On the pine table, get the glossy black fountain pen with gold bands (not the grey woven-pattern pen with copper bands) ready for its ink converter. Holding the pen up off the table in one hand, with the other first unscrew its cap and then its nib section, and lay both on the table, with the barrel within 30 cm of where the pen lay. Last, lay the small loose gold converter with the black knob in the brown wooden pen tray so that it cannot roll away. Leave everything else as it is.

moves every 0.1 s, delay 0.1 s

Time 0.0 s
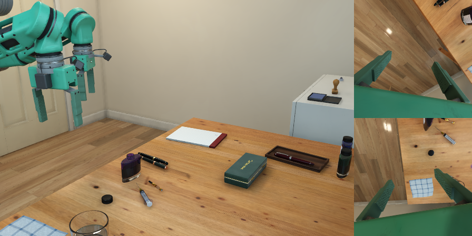C519 R425573457503600503593498464104e331533456 L421577540501600499498499400104e333546556

hold
B501503500
B503509500
B505519500
B507529500
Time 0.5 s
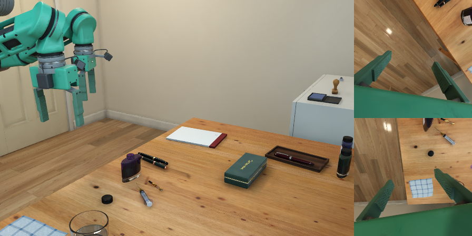C519 R427573459503600503593498464104e334533458 L424578542501600499498499400104e336546559

B510538500
B512546500
B515553500
B516559500
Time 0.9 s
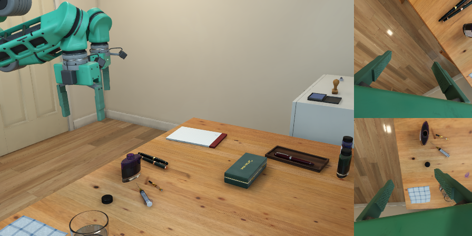C519 R439573470503600503593498464104e343533467 L436578553501600499498499400104e345546567

B517563500
B518567499
B518568500
B518568500
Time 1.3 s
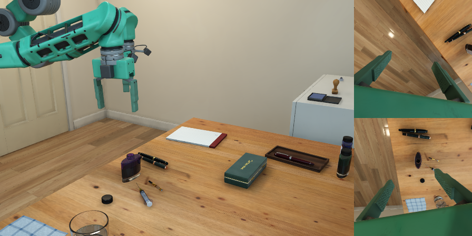C519 R460573489503600503593498463104e364533485 L457577572501600499498499400104e366546586

B518567500
B518565499
B517562500
B515557500
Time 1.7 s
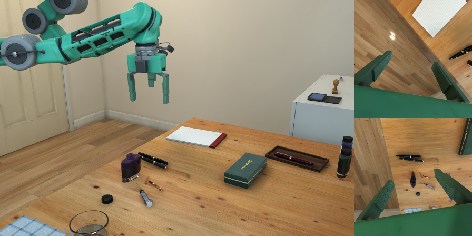C519 R482573508503600503593498463104e386533505 L479577591501600499498499400104e388546605

B513549500
B511542500
B509534500
B507525500
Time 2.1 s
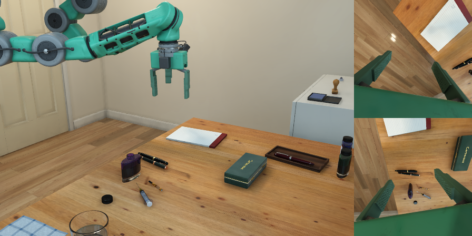C519 R497573522503600503593498463104e402533520 L494577605501600499498499400104e404546620

B504515500
hold
hold
hold
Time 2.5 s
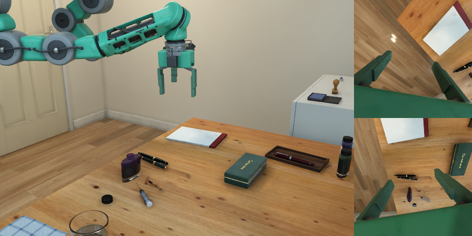C519 R502573526503600503593498463104e408533525 L499577609501600499498499400104e410546625

hold
hold
hold
hold
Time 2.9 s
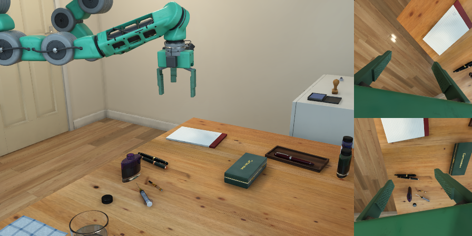C519 R501573526503600503593498463104e408533525 L498577609501600499498499400104e410546625

R499502500499502500460 L503500497500507493460
R498504499498505499460 L506499494501515485460
R495506499498507499460 L507499491501520480460
R494508499498509498500 L508498489501522479500
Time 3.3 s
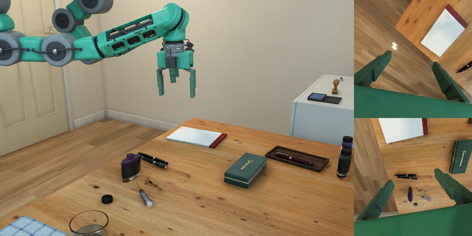C519 R501574526504600501591497459104e407534525 L500577607515599499484502401103e406549626

R495509499497511498460 L510498489502522478460
R495510498496512498460 L509497490503521477460
R493511498496513498460 L508496490505520477460
R492512498496514497460 L508495490507518477460
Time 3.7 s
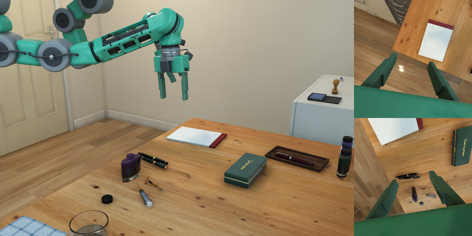C519 R498579525507600495582492444068e402540526 L504576603547588495455519413067e390555632

R493512499496515496460 L508495491508517477460
R493512499496515496460 L508495491508517476468
R493512498496515496467 L508495491508516476500
R492512498496515496500 L507494490510516475500
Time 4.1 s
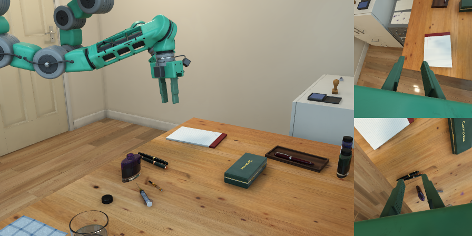C519 R496583524510599489569485430037e398544527 L507574599569572492447542427036e381554638

R493512498496515495500 L507493489513515475500
R492513498497515495500 L507493489515515474500
R492513498497515495500 L507493488517515473500
R492512498497515495500 L506493487519514473500
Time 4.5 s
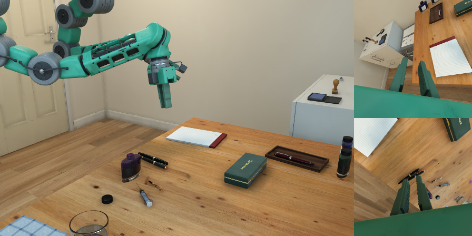C519 R492588523514597482551477417017e393550528 L510572595587547487453573450026e373551647

R493512498497514494500 L505492485524513472500
R493512498497514494500 L505492484529513471500
R493512498497514494500 L505492481534512470500
R492512498497515494500 L505493479539511469500
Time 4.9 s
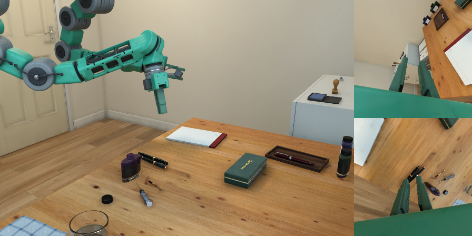C519 R489593522518595475531470410017e387555529 L512569589597518482480598491026e372551653

R492512498497515493500 L505493477543509469500
R493511498497514493500 L504495477545507470500
R492512498498514493500e493504501 L503495476546504472500e512518492
R493512498498514492500e486509501 L503497476548503472500e508511496
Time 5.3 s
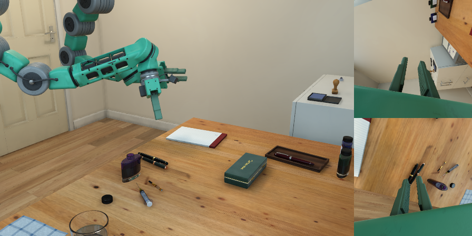C519 R486599521521592467506465407017e381559529 L515567579596491472524578558026e378559652

R492512498498514492500 L503497475548503472500
R492511498498513492500 L503499476547503473500
R493511498498512493500 L503500478542503476500
R494509499499510493500 L502499481536503479500
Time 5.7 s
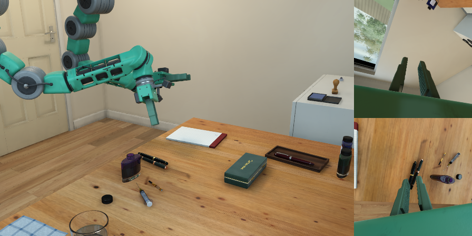C519 R483603520524589461486463408017e376562529 L516566570590483460543520588026e381562648

R495507500499509494500 L500500483531503481500
R496507499499507495500 L500500485525504484500
R497506499499506496500 L500501488520505487500
R497505499499505496500 L500501489518505488500
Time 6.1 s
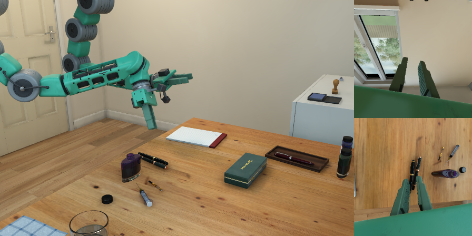C519 R481606520527586457472464411017e373564529 L517566563584481449546473585026e383565644

R497504499499505497500 L499501489518504488500
R496505499500506496500 L499501489518505487500
R497505499500507495500 L499502488520507485500
R495507499499507494500 L498503486522509483500
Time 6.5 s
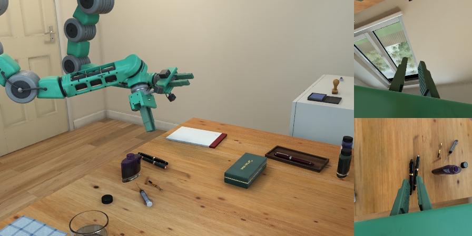C519 R480608519528584454461466414017e370566529 L517567559576483437544441568026e385566639

R495508499499508494500 L498503485523511482500
R493510499499510492500 L498503484524514481500
R494510498499511491500 L498504484524516480500
R496511498499509493500 L497505485523518479500
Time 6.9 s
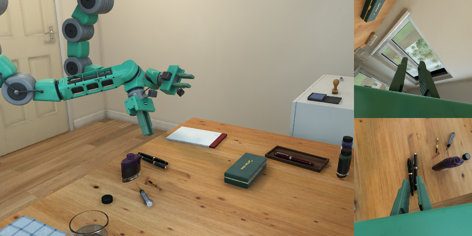C519 R477611519530581450449470420017e367567529 L517568553561489422536416540026e388567635

R498512498499505496500e498503500 L496506486522519479500e526500484
R501511498499503497500e499502500 L496505487519520480500
R502511498 L495504488516521482500
R501512498 L495504489514522483500
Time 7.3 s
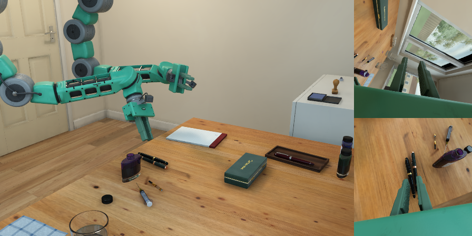C519 R477616518531579447441472424017e365568528 L515570547537502407516401504026e398568628

R502510498 L495503490512522483500
R502510498 L495504491512522482500
R503510498 L495504491511522482500
R502511498 L494504491509524482500
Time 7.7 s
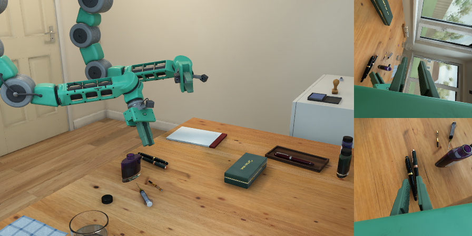C519 R478620517531579447441472424017e366569529 L514572543509515401489402484026e414570625

R502510498 L494504491507525482500
R502508498 L495504492505526482500
R502507499 L496504493504525482500
R501506499 L496503495504522484500
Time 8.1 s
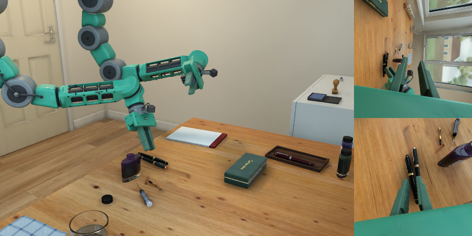C519 R479624516531579447441472424017e367569529 L512573540480526406459410484026e431569621

R501504499 L497502496503517487500
L498502498502510493500
hold
hold
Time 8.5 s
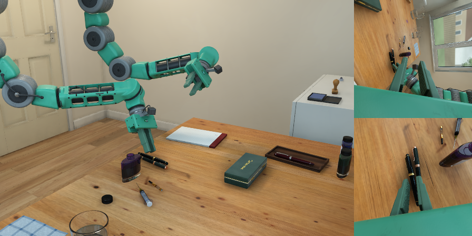C519 R479626516531579447441472424017e367569529 L511574538466534413444418490026e442566617

L499500500
hold
hold
hold
R500503500
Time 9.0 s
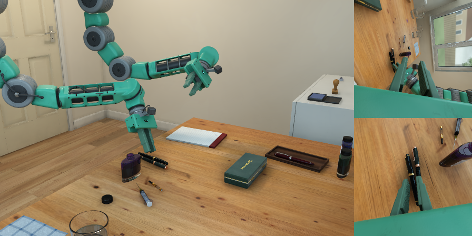C519 R479626516531579447441472424017e367569529 L511574538466534413444418490026e442566617

R501505499
R501506499
R502505499
R501506499
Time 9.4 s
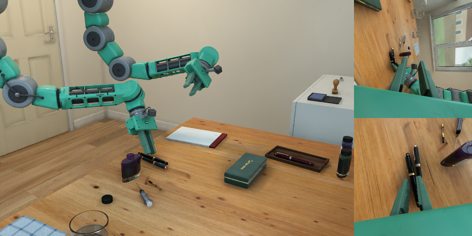C519 R479628516531579447441472424017e368569529 L511574538466534413444418490026e442566617

R501505499
R500504500
R501503502501500499500
R502503503502500499500
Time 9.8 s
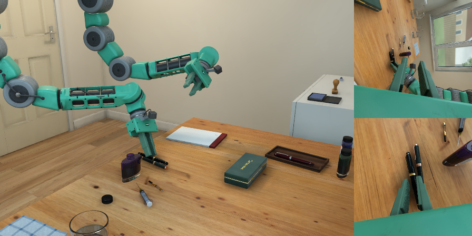C519 R480629516531579447441472424017e368569529 L511574538466534413444418490026e442566617

R502502503503500498500
R502501502504500497500
R501502501506500494500
R501502501508500492500
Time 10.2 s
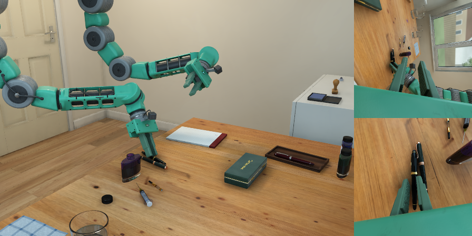C519 R481630517534580451440478423017e367569528 L511574538466534413444418490026e442566617

R500504501510500491500
R501504501512500490500
R501504500509500493500
R500503499504500497500
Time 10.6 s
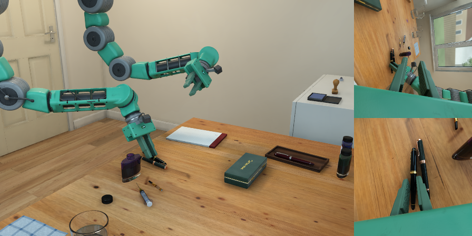C519 R481631517544582463438498421017e361571527 L511574538466534413444418490026e442566617

hold
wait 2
R500502499500500500492
R500502499500500500492
R500502499500500500483
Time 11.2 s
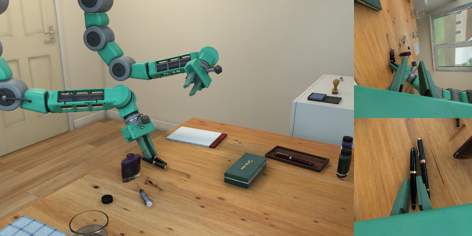C519 R481631517545582465438501421017e359571526 L511574538466534413444418490026e442566617

hold
hold
hold
hold
hold
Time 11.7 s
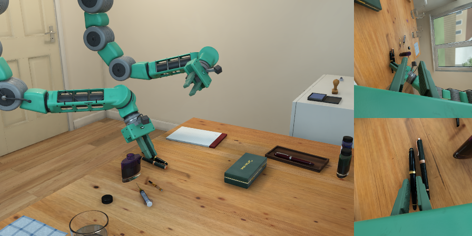C519 R481632517545582465438501421013e359571526 L511574538466534413444418490026e442566617

hold
hold
hold
hold
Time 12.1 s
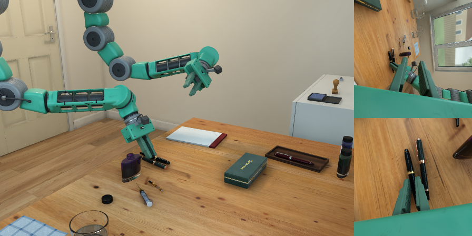C519 R481632517545582465438501421012e359571526 L511574538466534413444418490026e442566617

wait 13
R500500501
R500490501
R500477501
R502464499498499499500
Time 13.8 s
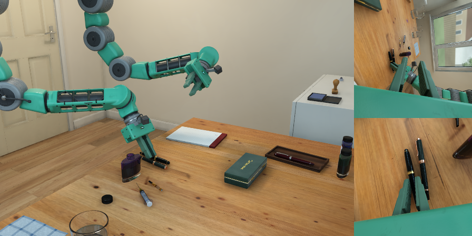C519 R481631517545582465438501421012e359571526 L511574538466534413444418490026e442566617

R503462498496497497500
R507464496492493492500
R509473494488489488500
R511479493485486486500
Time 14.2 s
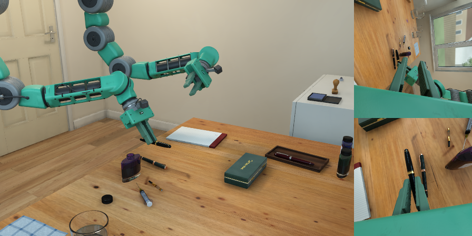C519 R482616517552577463442500418012e356570526 L511574538466534413444418490026e442566617

R512480493484485485500
R514478493483485485500
R513478494482484486500
R514477494481482487500
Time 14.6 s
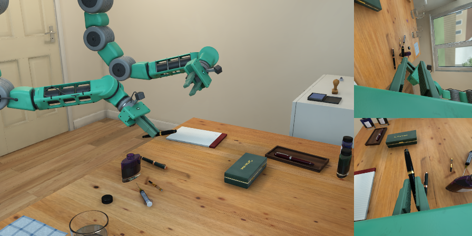C519 R487607514573556462459492409012e347571524 L511574538466534413444418490026e442566617

R514477494480480488500
R516476494479478490500
R515478494480477493500
R512483496485481495500 L500500499
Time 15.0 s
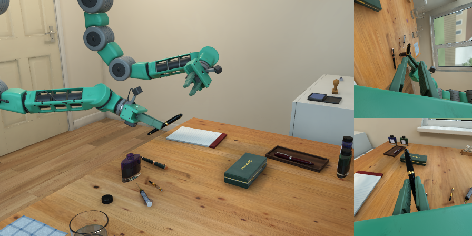C519 R494597512592531476486468406012e342570525 L511574538466534413444418490026e442566617

R508489498490487497500 L499501498
R505494499493490499500 L498502497
R505493499494491500500e503487500 L498502497500500501500e499500499
R505493499495490500500 L499501497
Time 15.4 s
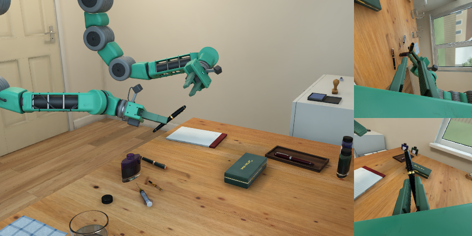C519 R497593511596524488499456410012e342567526 L511575537466534413444418490026e442565617

R504497499495487501500e526411497 L499503497e500508499
R505493498494479501500e528423497 L498500494501499500500
R508498505491467506500e529448495 L496505491501499502500
R508501515489458512500e533462493 L495503490501499502500
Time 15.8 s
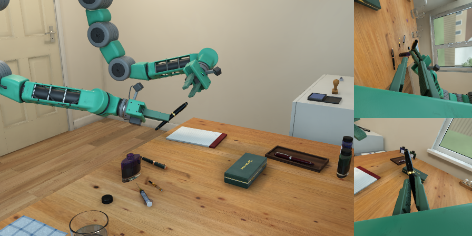C519 R499588507598517487497448414012e347554526 L510576536466534413445417489026e442567617

R503514517488455519500e535477489 L495504490501499502500
R498519510488458521500 L496503490501499502500
R497512500490467516500 L496504489
R501499498493476507500 L496503490501500502500
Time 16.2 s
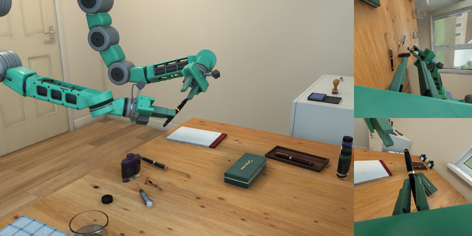C519 R502588511592527530540439432012e358547523 L508577532466534412447416487026e441571616

R502498501495482503500 L496504493
R501499501497489501500
Re506507496 Le497491501
R500500501500499500500
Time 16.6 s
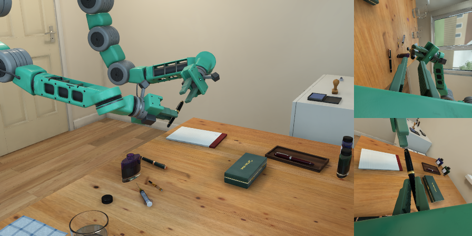C519 R503588511579536550560437451012e369545518 L507578528465534413449415487026e441571615

hold
hold
hold
L500500499495504489500
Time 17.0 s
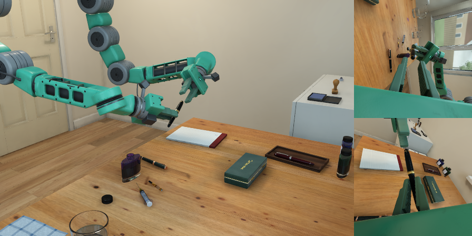C519 R503588511578536551561437451012e369547518 L507578528465534413449415487026e441571615

L499501498489509477500
L499501498484513466500
L499501498482516460500
L499500498481517457500
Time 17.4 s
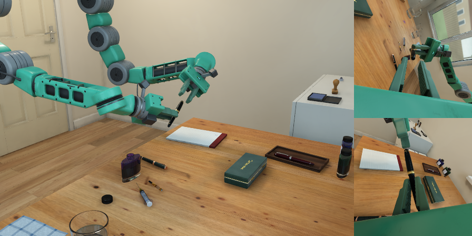C519 R503588511578536551561437451012e369547518 L507578528466534412426433503026e441571615

L499500498481517457500
L499501498481517457500
L499502498481517457500
L499501497480517457500
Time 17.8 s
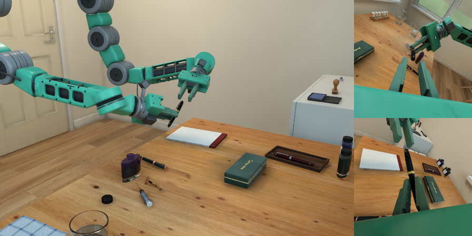C519 R503588511578536551561437451012e369547518 L506579527466534413406492534026e440571615

L499501497480518457500
L498502496482516460500
L497503494485514465500
L494505487490509478500
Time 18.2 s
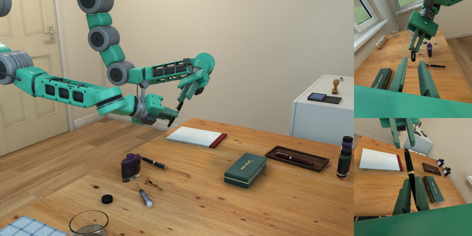C519 R503588511578536551561437451012e369547518 L506579526466534412431554548026e440571615

L491508480
L490509478
L492507482500500500483
L496504490
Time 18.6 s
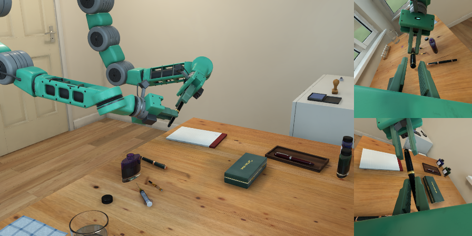C519 R503588511578536551561437451012e369547518 L503582519465534413448570548026e440571613

hold
hold
hold
hold
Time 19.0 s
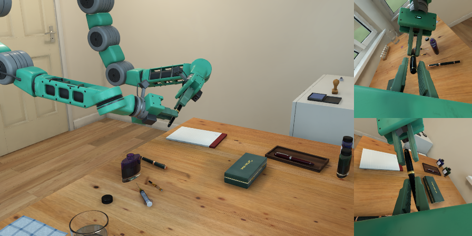C519 R503588511578536551561437451012e369547518 L502583516465534413448570548020e440571613

L500499500
hold
L500499500502498503494
L500500500510491521500
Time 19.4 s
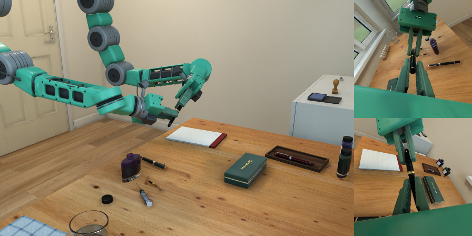C519 R503587511578536551560437451012e369547518 L502583516465534413447570548015e439571613

L500500500518484541500
L500500500523480551500
R500500500 L500499501524479554500
L500499501524479554500
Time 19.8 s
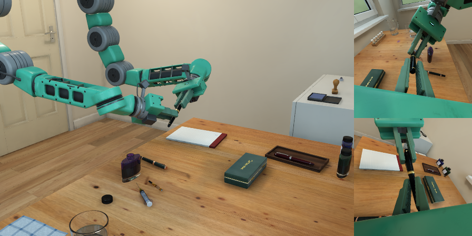C519 R503588511579536550560437451012e369547518 L502583516466534412414527544014e439571613

L500500500524479554500
L500500500524480554500
L500500501524480554500
L500499501525479555500
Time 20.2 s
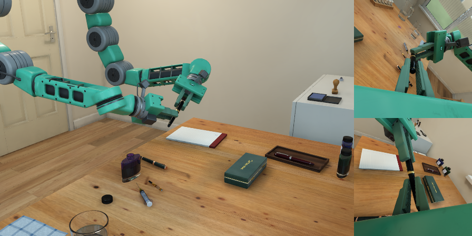C519 R503588511579536550560437451012e369547518 L502583516466534412416447512014e439571613

L500499501525479555500
L500499500524479555500
R500500500500499500500 L500500500524479554500
L500500501523479554500
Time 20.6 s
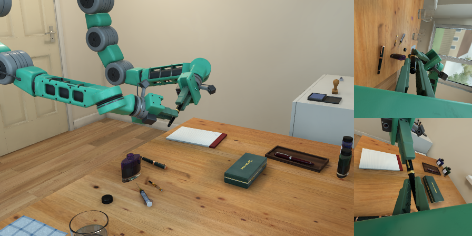C519 R503588511578537550561437451012e369547518 L502583516466535413481407470014e439570613

L500500501523479554500
L500500500524479554500
L500499500524479554500
L500499500524478554500e500502500
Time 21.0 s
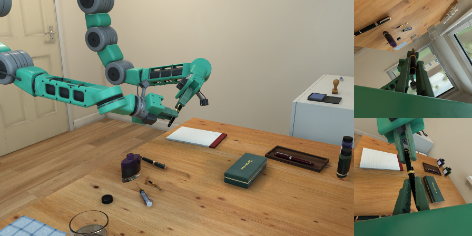C519 R503588511578537551561437452012e369547518 L502583516466535413559436451014e439570613

L500500501524478554500
L500500501524479553500
L500499500524479553500
L500500500524479553500
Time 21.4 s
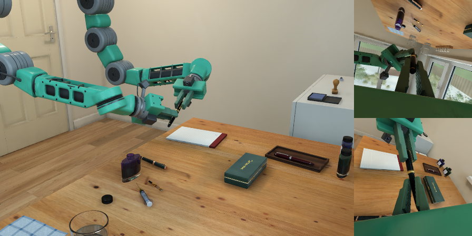C519 R503588511578537551561437452012e369547517 L502583516465534413594513468014e439570613

R500500499 L500500500524478554500
L500500500524478554500
L500500501524479554500
L501499502525479554500
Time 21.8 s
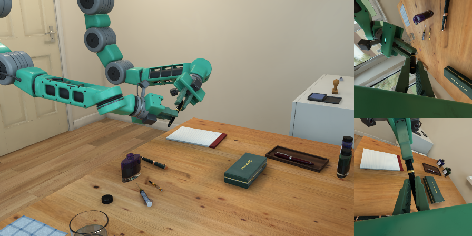C519 R503588511578536551561437452012e369547517 L502583516466534412559580508014e439569613

L501499502523480550500
L501499502515487532500
L500500501506495513500
hold
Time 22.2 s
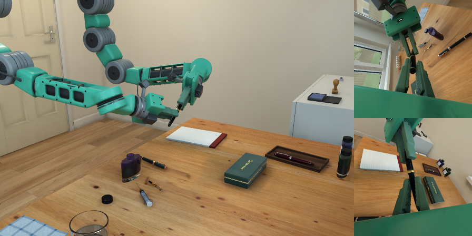C519 R503587511578536551561437452012e369547517 L502583517466534412492592539014e439569613

hold
L500500501500500499511
hold
hold
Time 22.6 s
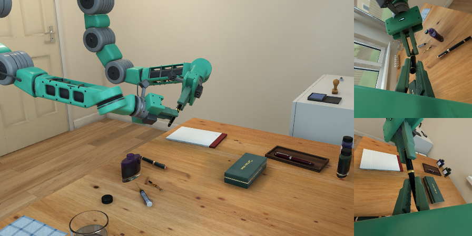C519 R503587511578536551561437452012e369547517 L502583517466534412489591539014e439569613

R500501499500501500500 L501499501
hold
hold
hold
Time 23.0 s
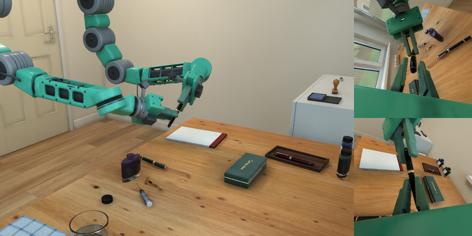C519 R503588511578536551561437451012e369547518 L503583517466534412490591539025e439569613

hold
L500500500499502497500
L500501500492508482500
L500501499484514465500
L499500499480517455500
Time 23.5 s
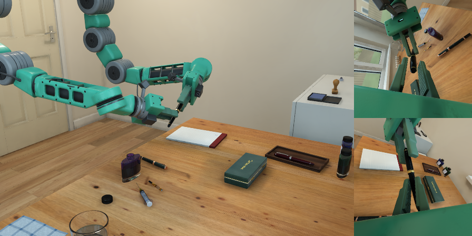C519 R503588511578536551561437451012e369547518 L503583517465534413501593536025e440569613

L499500499479518453500
L499501499479519453500
L500500499479519454500
L500499500479519453500
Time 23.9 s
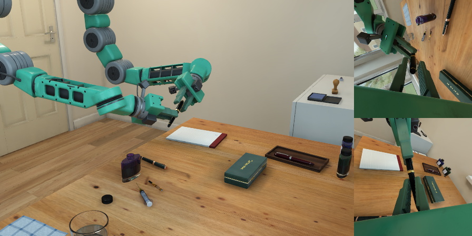C519 R503588511578536551561437451012e369547518 L502583517466534413565576504025e439569613

L500500500479519453500
L500501500479518453500
L500500500479518453500
L500499500479519454500
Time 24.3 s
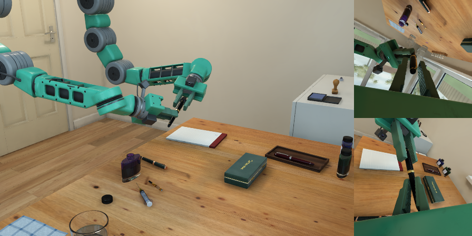C519 R503588511578536551561437451012e369547518 L502583516466534413594515469025e439569613

L500499500479519454500
L501500500479519453500
L500501500480517456484
L500500500487511472500
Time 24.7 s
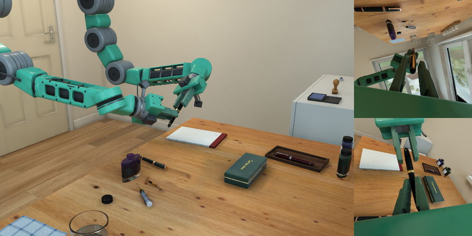C519 R503588511578536551561437451012e369547518 L502583516465534413569446452025e439570613

hold
L500500500499501498500
hold
hold
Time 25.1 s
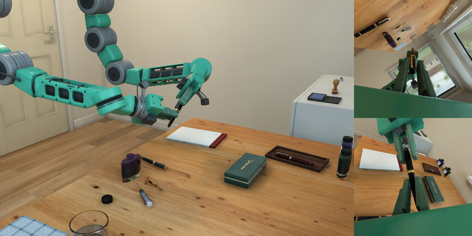C519 R503588511578536551561437451012e369547518 L502583516466534413548426452016e439570613

hold
hold
L500500500502498503495
L500500500510492521500
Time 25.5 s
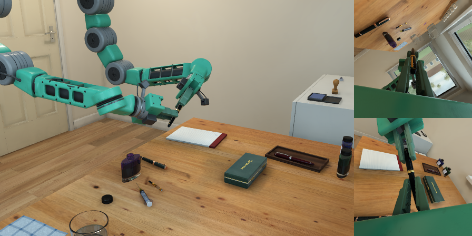C519 R503588511578536551561437451012e369547518 L502583516465534413548426452013e439570613

L500500500518484540500
L501500500523480551500
L500499501524479553500
L500500501524479553500
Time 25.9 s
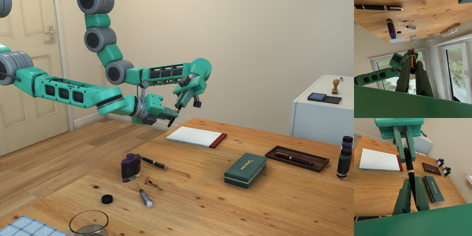C519 R503588511578536551561437451012e369547518 L502583516466534413583467455013e439570613

L500500501524479553500
L500500500524479554500
L500499500524479553500
L500499500524479553500
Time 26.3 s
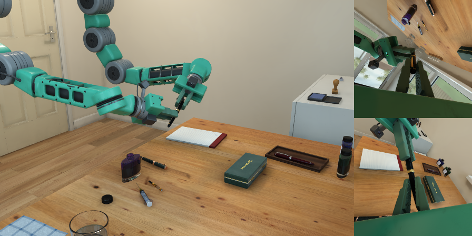C519 R503588511578536550561437451012e369547518 L502583517466534412582556490013e439569613

L500500501523480553500
L500500502523480553500e501501500
L501499502522481550500
L501499501515487532500
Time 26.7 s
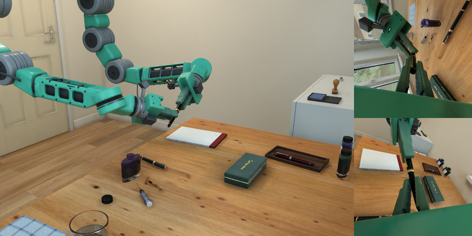C519 R503588511578536551561437451012e369548518 L502583517466534412527593525013e439568613

L500499500506495513500
hold
hold
L504496510
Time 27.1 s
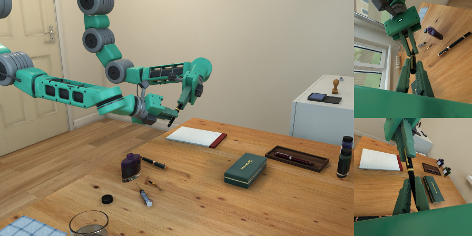C519 R503588511578536551561437451012e369548518 L503583517465534413496592538013e439568613

L509492520
L513489528
L514489529500499500500
L514489527499496500500
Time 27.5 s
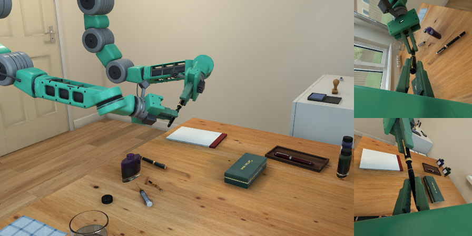C519 R503588511578536551561437451012e369548518 L505580524466534413496593538013e440568615

L514492521497493501500
L513497509495487502500
L511501498493483502500
L507503494494484502500e475503509
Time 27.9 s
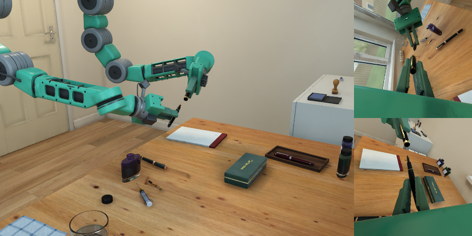C519 R503588511578536551561437451012e369548518 L511576533475531408492594534013e437569618

L505503494495487502500
L506502496496489501500
L506502497496490501500
L505502496494487502500
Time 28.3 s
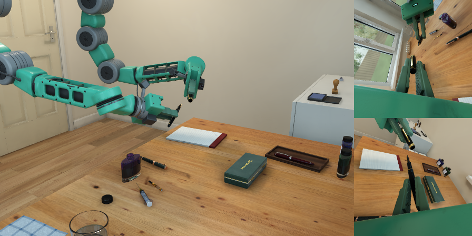C519 R503588511578536551561437451012e369547518 L514578531493523403484596524013e428569620

L507502495492483502500
L508502495491480502500
L509502496491479502500
L509503496490479502500
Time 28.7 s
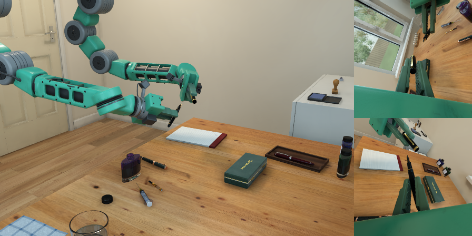C519 R503588511578536551561437451012e369547517 L517579529517512402477597508013e417557624

L509503497490480503500
Re500501500 L508503497489480503500e486500509
L508503498489480503500
L507506499489481503500
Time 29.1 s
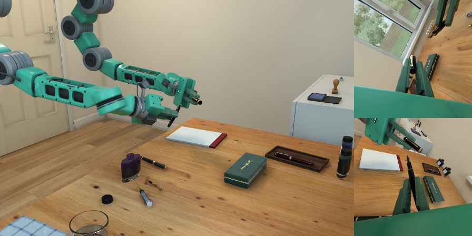C519 R503588511578536551561437451012e369547518 L520580528541501409475596489013e412556626

L506506500489483504500
L505506500490484504500
L504506500491486505500
L503506500491489505500
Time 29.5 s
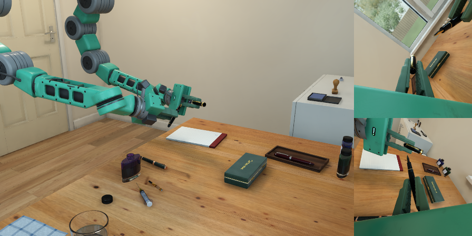C519 R503588511578536551561437451012e369547518 L523582528562490422476592469013e409561629

L503506500491490505500
L501510501489490508500
L498516502487490513500
L496521504485490516500
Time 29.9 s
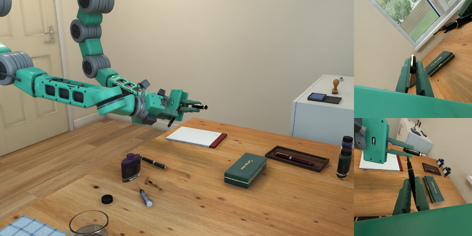C519 R503588511578536551561437451012e369547518 L523585527574486434474585453013e410566630

L492526506486493521500
L485532508488499528500
L481531509493505529500
L480527509497508528500
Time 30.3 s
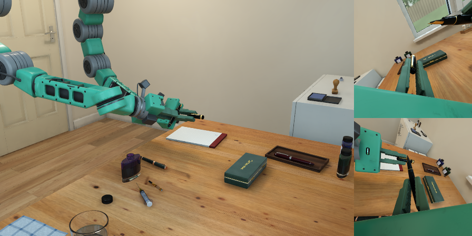C519 R503588511578536551561437451012e369547518 L520596529582496443458563435013e409565632

L482520508500510525500
L483517506502510523500
L484516506503510521500e489491504
Re500500500 L484515507504510521500e490497501
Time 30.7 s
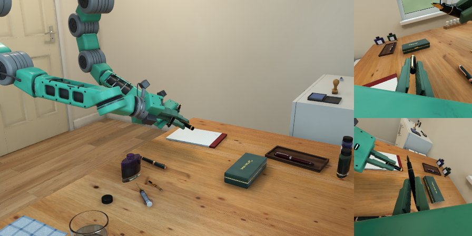C519 R503588511578536551561437451012e369547518 L512605532571522433431540441013e403560637

L484515508506510521500
L483512507506510520500
L483514507507510519500
Re500499500 L482513508507511520500e502503491
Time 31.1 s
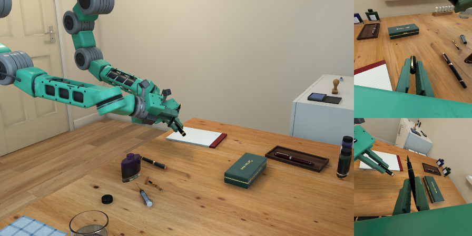C519 R503588511578536551561437451012e369547518 L505611535551544426414520453013e400558637

L485518507506509517500
L490526505504506512500
L494528503502503506500
L497524502
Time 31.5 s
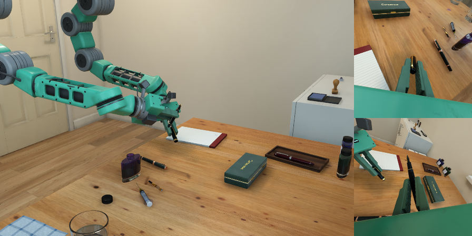C519 R503588511578536551561437451012e369547518 L499619537530559425407502464013e402559633

L499516500501501500500
L500512500
L501510500
L500513500
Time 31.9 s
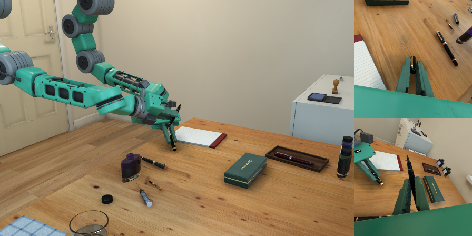C519 R503588511578536551561437451012e369547518 L498626537527560425406500466013e403561632

L500513499
L500507497500499500504
hold
hold
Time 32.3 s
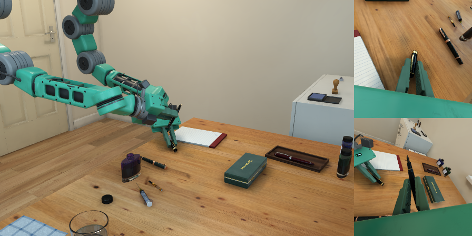C519 R503588511578536551561437451012e369547518 L498629537528560425406500466013e404561632

hold
hold
hold
hold
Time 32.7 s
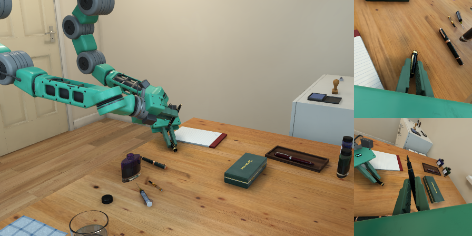C519 R503588511578536551561437451012e369547518 L498629537528560425406500465013e404561632

L500500501501500500512
hold
hold
hold
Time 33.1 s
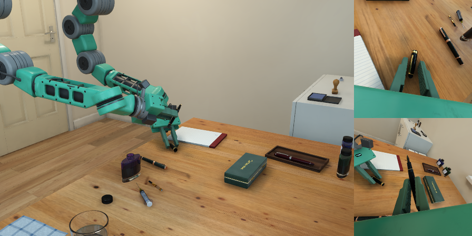C519 R503588511578536551561437451012e369547518 L498630538528560425406500465025e404561632

L500498500
L500491501
L499482503500501499500
L499478504500504497500
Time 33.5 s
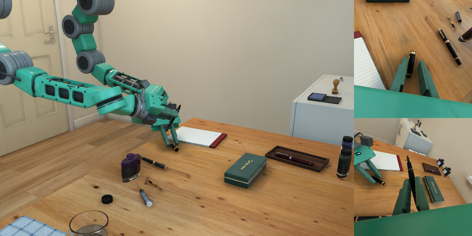C519 R503588511578536551561437451012e369547518 L498627538528560425406501465025e403561632

L500478503502509491500
L502481499505521478500
L503483496507533466494
L503485496508539460500
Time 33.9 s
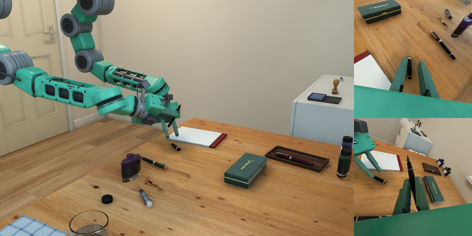C519 R503588511578536551561437451012e369547518 L498619539525559423404522486025e402560632

L504484496507540457500
L504484496505539456500
L503484496504540455500
L504484496503540454500
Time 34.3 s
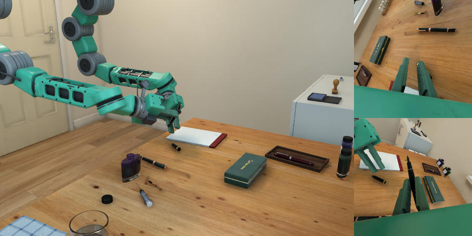C519 R503588511578536551561437451012e369547518 L500612537515556419441571538019e405563630

L504484496501539454500
L504484496499538454500
L503484496498537453500
L504484496497537453500
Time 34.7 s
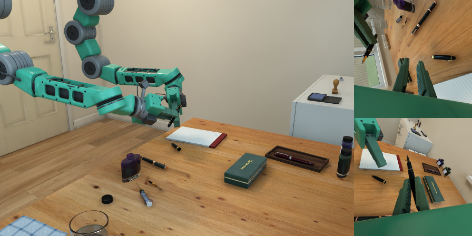C519 R503588511578536551561437451012e369547518 L501605535505553415522582553019e410566627

L504484496496537453500
L504484496494536452500
L503484496492535452500
L503485497491534452500
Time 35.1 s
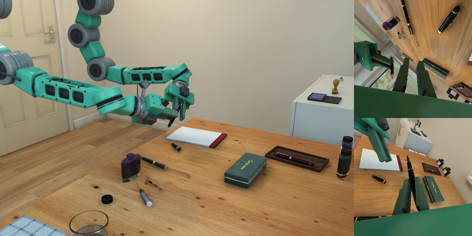C519 R503588511578536551561437451012e369547518 L503599534496549413588544521019e417568624

L504484497490534451500
L504483497488534451500
L504483497487533451500
L504484497485532451500
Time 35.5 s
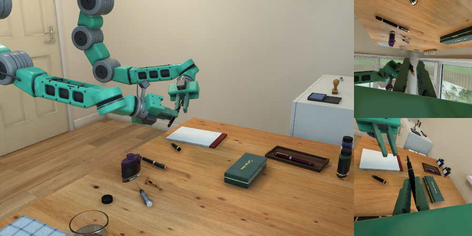C519 R503588511578536551561437451012e369547518 L504592533486545412593475473019e424569621

L503484497484531451500
L504484497483531451500
L504483497481530451500
L504483497479529451500
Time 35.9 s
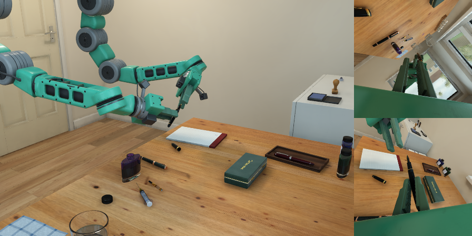C519 R503588511578536551561437451012e369547518 L506585532477541412535419453019e431569619

L503485497479528453500
L502486495479526455500
L501488492481522462500
L496497487488513478500
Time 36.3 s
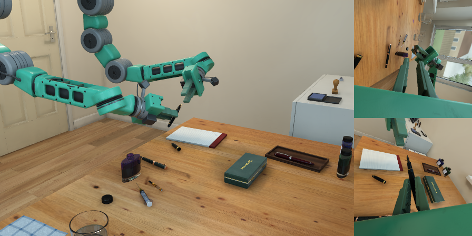C519 R503588511578536551561437451012e369547518 L507579530468535412461411478019e438569617

L493504484
L494505488
hold
hold
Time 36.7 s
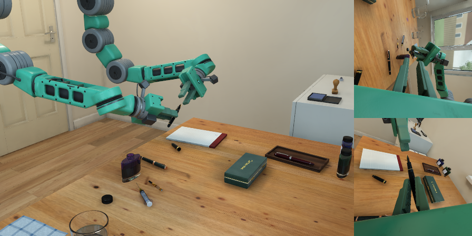C519 R503588511578536551561437451012e369547518 L505580525465534412449415487019e440568615

hold
L499501499500500499500
L497503494497503492500
L494505487493506485500
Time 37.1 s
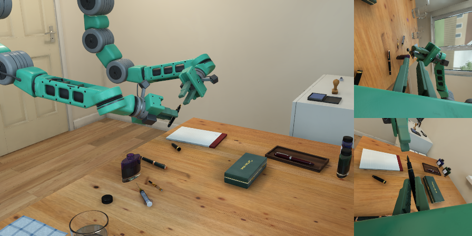C519 R503588511578536551561437451012e369547518 L506580524466534412447416488019e440569615

L491507480494505488500
L490509477
L490509478500500499500
L492508482500500500488
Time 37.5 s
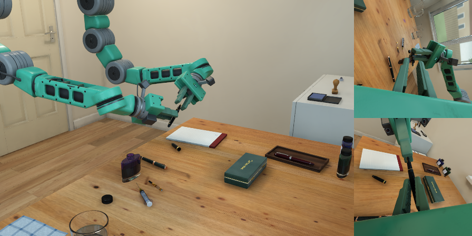C519 R503588511578536551561437451012e369547518 L502583516466534412436423495019e439569613

L495504489500500500500
hold
hold
hold
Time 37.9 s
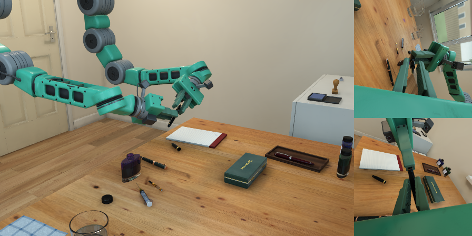C519 R503588511578536551561437451012e369547518 L501584512466534413436424495019e439569612

L500500500
hold
hold
L500500500502499503497
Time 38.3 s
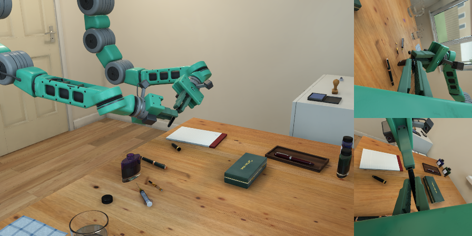C519 R503588511578536551561437451012e369547518 L501584512466534413436424495010e439569612

L500500500509492521500
L500500500518484541500
R500500500 L500500500523479552500
L500500500525478554500
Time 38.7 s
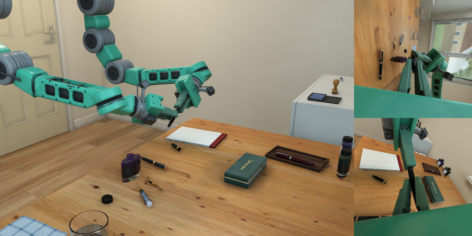C519 R503588511578536551561437451012e369547518 L501584512465534413471407475009e439569612

L500500500524479554500
L500499500524479553500
L500500501524479553500
L500499500524479554500
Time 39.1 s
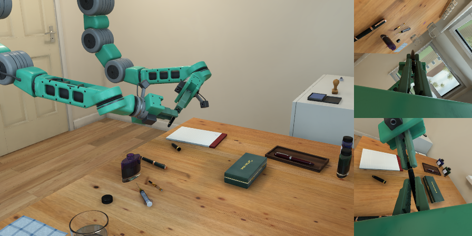C519 R503587511578536551560437451012e369547518 L501584512466534412551429452009e439567612

L500500500524479554500
L500499500524479554500
L500499500524479554500
L500500500524479553500
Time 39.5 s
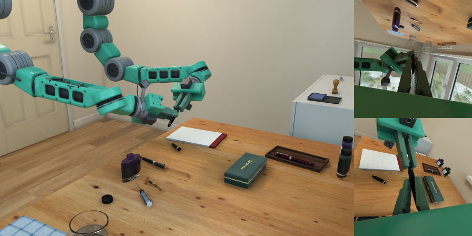C519 R503587511578536550560437451012e369547518 L501584512466534413593503465009e439566612

L500500500524479554500
L500500500524479554500
L500499500524478555500
L500499500524478554500
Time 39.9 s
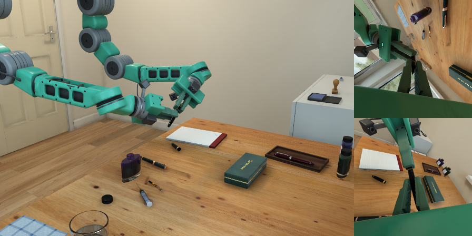C519 R503588511579536550560437451012e369547518 L501585512466534413566575503009e439564612

L500499500524479554500
L500500500524479554500
L501499500524479554500
L500500500524479554500
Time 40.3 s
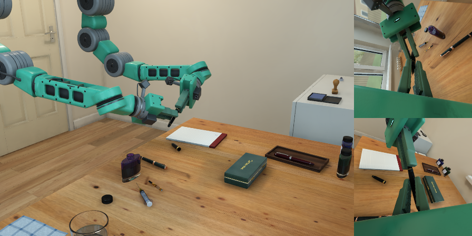C519 R503588511578536550560437451012e369547518 L501584512466535413479588543009e439560612

L500500500524479554500
L500500500524478554500
L500500500524478554500
L500500500524478554500
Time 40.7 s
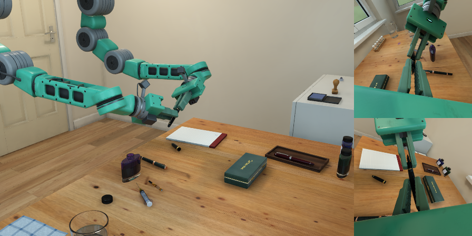C519 R503588511578536550561437451012e369547518 L501584512466534413420539546009e439558612

L501499501524479553500
L501499502522480550500
L501499502514487532500
L500500501506495513500
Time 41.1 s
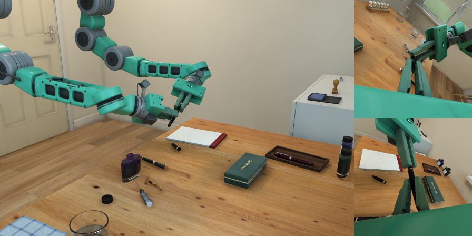C519 R503588511578536551561437451012e369547518 L501584513466534412409463521009e439554612

hold
hold
hold
L500499501499500500509
hold
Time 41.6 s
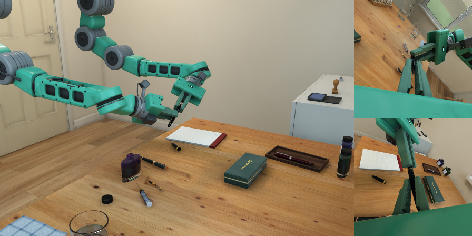C519 R503588511578536551561437451012e369547518 L501584513466535413411458518009e439553612

hold
hold
hold
hold
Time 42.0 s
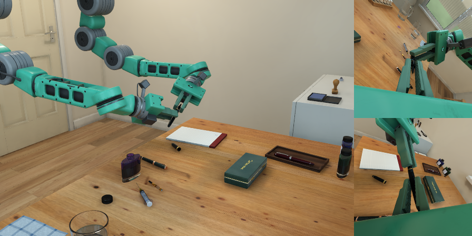C519 R503588511578536551561437451012e369547518 L501584513466534412411458518015e439553612

hold
hold
L500501500495505489500
L500501499486513469500
L500500499480518454500
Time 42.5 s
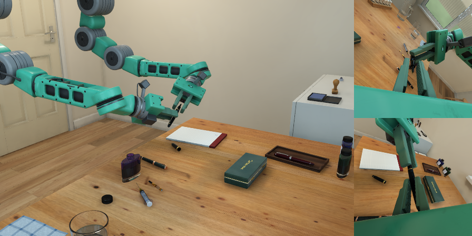C519 R503588511578536551561437451012e369547518 L501584513466534412410463521018e439553612

L499500499477520448500
L499500499477521448500
L500501500477521448500
L501500500476521448500
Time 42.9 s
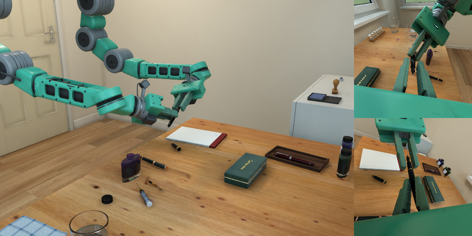C519 R503588511578536551561437451012e369547518 L501584512466534413425545548018e439558612

L500500500476521449500
L500500500476521448500
L500500500477520448500
L500500500477520447500
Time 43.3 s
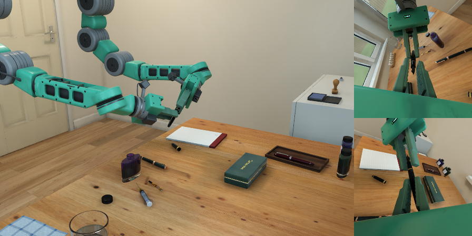C519 R503588511578536551561437451012e369547518 L501584512465534413483589541018e439560612

L499500500477521447500
L500500500477521448500
L500500500476521448500
L500501500476521448500
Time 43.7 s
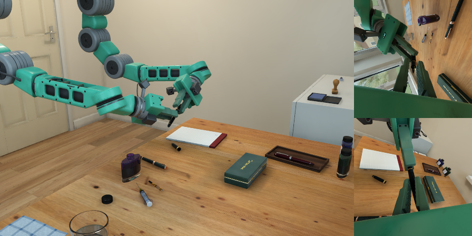C519 R503588511578536551561437451012e369547518 L501584512466534413560580508018e439563612

L500500500477521448500
L500499500477520449500
L500500500476520448500
L500500500476521447500
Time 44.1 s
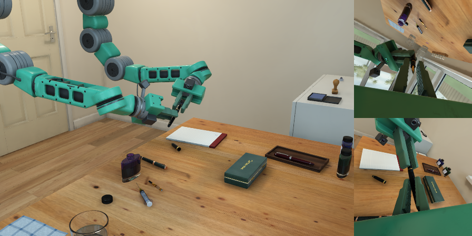C519 R503588511578536551561437451012e369547518 L501584512466534413594515469018e439565612

L500500500477521448500
L501499500482516459489
L500500500490508479500
L500500500497502494500
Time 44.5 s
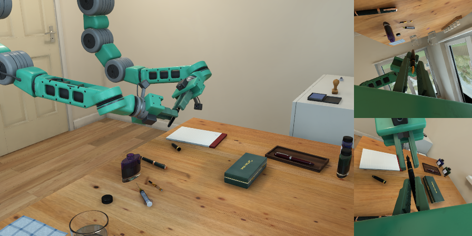C519 R503588511578536551561437451012e369547518 L501584512466534413566443452018e439567612

hold
L500500500
L500500500
hold
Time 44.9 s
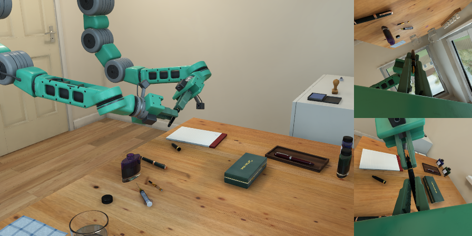C519 R503588511578536551561437451012e369547518 L501584512466534412562438452010e439567612

L500500500500500500497
L500500500505496511500
L500500500514489530500
L500500500520483544500
L500500500522480550500
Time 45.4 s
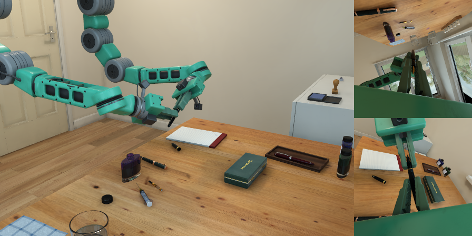C519 R503588511578536551560437451012e369547518 L501584512465534413575454452010e439567612

L500500500523480550500
L500500500523480551500
L500499500523480550500
R500500500499499500500 L500500500522480550500
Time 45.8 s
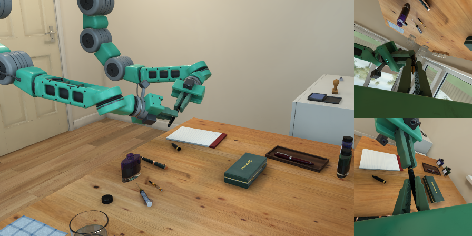C519 R503588511578536550560437451012e369547518 L501584512466534413592530476009e439565612

L500500500522480551500
L500500500522480551500
L500499501523481550500
L500500501522481550500
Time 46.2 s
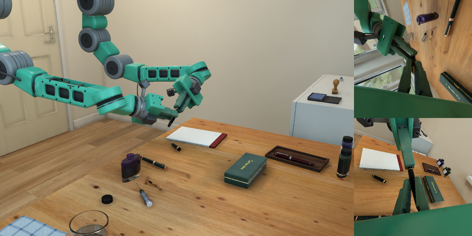C519 R503588511578537551561437452012e369547517 L501584512466534412548586515009e439563612

L500500500522480550500
R500500500 L500500500523480551500
L500499500523480551500
L500499500522480550500
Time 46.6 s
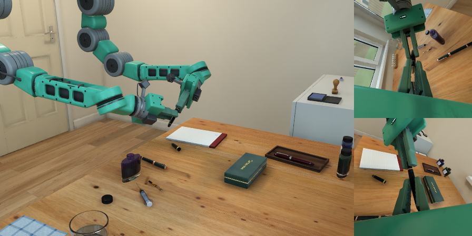C519 R503588511578537551561437452012e369547517 L501584513466534413473585544009e439560612

L500500500522480550500
L500500500522481550500
L500500500522480551500
L500499500523480550500
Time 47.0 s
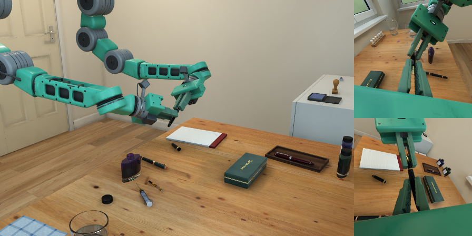C519 R503588511578537551561437452012e369547517 L501584513466534413415529545009e439557612

L500500501523480551500
L501499501523480551500
L501499502517484539500
L501499501509492520500
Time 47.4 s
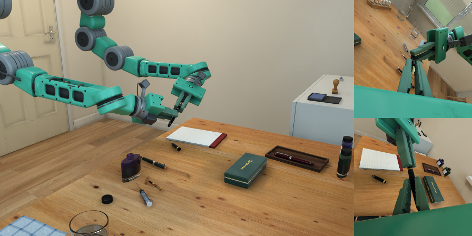C519 R503588511578537551561437452012e369547518 L501584513466534413413452515009e439553612

hold
hold
hold
L500499501500500500509
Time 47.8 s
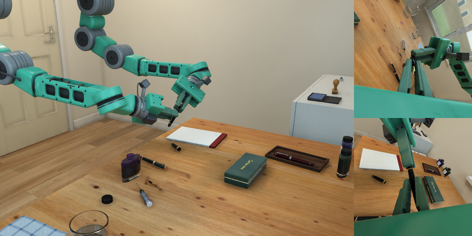C519 R503587511578536551561437452012e369547518 L501584513466534413423437505009e439552612

hold
hold
hold
hold
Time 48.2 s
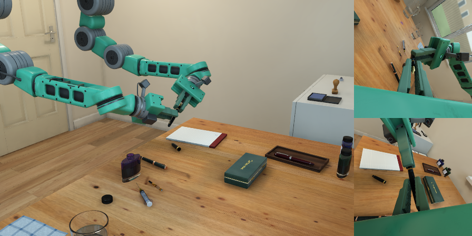C519 R503588511578537551561437452012e369547517 L501584513466534412423436505013e439552612

hold
L500501500498502497500
L500501500491508480500
L500501499483515462500
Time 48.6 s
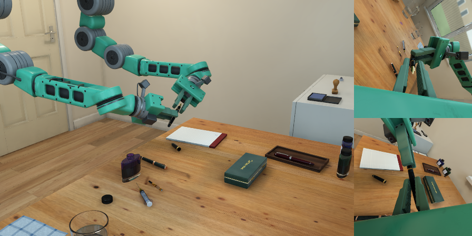C519 R503588511578537551561437452012e369547517 L501584513466534412417445511018e439553612

L499500499478519452500
L499500499477520450500
L499500499478520449500
L500500500478520449500
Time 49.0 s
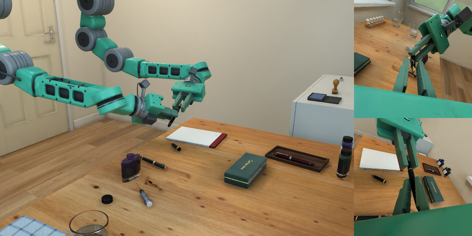C519 R503588511578537551561437452012e369547517 L501584513466534412408508539018e439556612

L500500500478520450500
L500501500477520450500
L500500500477520449500
L500500500478520450500
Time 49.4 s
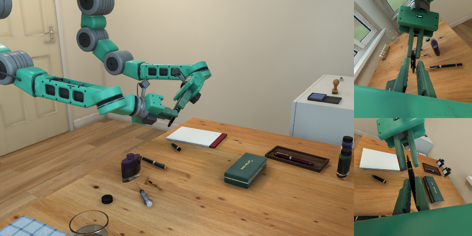C519 R503588511578537551561437452012e369547517 L501584513466534412454575547018e439559612

L500500500478520450500
L500500500477520450500
L500500500478520451500
L500500500478520450500
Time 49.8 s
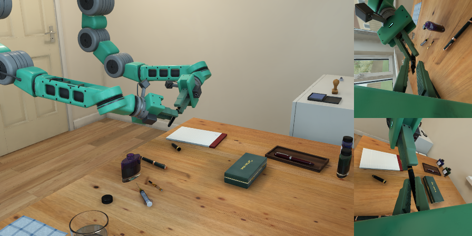C519 R503588511578537551561437452012e369547517 L501584513466534412530592524018e439562612

L500500500477520449500
L500501500477520450500
L500500500477520450500
L501499500478520450500
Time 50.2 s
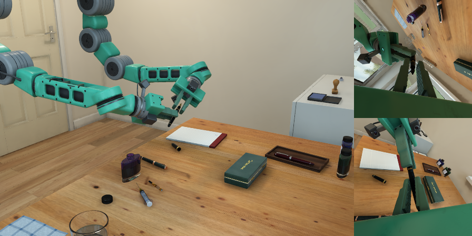C519 R503588511578537551561437452012e369547517 L501584513466534412586549485018e439564612

L500500500478520449500
L500500500477520450500
L499500500477520450500
L500500500479518453489
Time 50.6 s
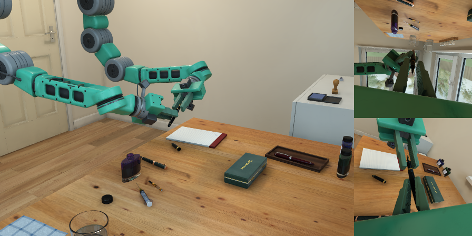C519 R503588511578537551561437452012e369547517 L501584513465534413586474456018e439566612

L500500500486512469500
L500500500495505488500
hold
L500500500500500500500
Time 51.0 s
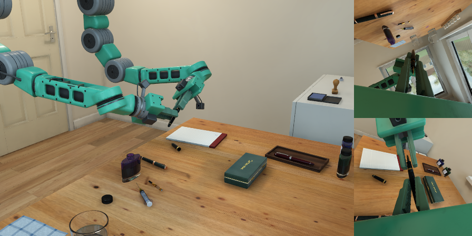C519 R503588511578537551561437452012e369547517 L501584513466534413563439451011e439567612

L500500500
hold
L500500500500500500497
L500500500502499503500
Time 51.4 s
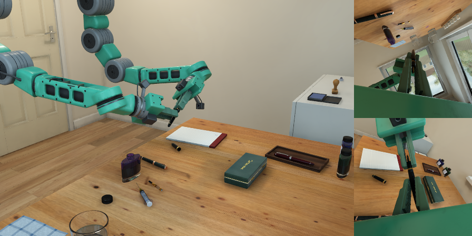C519 R503588511578537551561437452012e369547517 L501584513466534413563439451009e439567612

L500500500509492520500
L500500500517485538500
L500500500521481548500
L500500500523480550500
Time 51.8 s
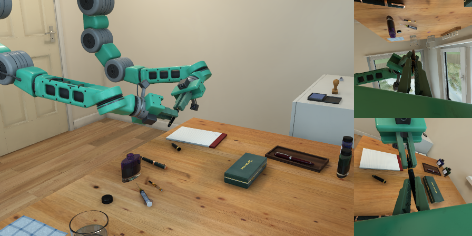C519 R503588511578537551561437452012e369547517 L501584513465534413585473456009e439567612

L500500500523480550500
L500500500523480551500
L500500500522480550500
L500500500523480550500
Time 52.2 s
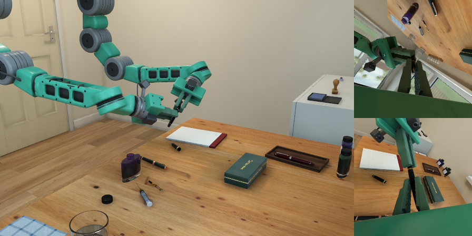C519 R503588511578536551561437452012e369547517 L501584513466534412586549485009e439565612

R500500500500500500500 L500500500523480550500
L500500500523480550500
L500500500522480551500
L500500500522480551500
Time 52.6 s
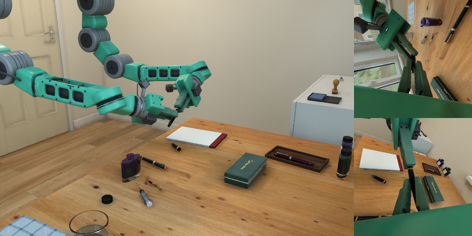C519 R503588511578536551561437451012e369547517 L501584513466534412520594529009e439562612

L500500500523480551500
L500499501523481550500
L500500500523480551500
L500500500522480551500
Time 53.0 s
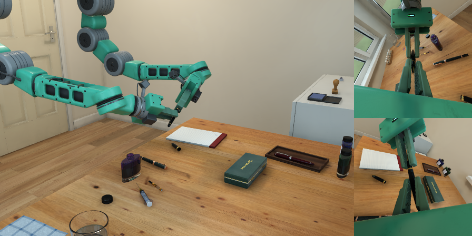C519 R503587511578536551561437451012e369547518 L501584513466535413454575548009e439560612

L500500500522480550500
L500500500522480550500
L500499500523480550500
L500499501522481550500
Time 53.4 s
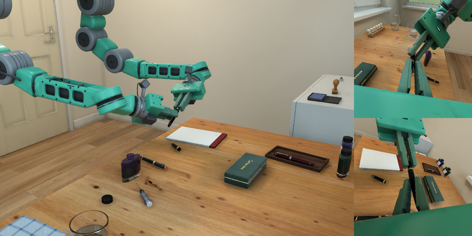C519 R503588511578537550561437452012e369547518 L501584513466534412408508539009e439557612

L500499501522480550500
L501499502521481547500
L501499502514488530500
L501499501505496512500
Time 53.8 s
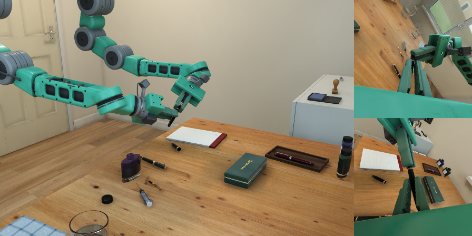C519 R503587511578536551561437452012e369547518 L501584513466534413421439507009e439553612

hold
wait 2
L500500501500500500509
hold
hold
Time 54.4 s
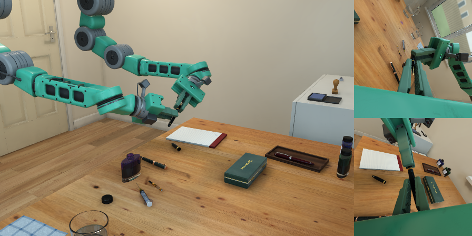C519 R503587511578536551561437452012e369547518 L501584513466534413424435504009e439552612

hold
hold
hold
L500500500495505489500
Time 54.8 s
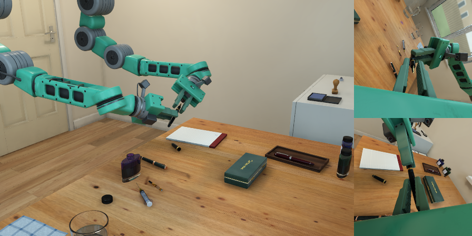C519 R503588511578537551561437452012e369547517 L501584513466534413424435504018e439552612

L500500499486512470500
L500500499480518456500
L499501499478520450500
L500500499477520450500
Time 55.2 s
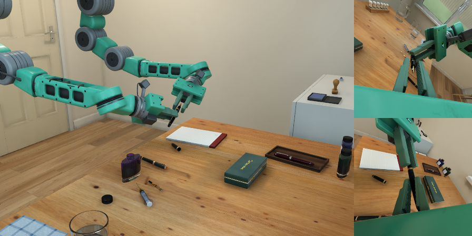C519 R503588511578536551561437452012e369547518 L501584513465534413406487532018e439555612

L500500499477520449500
L500500500477520450500
L500500500477520450500
L500500500477520449500
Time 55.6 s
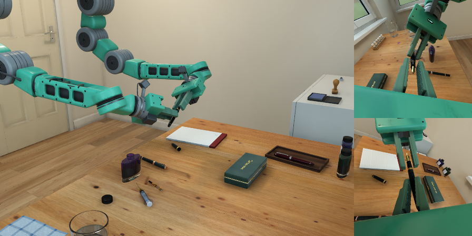C519 R503588511578536551561437452012e369547517 L501584513465534413431553548018e439558612

L500500500478520450500
L500500500477520449500
L500500500477520449500
L500500500478520450500
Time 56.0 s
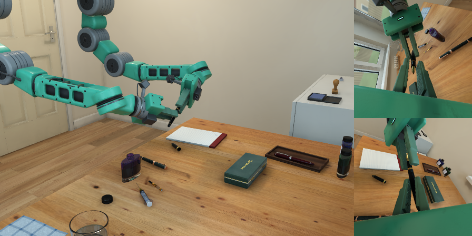C519 R503588511578536551561437452012e369547518 L501584513466534412501593536018e439561612

L500500500478520450500
L500500500477520450500
L500501500477520450500
L500500500477520450500
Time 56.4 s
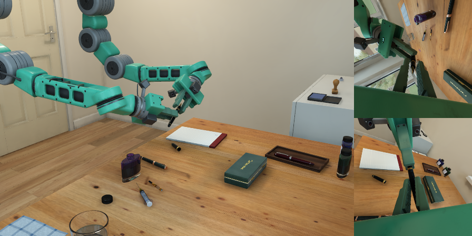C519 R503588511578536551561437452012e369547518 L501584513466534413570571500018e439563612

L500499500477520450500
L500500500478520450500
L500500500478520450500
L500500500477520449500
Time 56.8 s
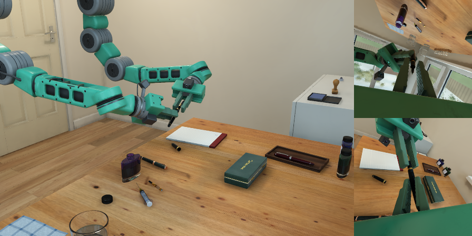C519 R503588511578536551561437452012e369547517 L501584513465534413593503464018e439565612

L500500500477520449500
L500499500482515461489
L500500500491508480500
hold
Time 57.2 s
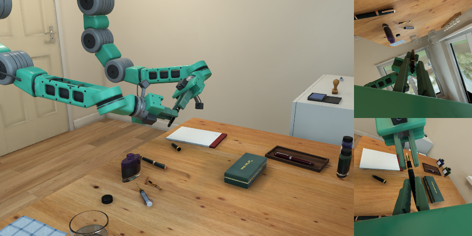C519 R503588511578536551561437452012e369547517 L501584513466534412563439452018e439567612

hold
hold
hold
hold
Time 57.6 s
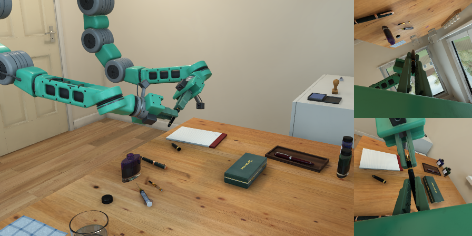C519 R503588511578536551561437452012e369547517 L501584513466534413562439451010e439567612

hold
L500500500500500500497
hold
L500500500505496511500
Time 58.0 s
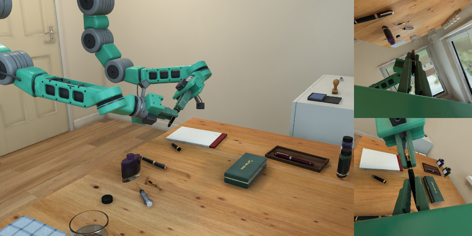C519 R503588511578536551561437452012e369547517 L501584513466534413563439452009e439567612

L500500500513488530500
L500500500520482544500
L500500500523480550500
L500499500523480550500
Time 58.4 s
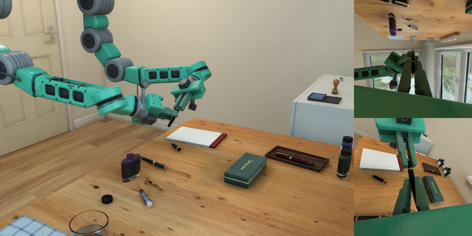C519 R503588511578536551561437451012e369547518 L501584513466534413592492461009e439566612

L500500500523480551500
L500500500522480550500
L500500500523480551500
L500500500523480551500
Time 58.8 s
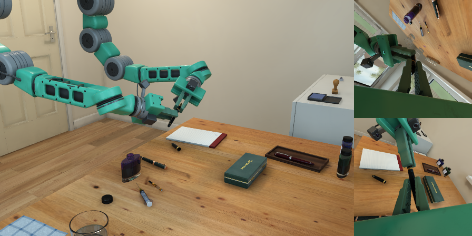C519 R503588511578536551561437451012e369547518 L501584513466534412577564495009e439564612

L500500500522480550500
L500500500522480550500
L500500501523480551500
L500499500523480551500
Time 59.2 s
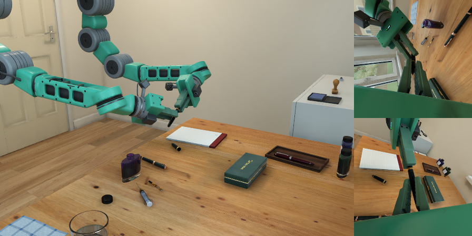C519 R503588511578537550561437452012e369547518 L501584513466534412511594533009e439562612

L500499500522481550500
L500500500522481550500
L500500500522480550500
L500500500523480551500
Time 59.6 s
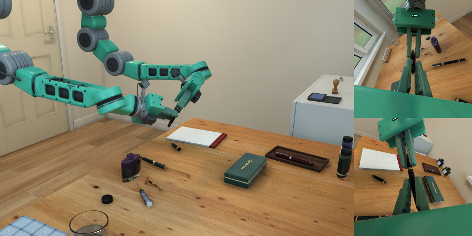C519 R503588511578537550561437451012e369547518 L501584513466534413446569548009e439560612

L500500500523480551500
L500500500523480551500
L500499500522480550500
L500500501522480550500
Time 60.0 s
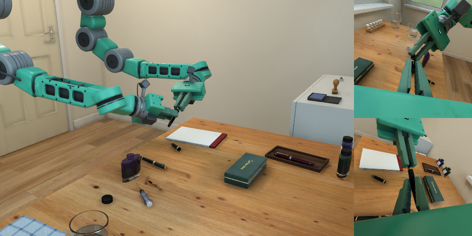C519 R503588511578536550561437451012e369547518 L501584513466534413407499536009e439556612

L501499502523480551500
L501499502518484540500
L500500501509492520500
hold
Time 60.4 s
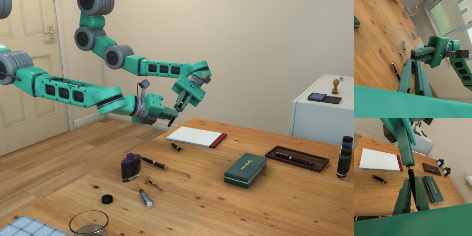C519 R503588511578536551561437452012e369547518 L501584514466534412422437506009e439553612

L500500500
L500499499500500500500
hold
L500500500
L501500502
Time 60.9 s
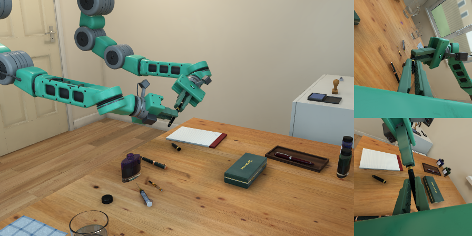C519 R503588511578536551561437452012e369547517 L501584513466534412423436505009e439552612

L505496510
L508494518500500499500
L511499522501497496500
R501502500501501501500 L512509520501495492500
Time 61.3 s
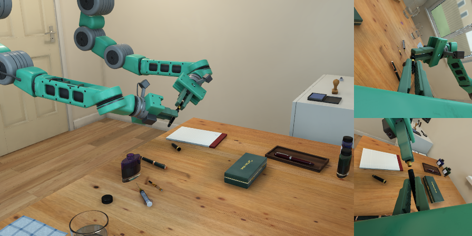C519 R503588511578536551561437452012e369547517 L503583517466534412423436505009e439552613

R505512495503504509500 L511522515502491487500
R510523490506508517500 L510532509503489483500
R516532485509513524500 L510538507505488481500
R517538483510516528500 L511538506505488481500
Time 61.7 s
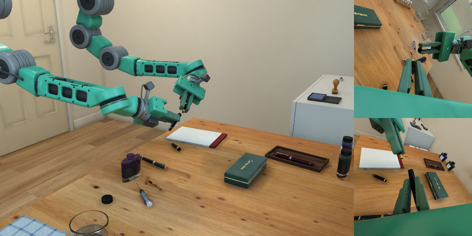C519 R505592509576544548565447446012e372546516 L507590524483542411413450493009e431555618

R519541482510519529500 L511539507506488480500
R518540482508521528500 L511538507507488481500
R517540482507523528500 L510537508508488481500
R516540481506523526500 L509537509508489482500
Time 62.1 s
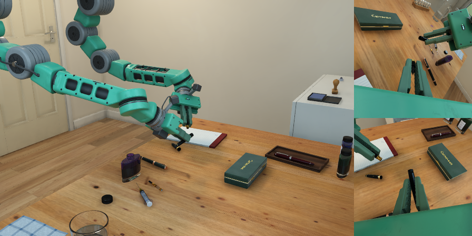C519 R513608503564567538563481425012e387541512 L511606527510552415406477475009e421559622

R511538487503516517500 L508535507506491486500
R505535493501508508500 L506534504504494491500
R500530499500503503500 L502530502502497495500
R500521500 L500524501
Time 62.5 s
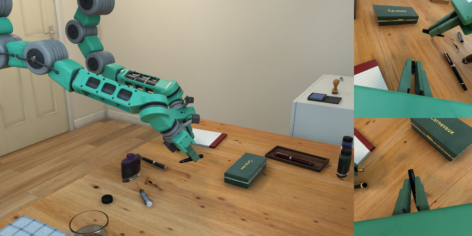C519 R518624497553580528547500412012e402538508 L514621530531556423408498462009e416561624

R501514500 L500517500
R500510500 L500511500
R499506500 L500506500
L500502500
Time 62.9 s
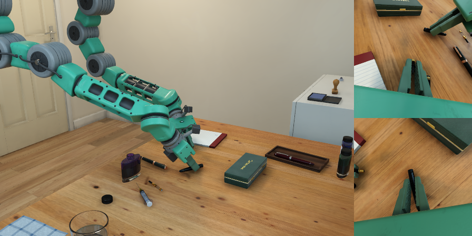C519 R518631497552581527546500411012e404539508 L514629530532556424408500461009e417563624

hold
hold
R500500500500500500510 L500500500500500500507
R500500500500500500507
hold
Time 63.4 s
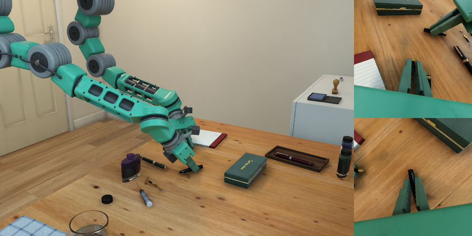C519 R518631497552581527546500411012e404540508 L514629530532556424408500461009e417563624

hold
hold
hold
R500499500 L500499500
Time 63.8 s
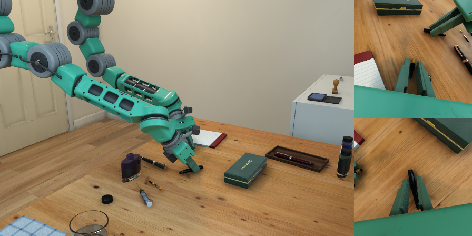C519 R518631497552581527546500411019e404540508 L514629530532556424408500461016e417563624

R499492500e495505502 L499491502
R499483499e490509504 L498483503
R498478499e488509504 L498478503502502497500
R497477499e488508504 L497480501505506491500
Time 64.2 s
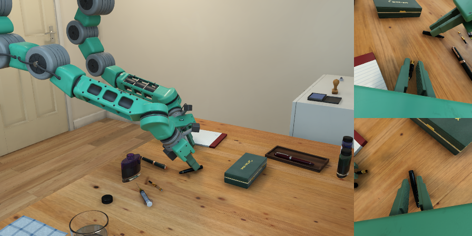C519 R518627497552581527546500411019e400542509 L514625531532556424408501461016e415562625

R493478497e485508504 L496482495511516479500
R487477494500501500500 L494487490518525467500
R475475490500502500500 L493488486522531460500
R466471486500502500540 L493489486524533458506
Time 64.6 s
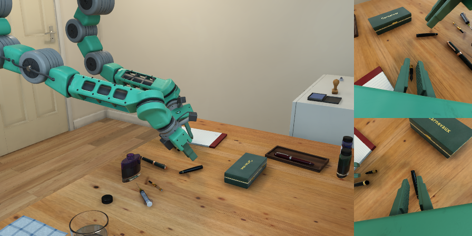C519 R515619496553581527546500411019e395544510 L513619529533559426406531483016e414561626

R459472485501502500540 L493489487524534459500
R458471484501503500540 L492489487524535460500
R457472483501503500540 L493488486524537461500
R457471483500503500540e466501511 L493488486525538462500
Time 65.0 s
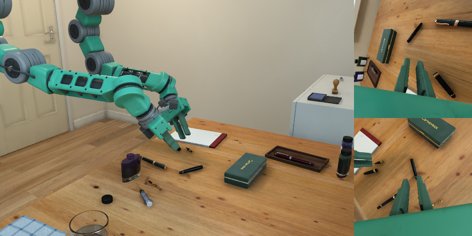C519 R499607489554580525542500409019e380545512 L510614523534566433444571542016e415562625

R456474483500503500540 L493488487525538463500
R456475483500502500540 L493488487525539464500
R455475482501502499540 L492488487526541465500
R455476482501503499540 L493488486526541467500
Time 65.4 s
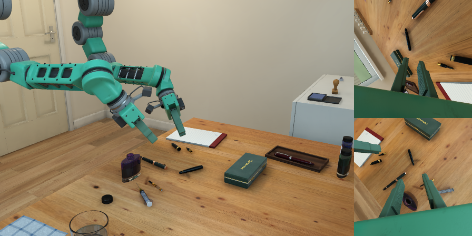C519 R481595481555580522538499408048e366544517 L507609518536572441516558580022e418563622

R454477482501503500540 L493488487526542468500
R453479482500503500538 L493488487526543469500
R453480481500503500500 L493488487526543470500
R453482482501503500500 L493488486526544471500
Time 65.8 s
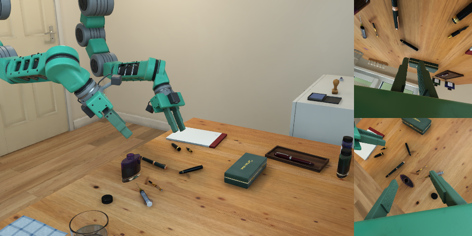C519 R463585473557579520534499406084e356543522 L504604512536578449578505563022e422562617

R453483482501503500500 L492488487527545472500
R455485482500503500500 L493488487527546474500
R464489486500502500500 L493488487527546476500
R475493490 L493488487527547476500
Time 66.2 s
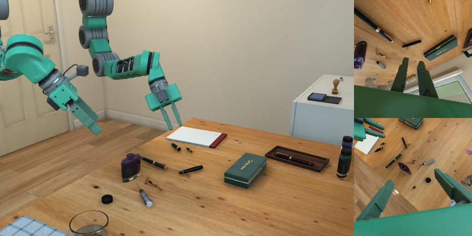C519 R442577464559579517529499404104e350544528 L501598506537583459588455488022e427560608

R487497495501500500500 L492488487527548478500
L492488487527548479500
Re502525496 L493487487527548481500
L493487487527549482500
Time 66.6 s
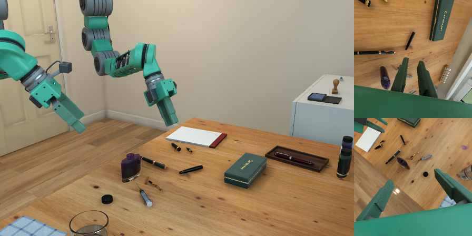C519 R437575462559579518529500404104e350544529 L499594501537587467549451428022e429558602

R500500499 L493487487527550483500
L493488488526549485500
Re502521497 L494491491522540488500
L495493493516529492500
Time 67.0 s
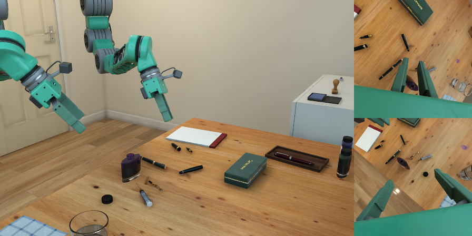C519 R437576461559579518529500404104e350545528 L496589496537590476479483404022e432554593

Re501515498 L498496496509516496500
Re500509499
hold
hold
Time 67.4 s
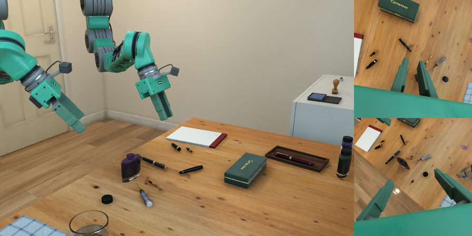C519 R437576461559579518529500404104e351550527 L495587494537591480452500412022e433552589

hold
B501502496
B503508485
L500500500 B507517469
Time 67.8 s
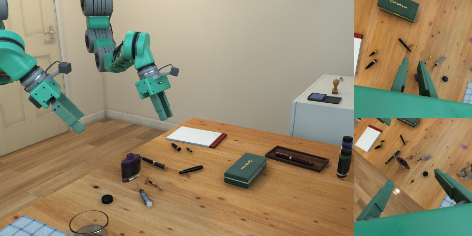C519 R437576461559579517528500404104e351550528 L495587493537591480452500412022e433552589

B512526453
B516533440
B518537433
B519539428
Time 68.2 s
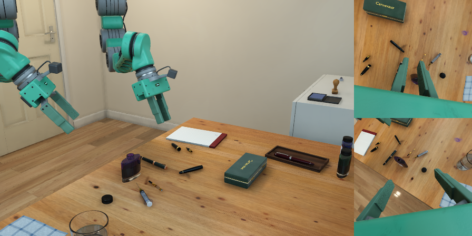C519 R431576461561579509514500401104e354550537 L493587484534591475440500420022e443552589

B518538431
B517536435
B514531444
L500500500 B511523457
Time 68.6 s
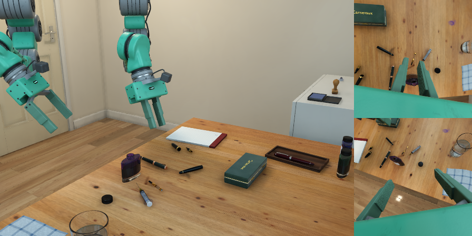C519 R423576463562579496494500400104e363550553 L488587473528591469425500433022e461552585

B507514473
B502505489
hold
hold
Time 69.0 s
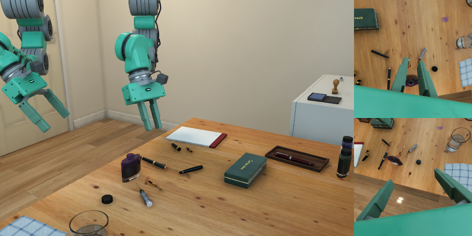C519 R420576464561579492487500401104e367550559 L486587469526591467421500439022e468552582

hold
hold
hold
hold
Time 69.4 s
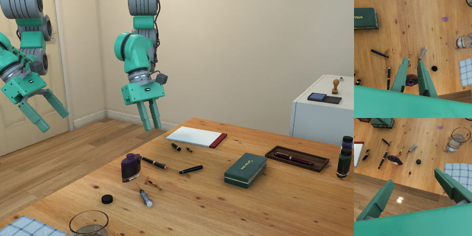C519 R420576464561579492487500401104e367550559 L486587470526591467421500439022e467552583

L501513499
L502527498
L504542498
L504549497
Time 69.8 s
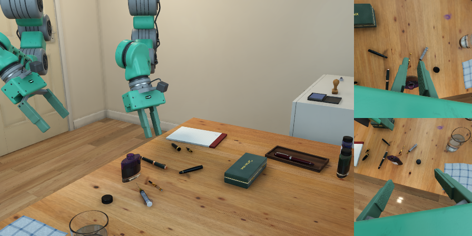C519 R420576464561579492487500401104e367550559 L486594469526591467421500439022e468553583

L504552497
L504550497
L504544496
L503538497
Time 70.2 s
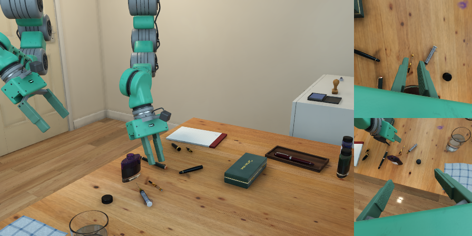C519 R420576464561579492487500401104e367550559 L488615468526591467421500439022e468557583

L502531497
L501526498
L500515499
L500505500
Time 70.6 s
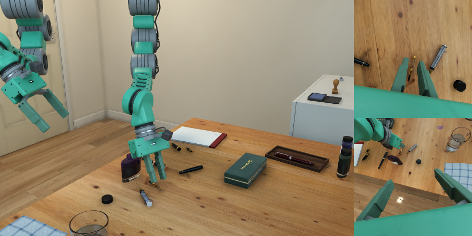C519 R420576464561579492487500401104e367550559 L489627467526591467421500439022e468559582

hold
hold
L500501499500500500490
L500503498
L501505497
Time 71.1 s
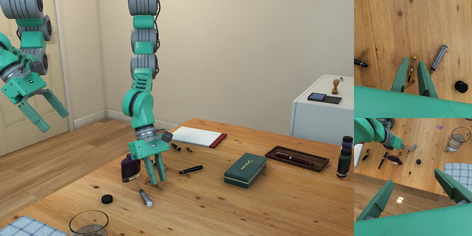C519 R420576464561579492487500401104e367550559 L489628467526591467421500439022e468559582

L501504497
L501504497
L500506498
L500507499
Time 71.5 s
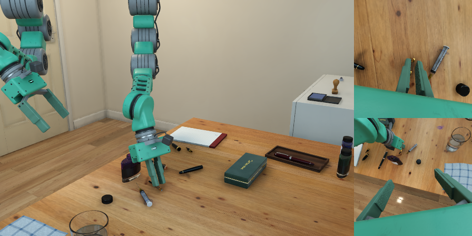C519 R420576464561579492487500401104e367550559 L489630465526591467421500439012e469558580

L500506499
L500505500
L500504501
hold
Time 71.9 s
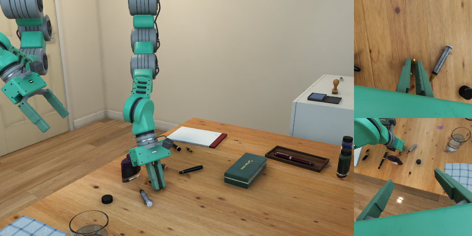C519 R420576464561579492487500401104e367550559 L489632465526591467421500439012e469558579

hold
L500501500500500500494
hold
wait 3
L499501500
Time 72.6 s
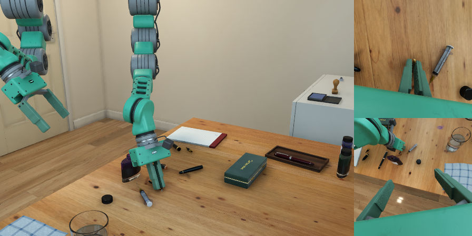C519 R420576464561579492487500401104e367550559 L489632465526591467421500439007e469559579

hold
hold
L500496500
L500484500
L502472501
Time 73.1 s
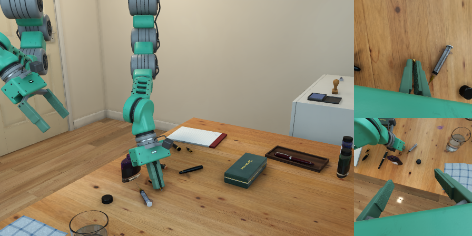C519 R420576464561579492487500401104e367550559 L489632465526591467421500439006e469559580

L508466503500499500500
L520469508501497500500
L535475514501495500500
L548481519501493500500
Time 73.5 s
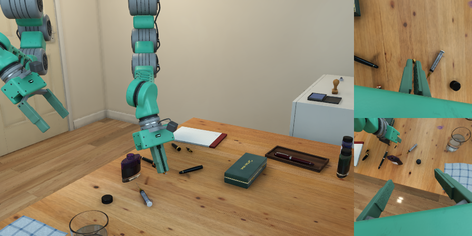C519 R420576464561579492487500401104e367550559 L494619468526591468423500437006e469558582

L553485522501492500500
L553486522500491501500
L553488522500491501500
L554490522501492500500
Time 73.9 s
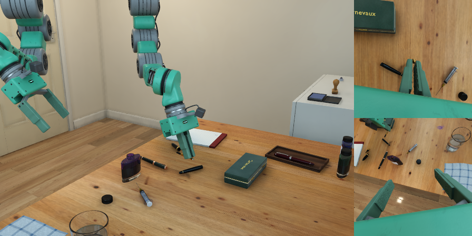C519 R420576464561579492487500401104e367550559 L515612478529591471430499428006e474558587

L553492522501492499500
L554493522500492500500
L554495522500491500500
L554496522501491500500
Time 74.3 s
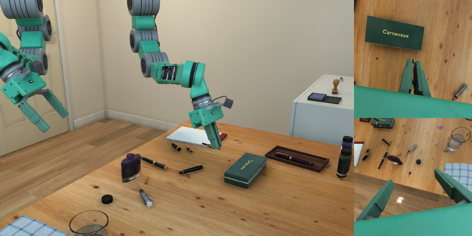C519 R420576464561579492487500401104e367550559 L537609488532591475439499421006e479558590

L553498522501492499500
L554500523500492499500
L554501523500492499500
L554502522500491500500
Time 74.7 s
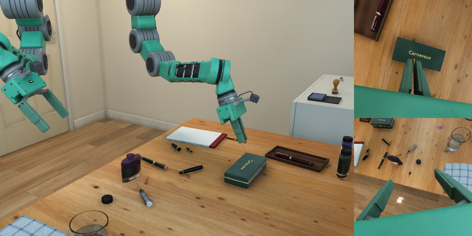C519 R420576464561579492487500401104e367550559 L559609498535591479449500414006e485557591

L554504521500491499500
L554506523500491499500
L553507523499492499500
L553509522499492499500
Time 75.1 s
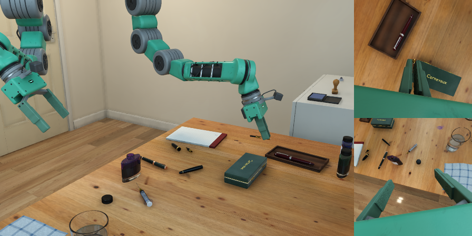C519 R420576464561579492487500401104e367550559 L580611509537591484460500408006e493555590

L553510522500492499500
L549513520500493499500
L542518516500494499500
L531523511500495499500
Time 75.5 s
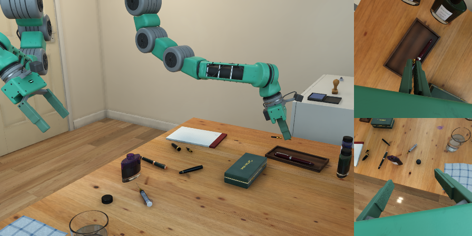C519 R420576464561579492487500401104e367550559 L601616518539591488470500405006e503552588

L517524504
L506522501
L500513499
hold
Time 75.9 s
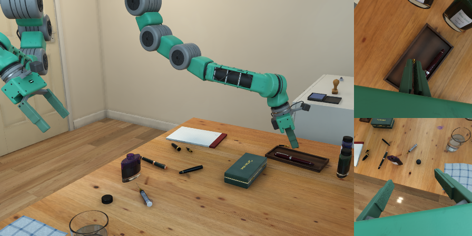C519 R420576464561579492487500401104e367550559 L608625521540591489474500404006e510549586

hold
hold
hold
hold
L500507499
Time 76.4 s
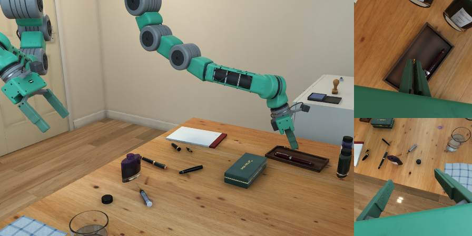C519 R420576464561579492487500401104e367550559 L608625521541591489473500404006e510549586

L500512499
L500513500
L500508500
L500508500
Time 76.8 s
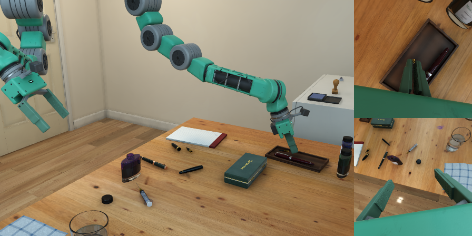C519 R420576464561579492487500401104e367550559 L608629520541591489473500404006e511549585

L500507500
hold
hold
hold
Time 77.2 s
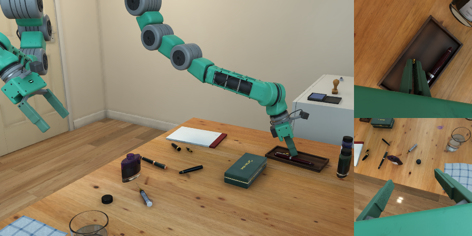C519 R420576464561579492487500401104e367550559 L608631520541591489473500404006e511549585

L500500500500500500507
hold
hold
hold
hold
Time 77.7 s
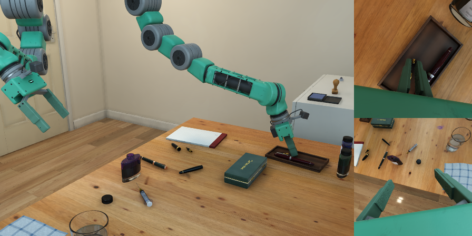C519 R420576464561579492487500401104e367550559 L608631520541591489473500404013e511549585

hold
L500496500
L499488500
L499481500
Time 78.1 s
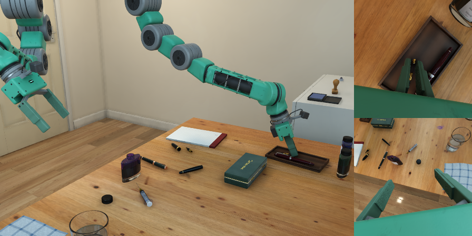C519 R420576464561579492487500401104e367550559 L608631521541591489473500404013e511549585

L499479500
L496478503500500499540
L490477508499500499540
L482475515499500498540
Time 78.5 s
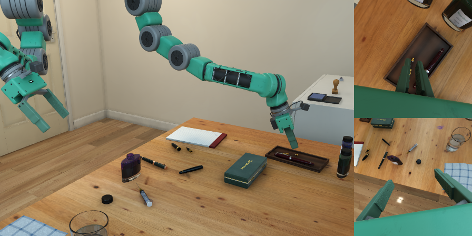C519 R420576463561579492487500401104e367550559 L607621521542590489473500404013e506551588

L476471521499500497540
L472467523499500496540
L471466524499500496540
L471466524499500496540
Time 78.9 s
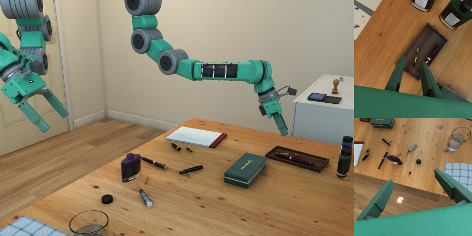C519 R420576464561579492487500401104e367550559 L597610528545588487473500404038e496557596

L471467524499500496540
L475471521499500497540
L481479516500500498539
L489486509500500499500
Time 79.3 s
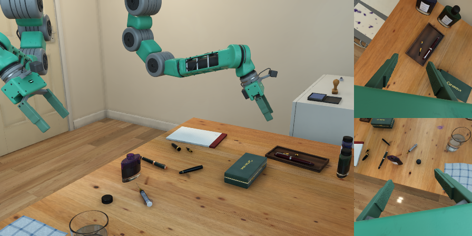C519 R420576464561579493487500401104e367549559 L585597537550585486473500404074e483560606

hold
L500499501
hold
hold
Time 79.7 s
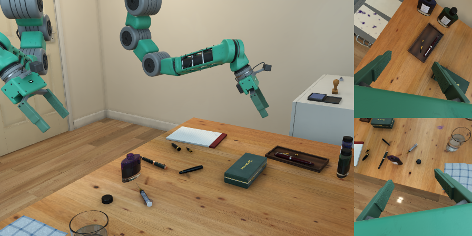C519 R420576464561579492487500401104e367550559 L582593539551585486473500404104e480560609

hold
hold
hold
hold
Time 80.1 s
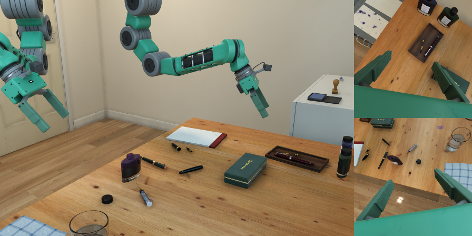C519 R420576464561579492487500401104e367550559 L582593539551585486473500404104e480560609

hold
hold
hold
hold
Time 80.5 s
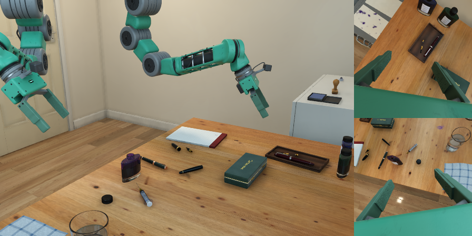C519 R420576464561579492487500401104e367550559 L583593539551585486473500404104e481560609

done
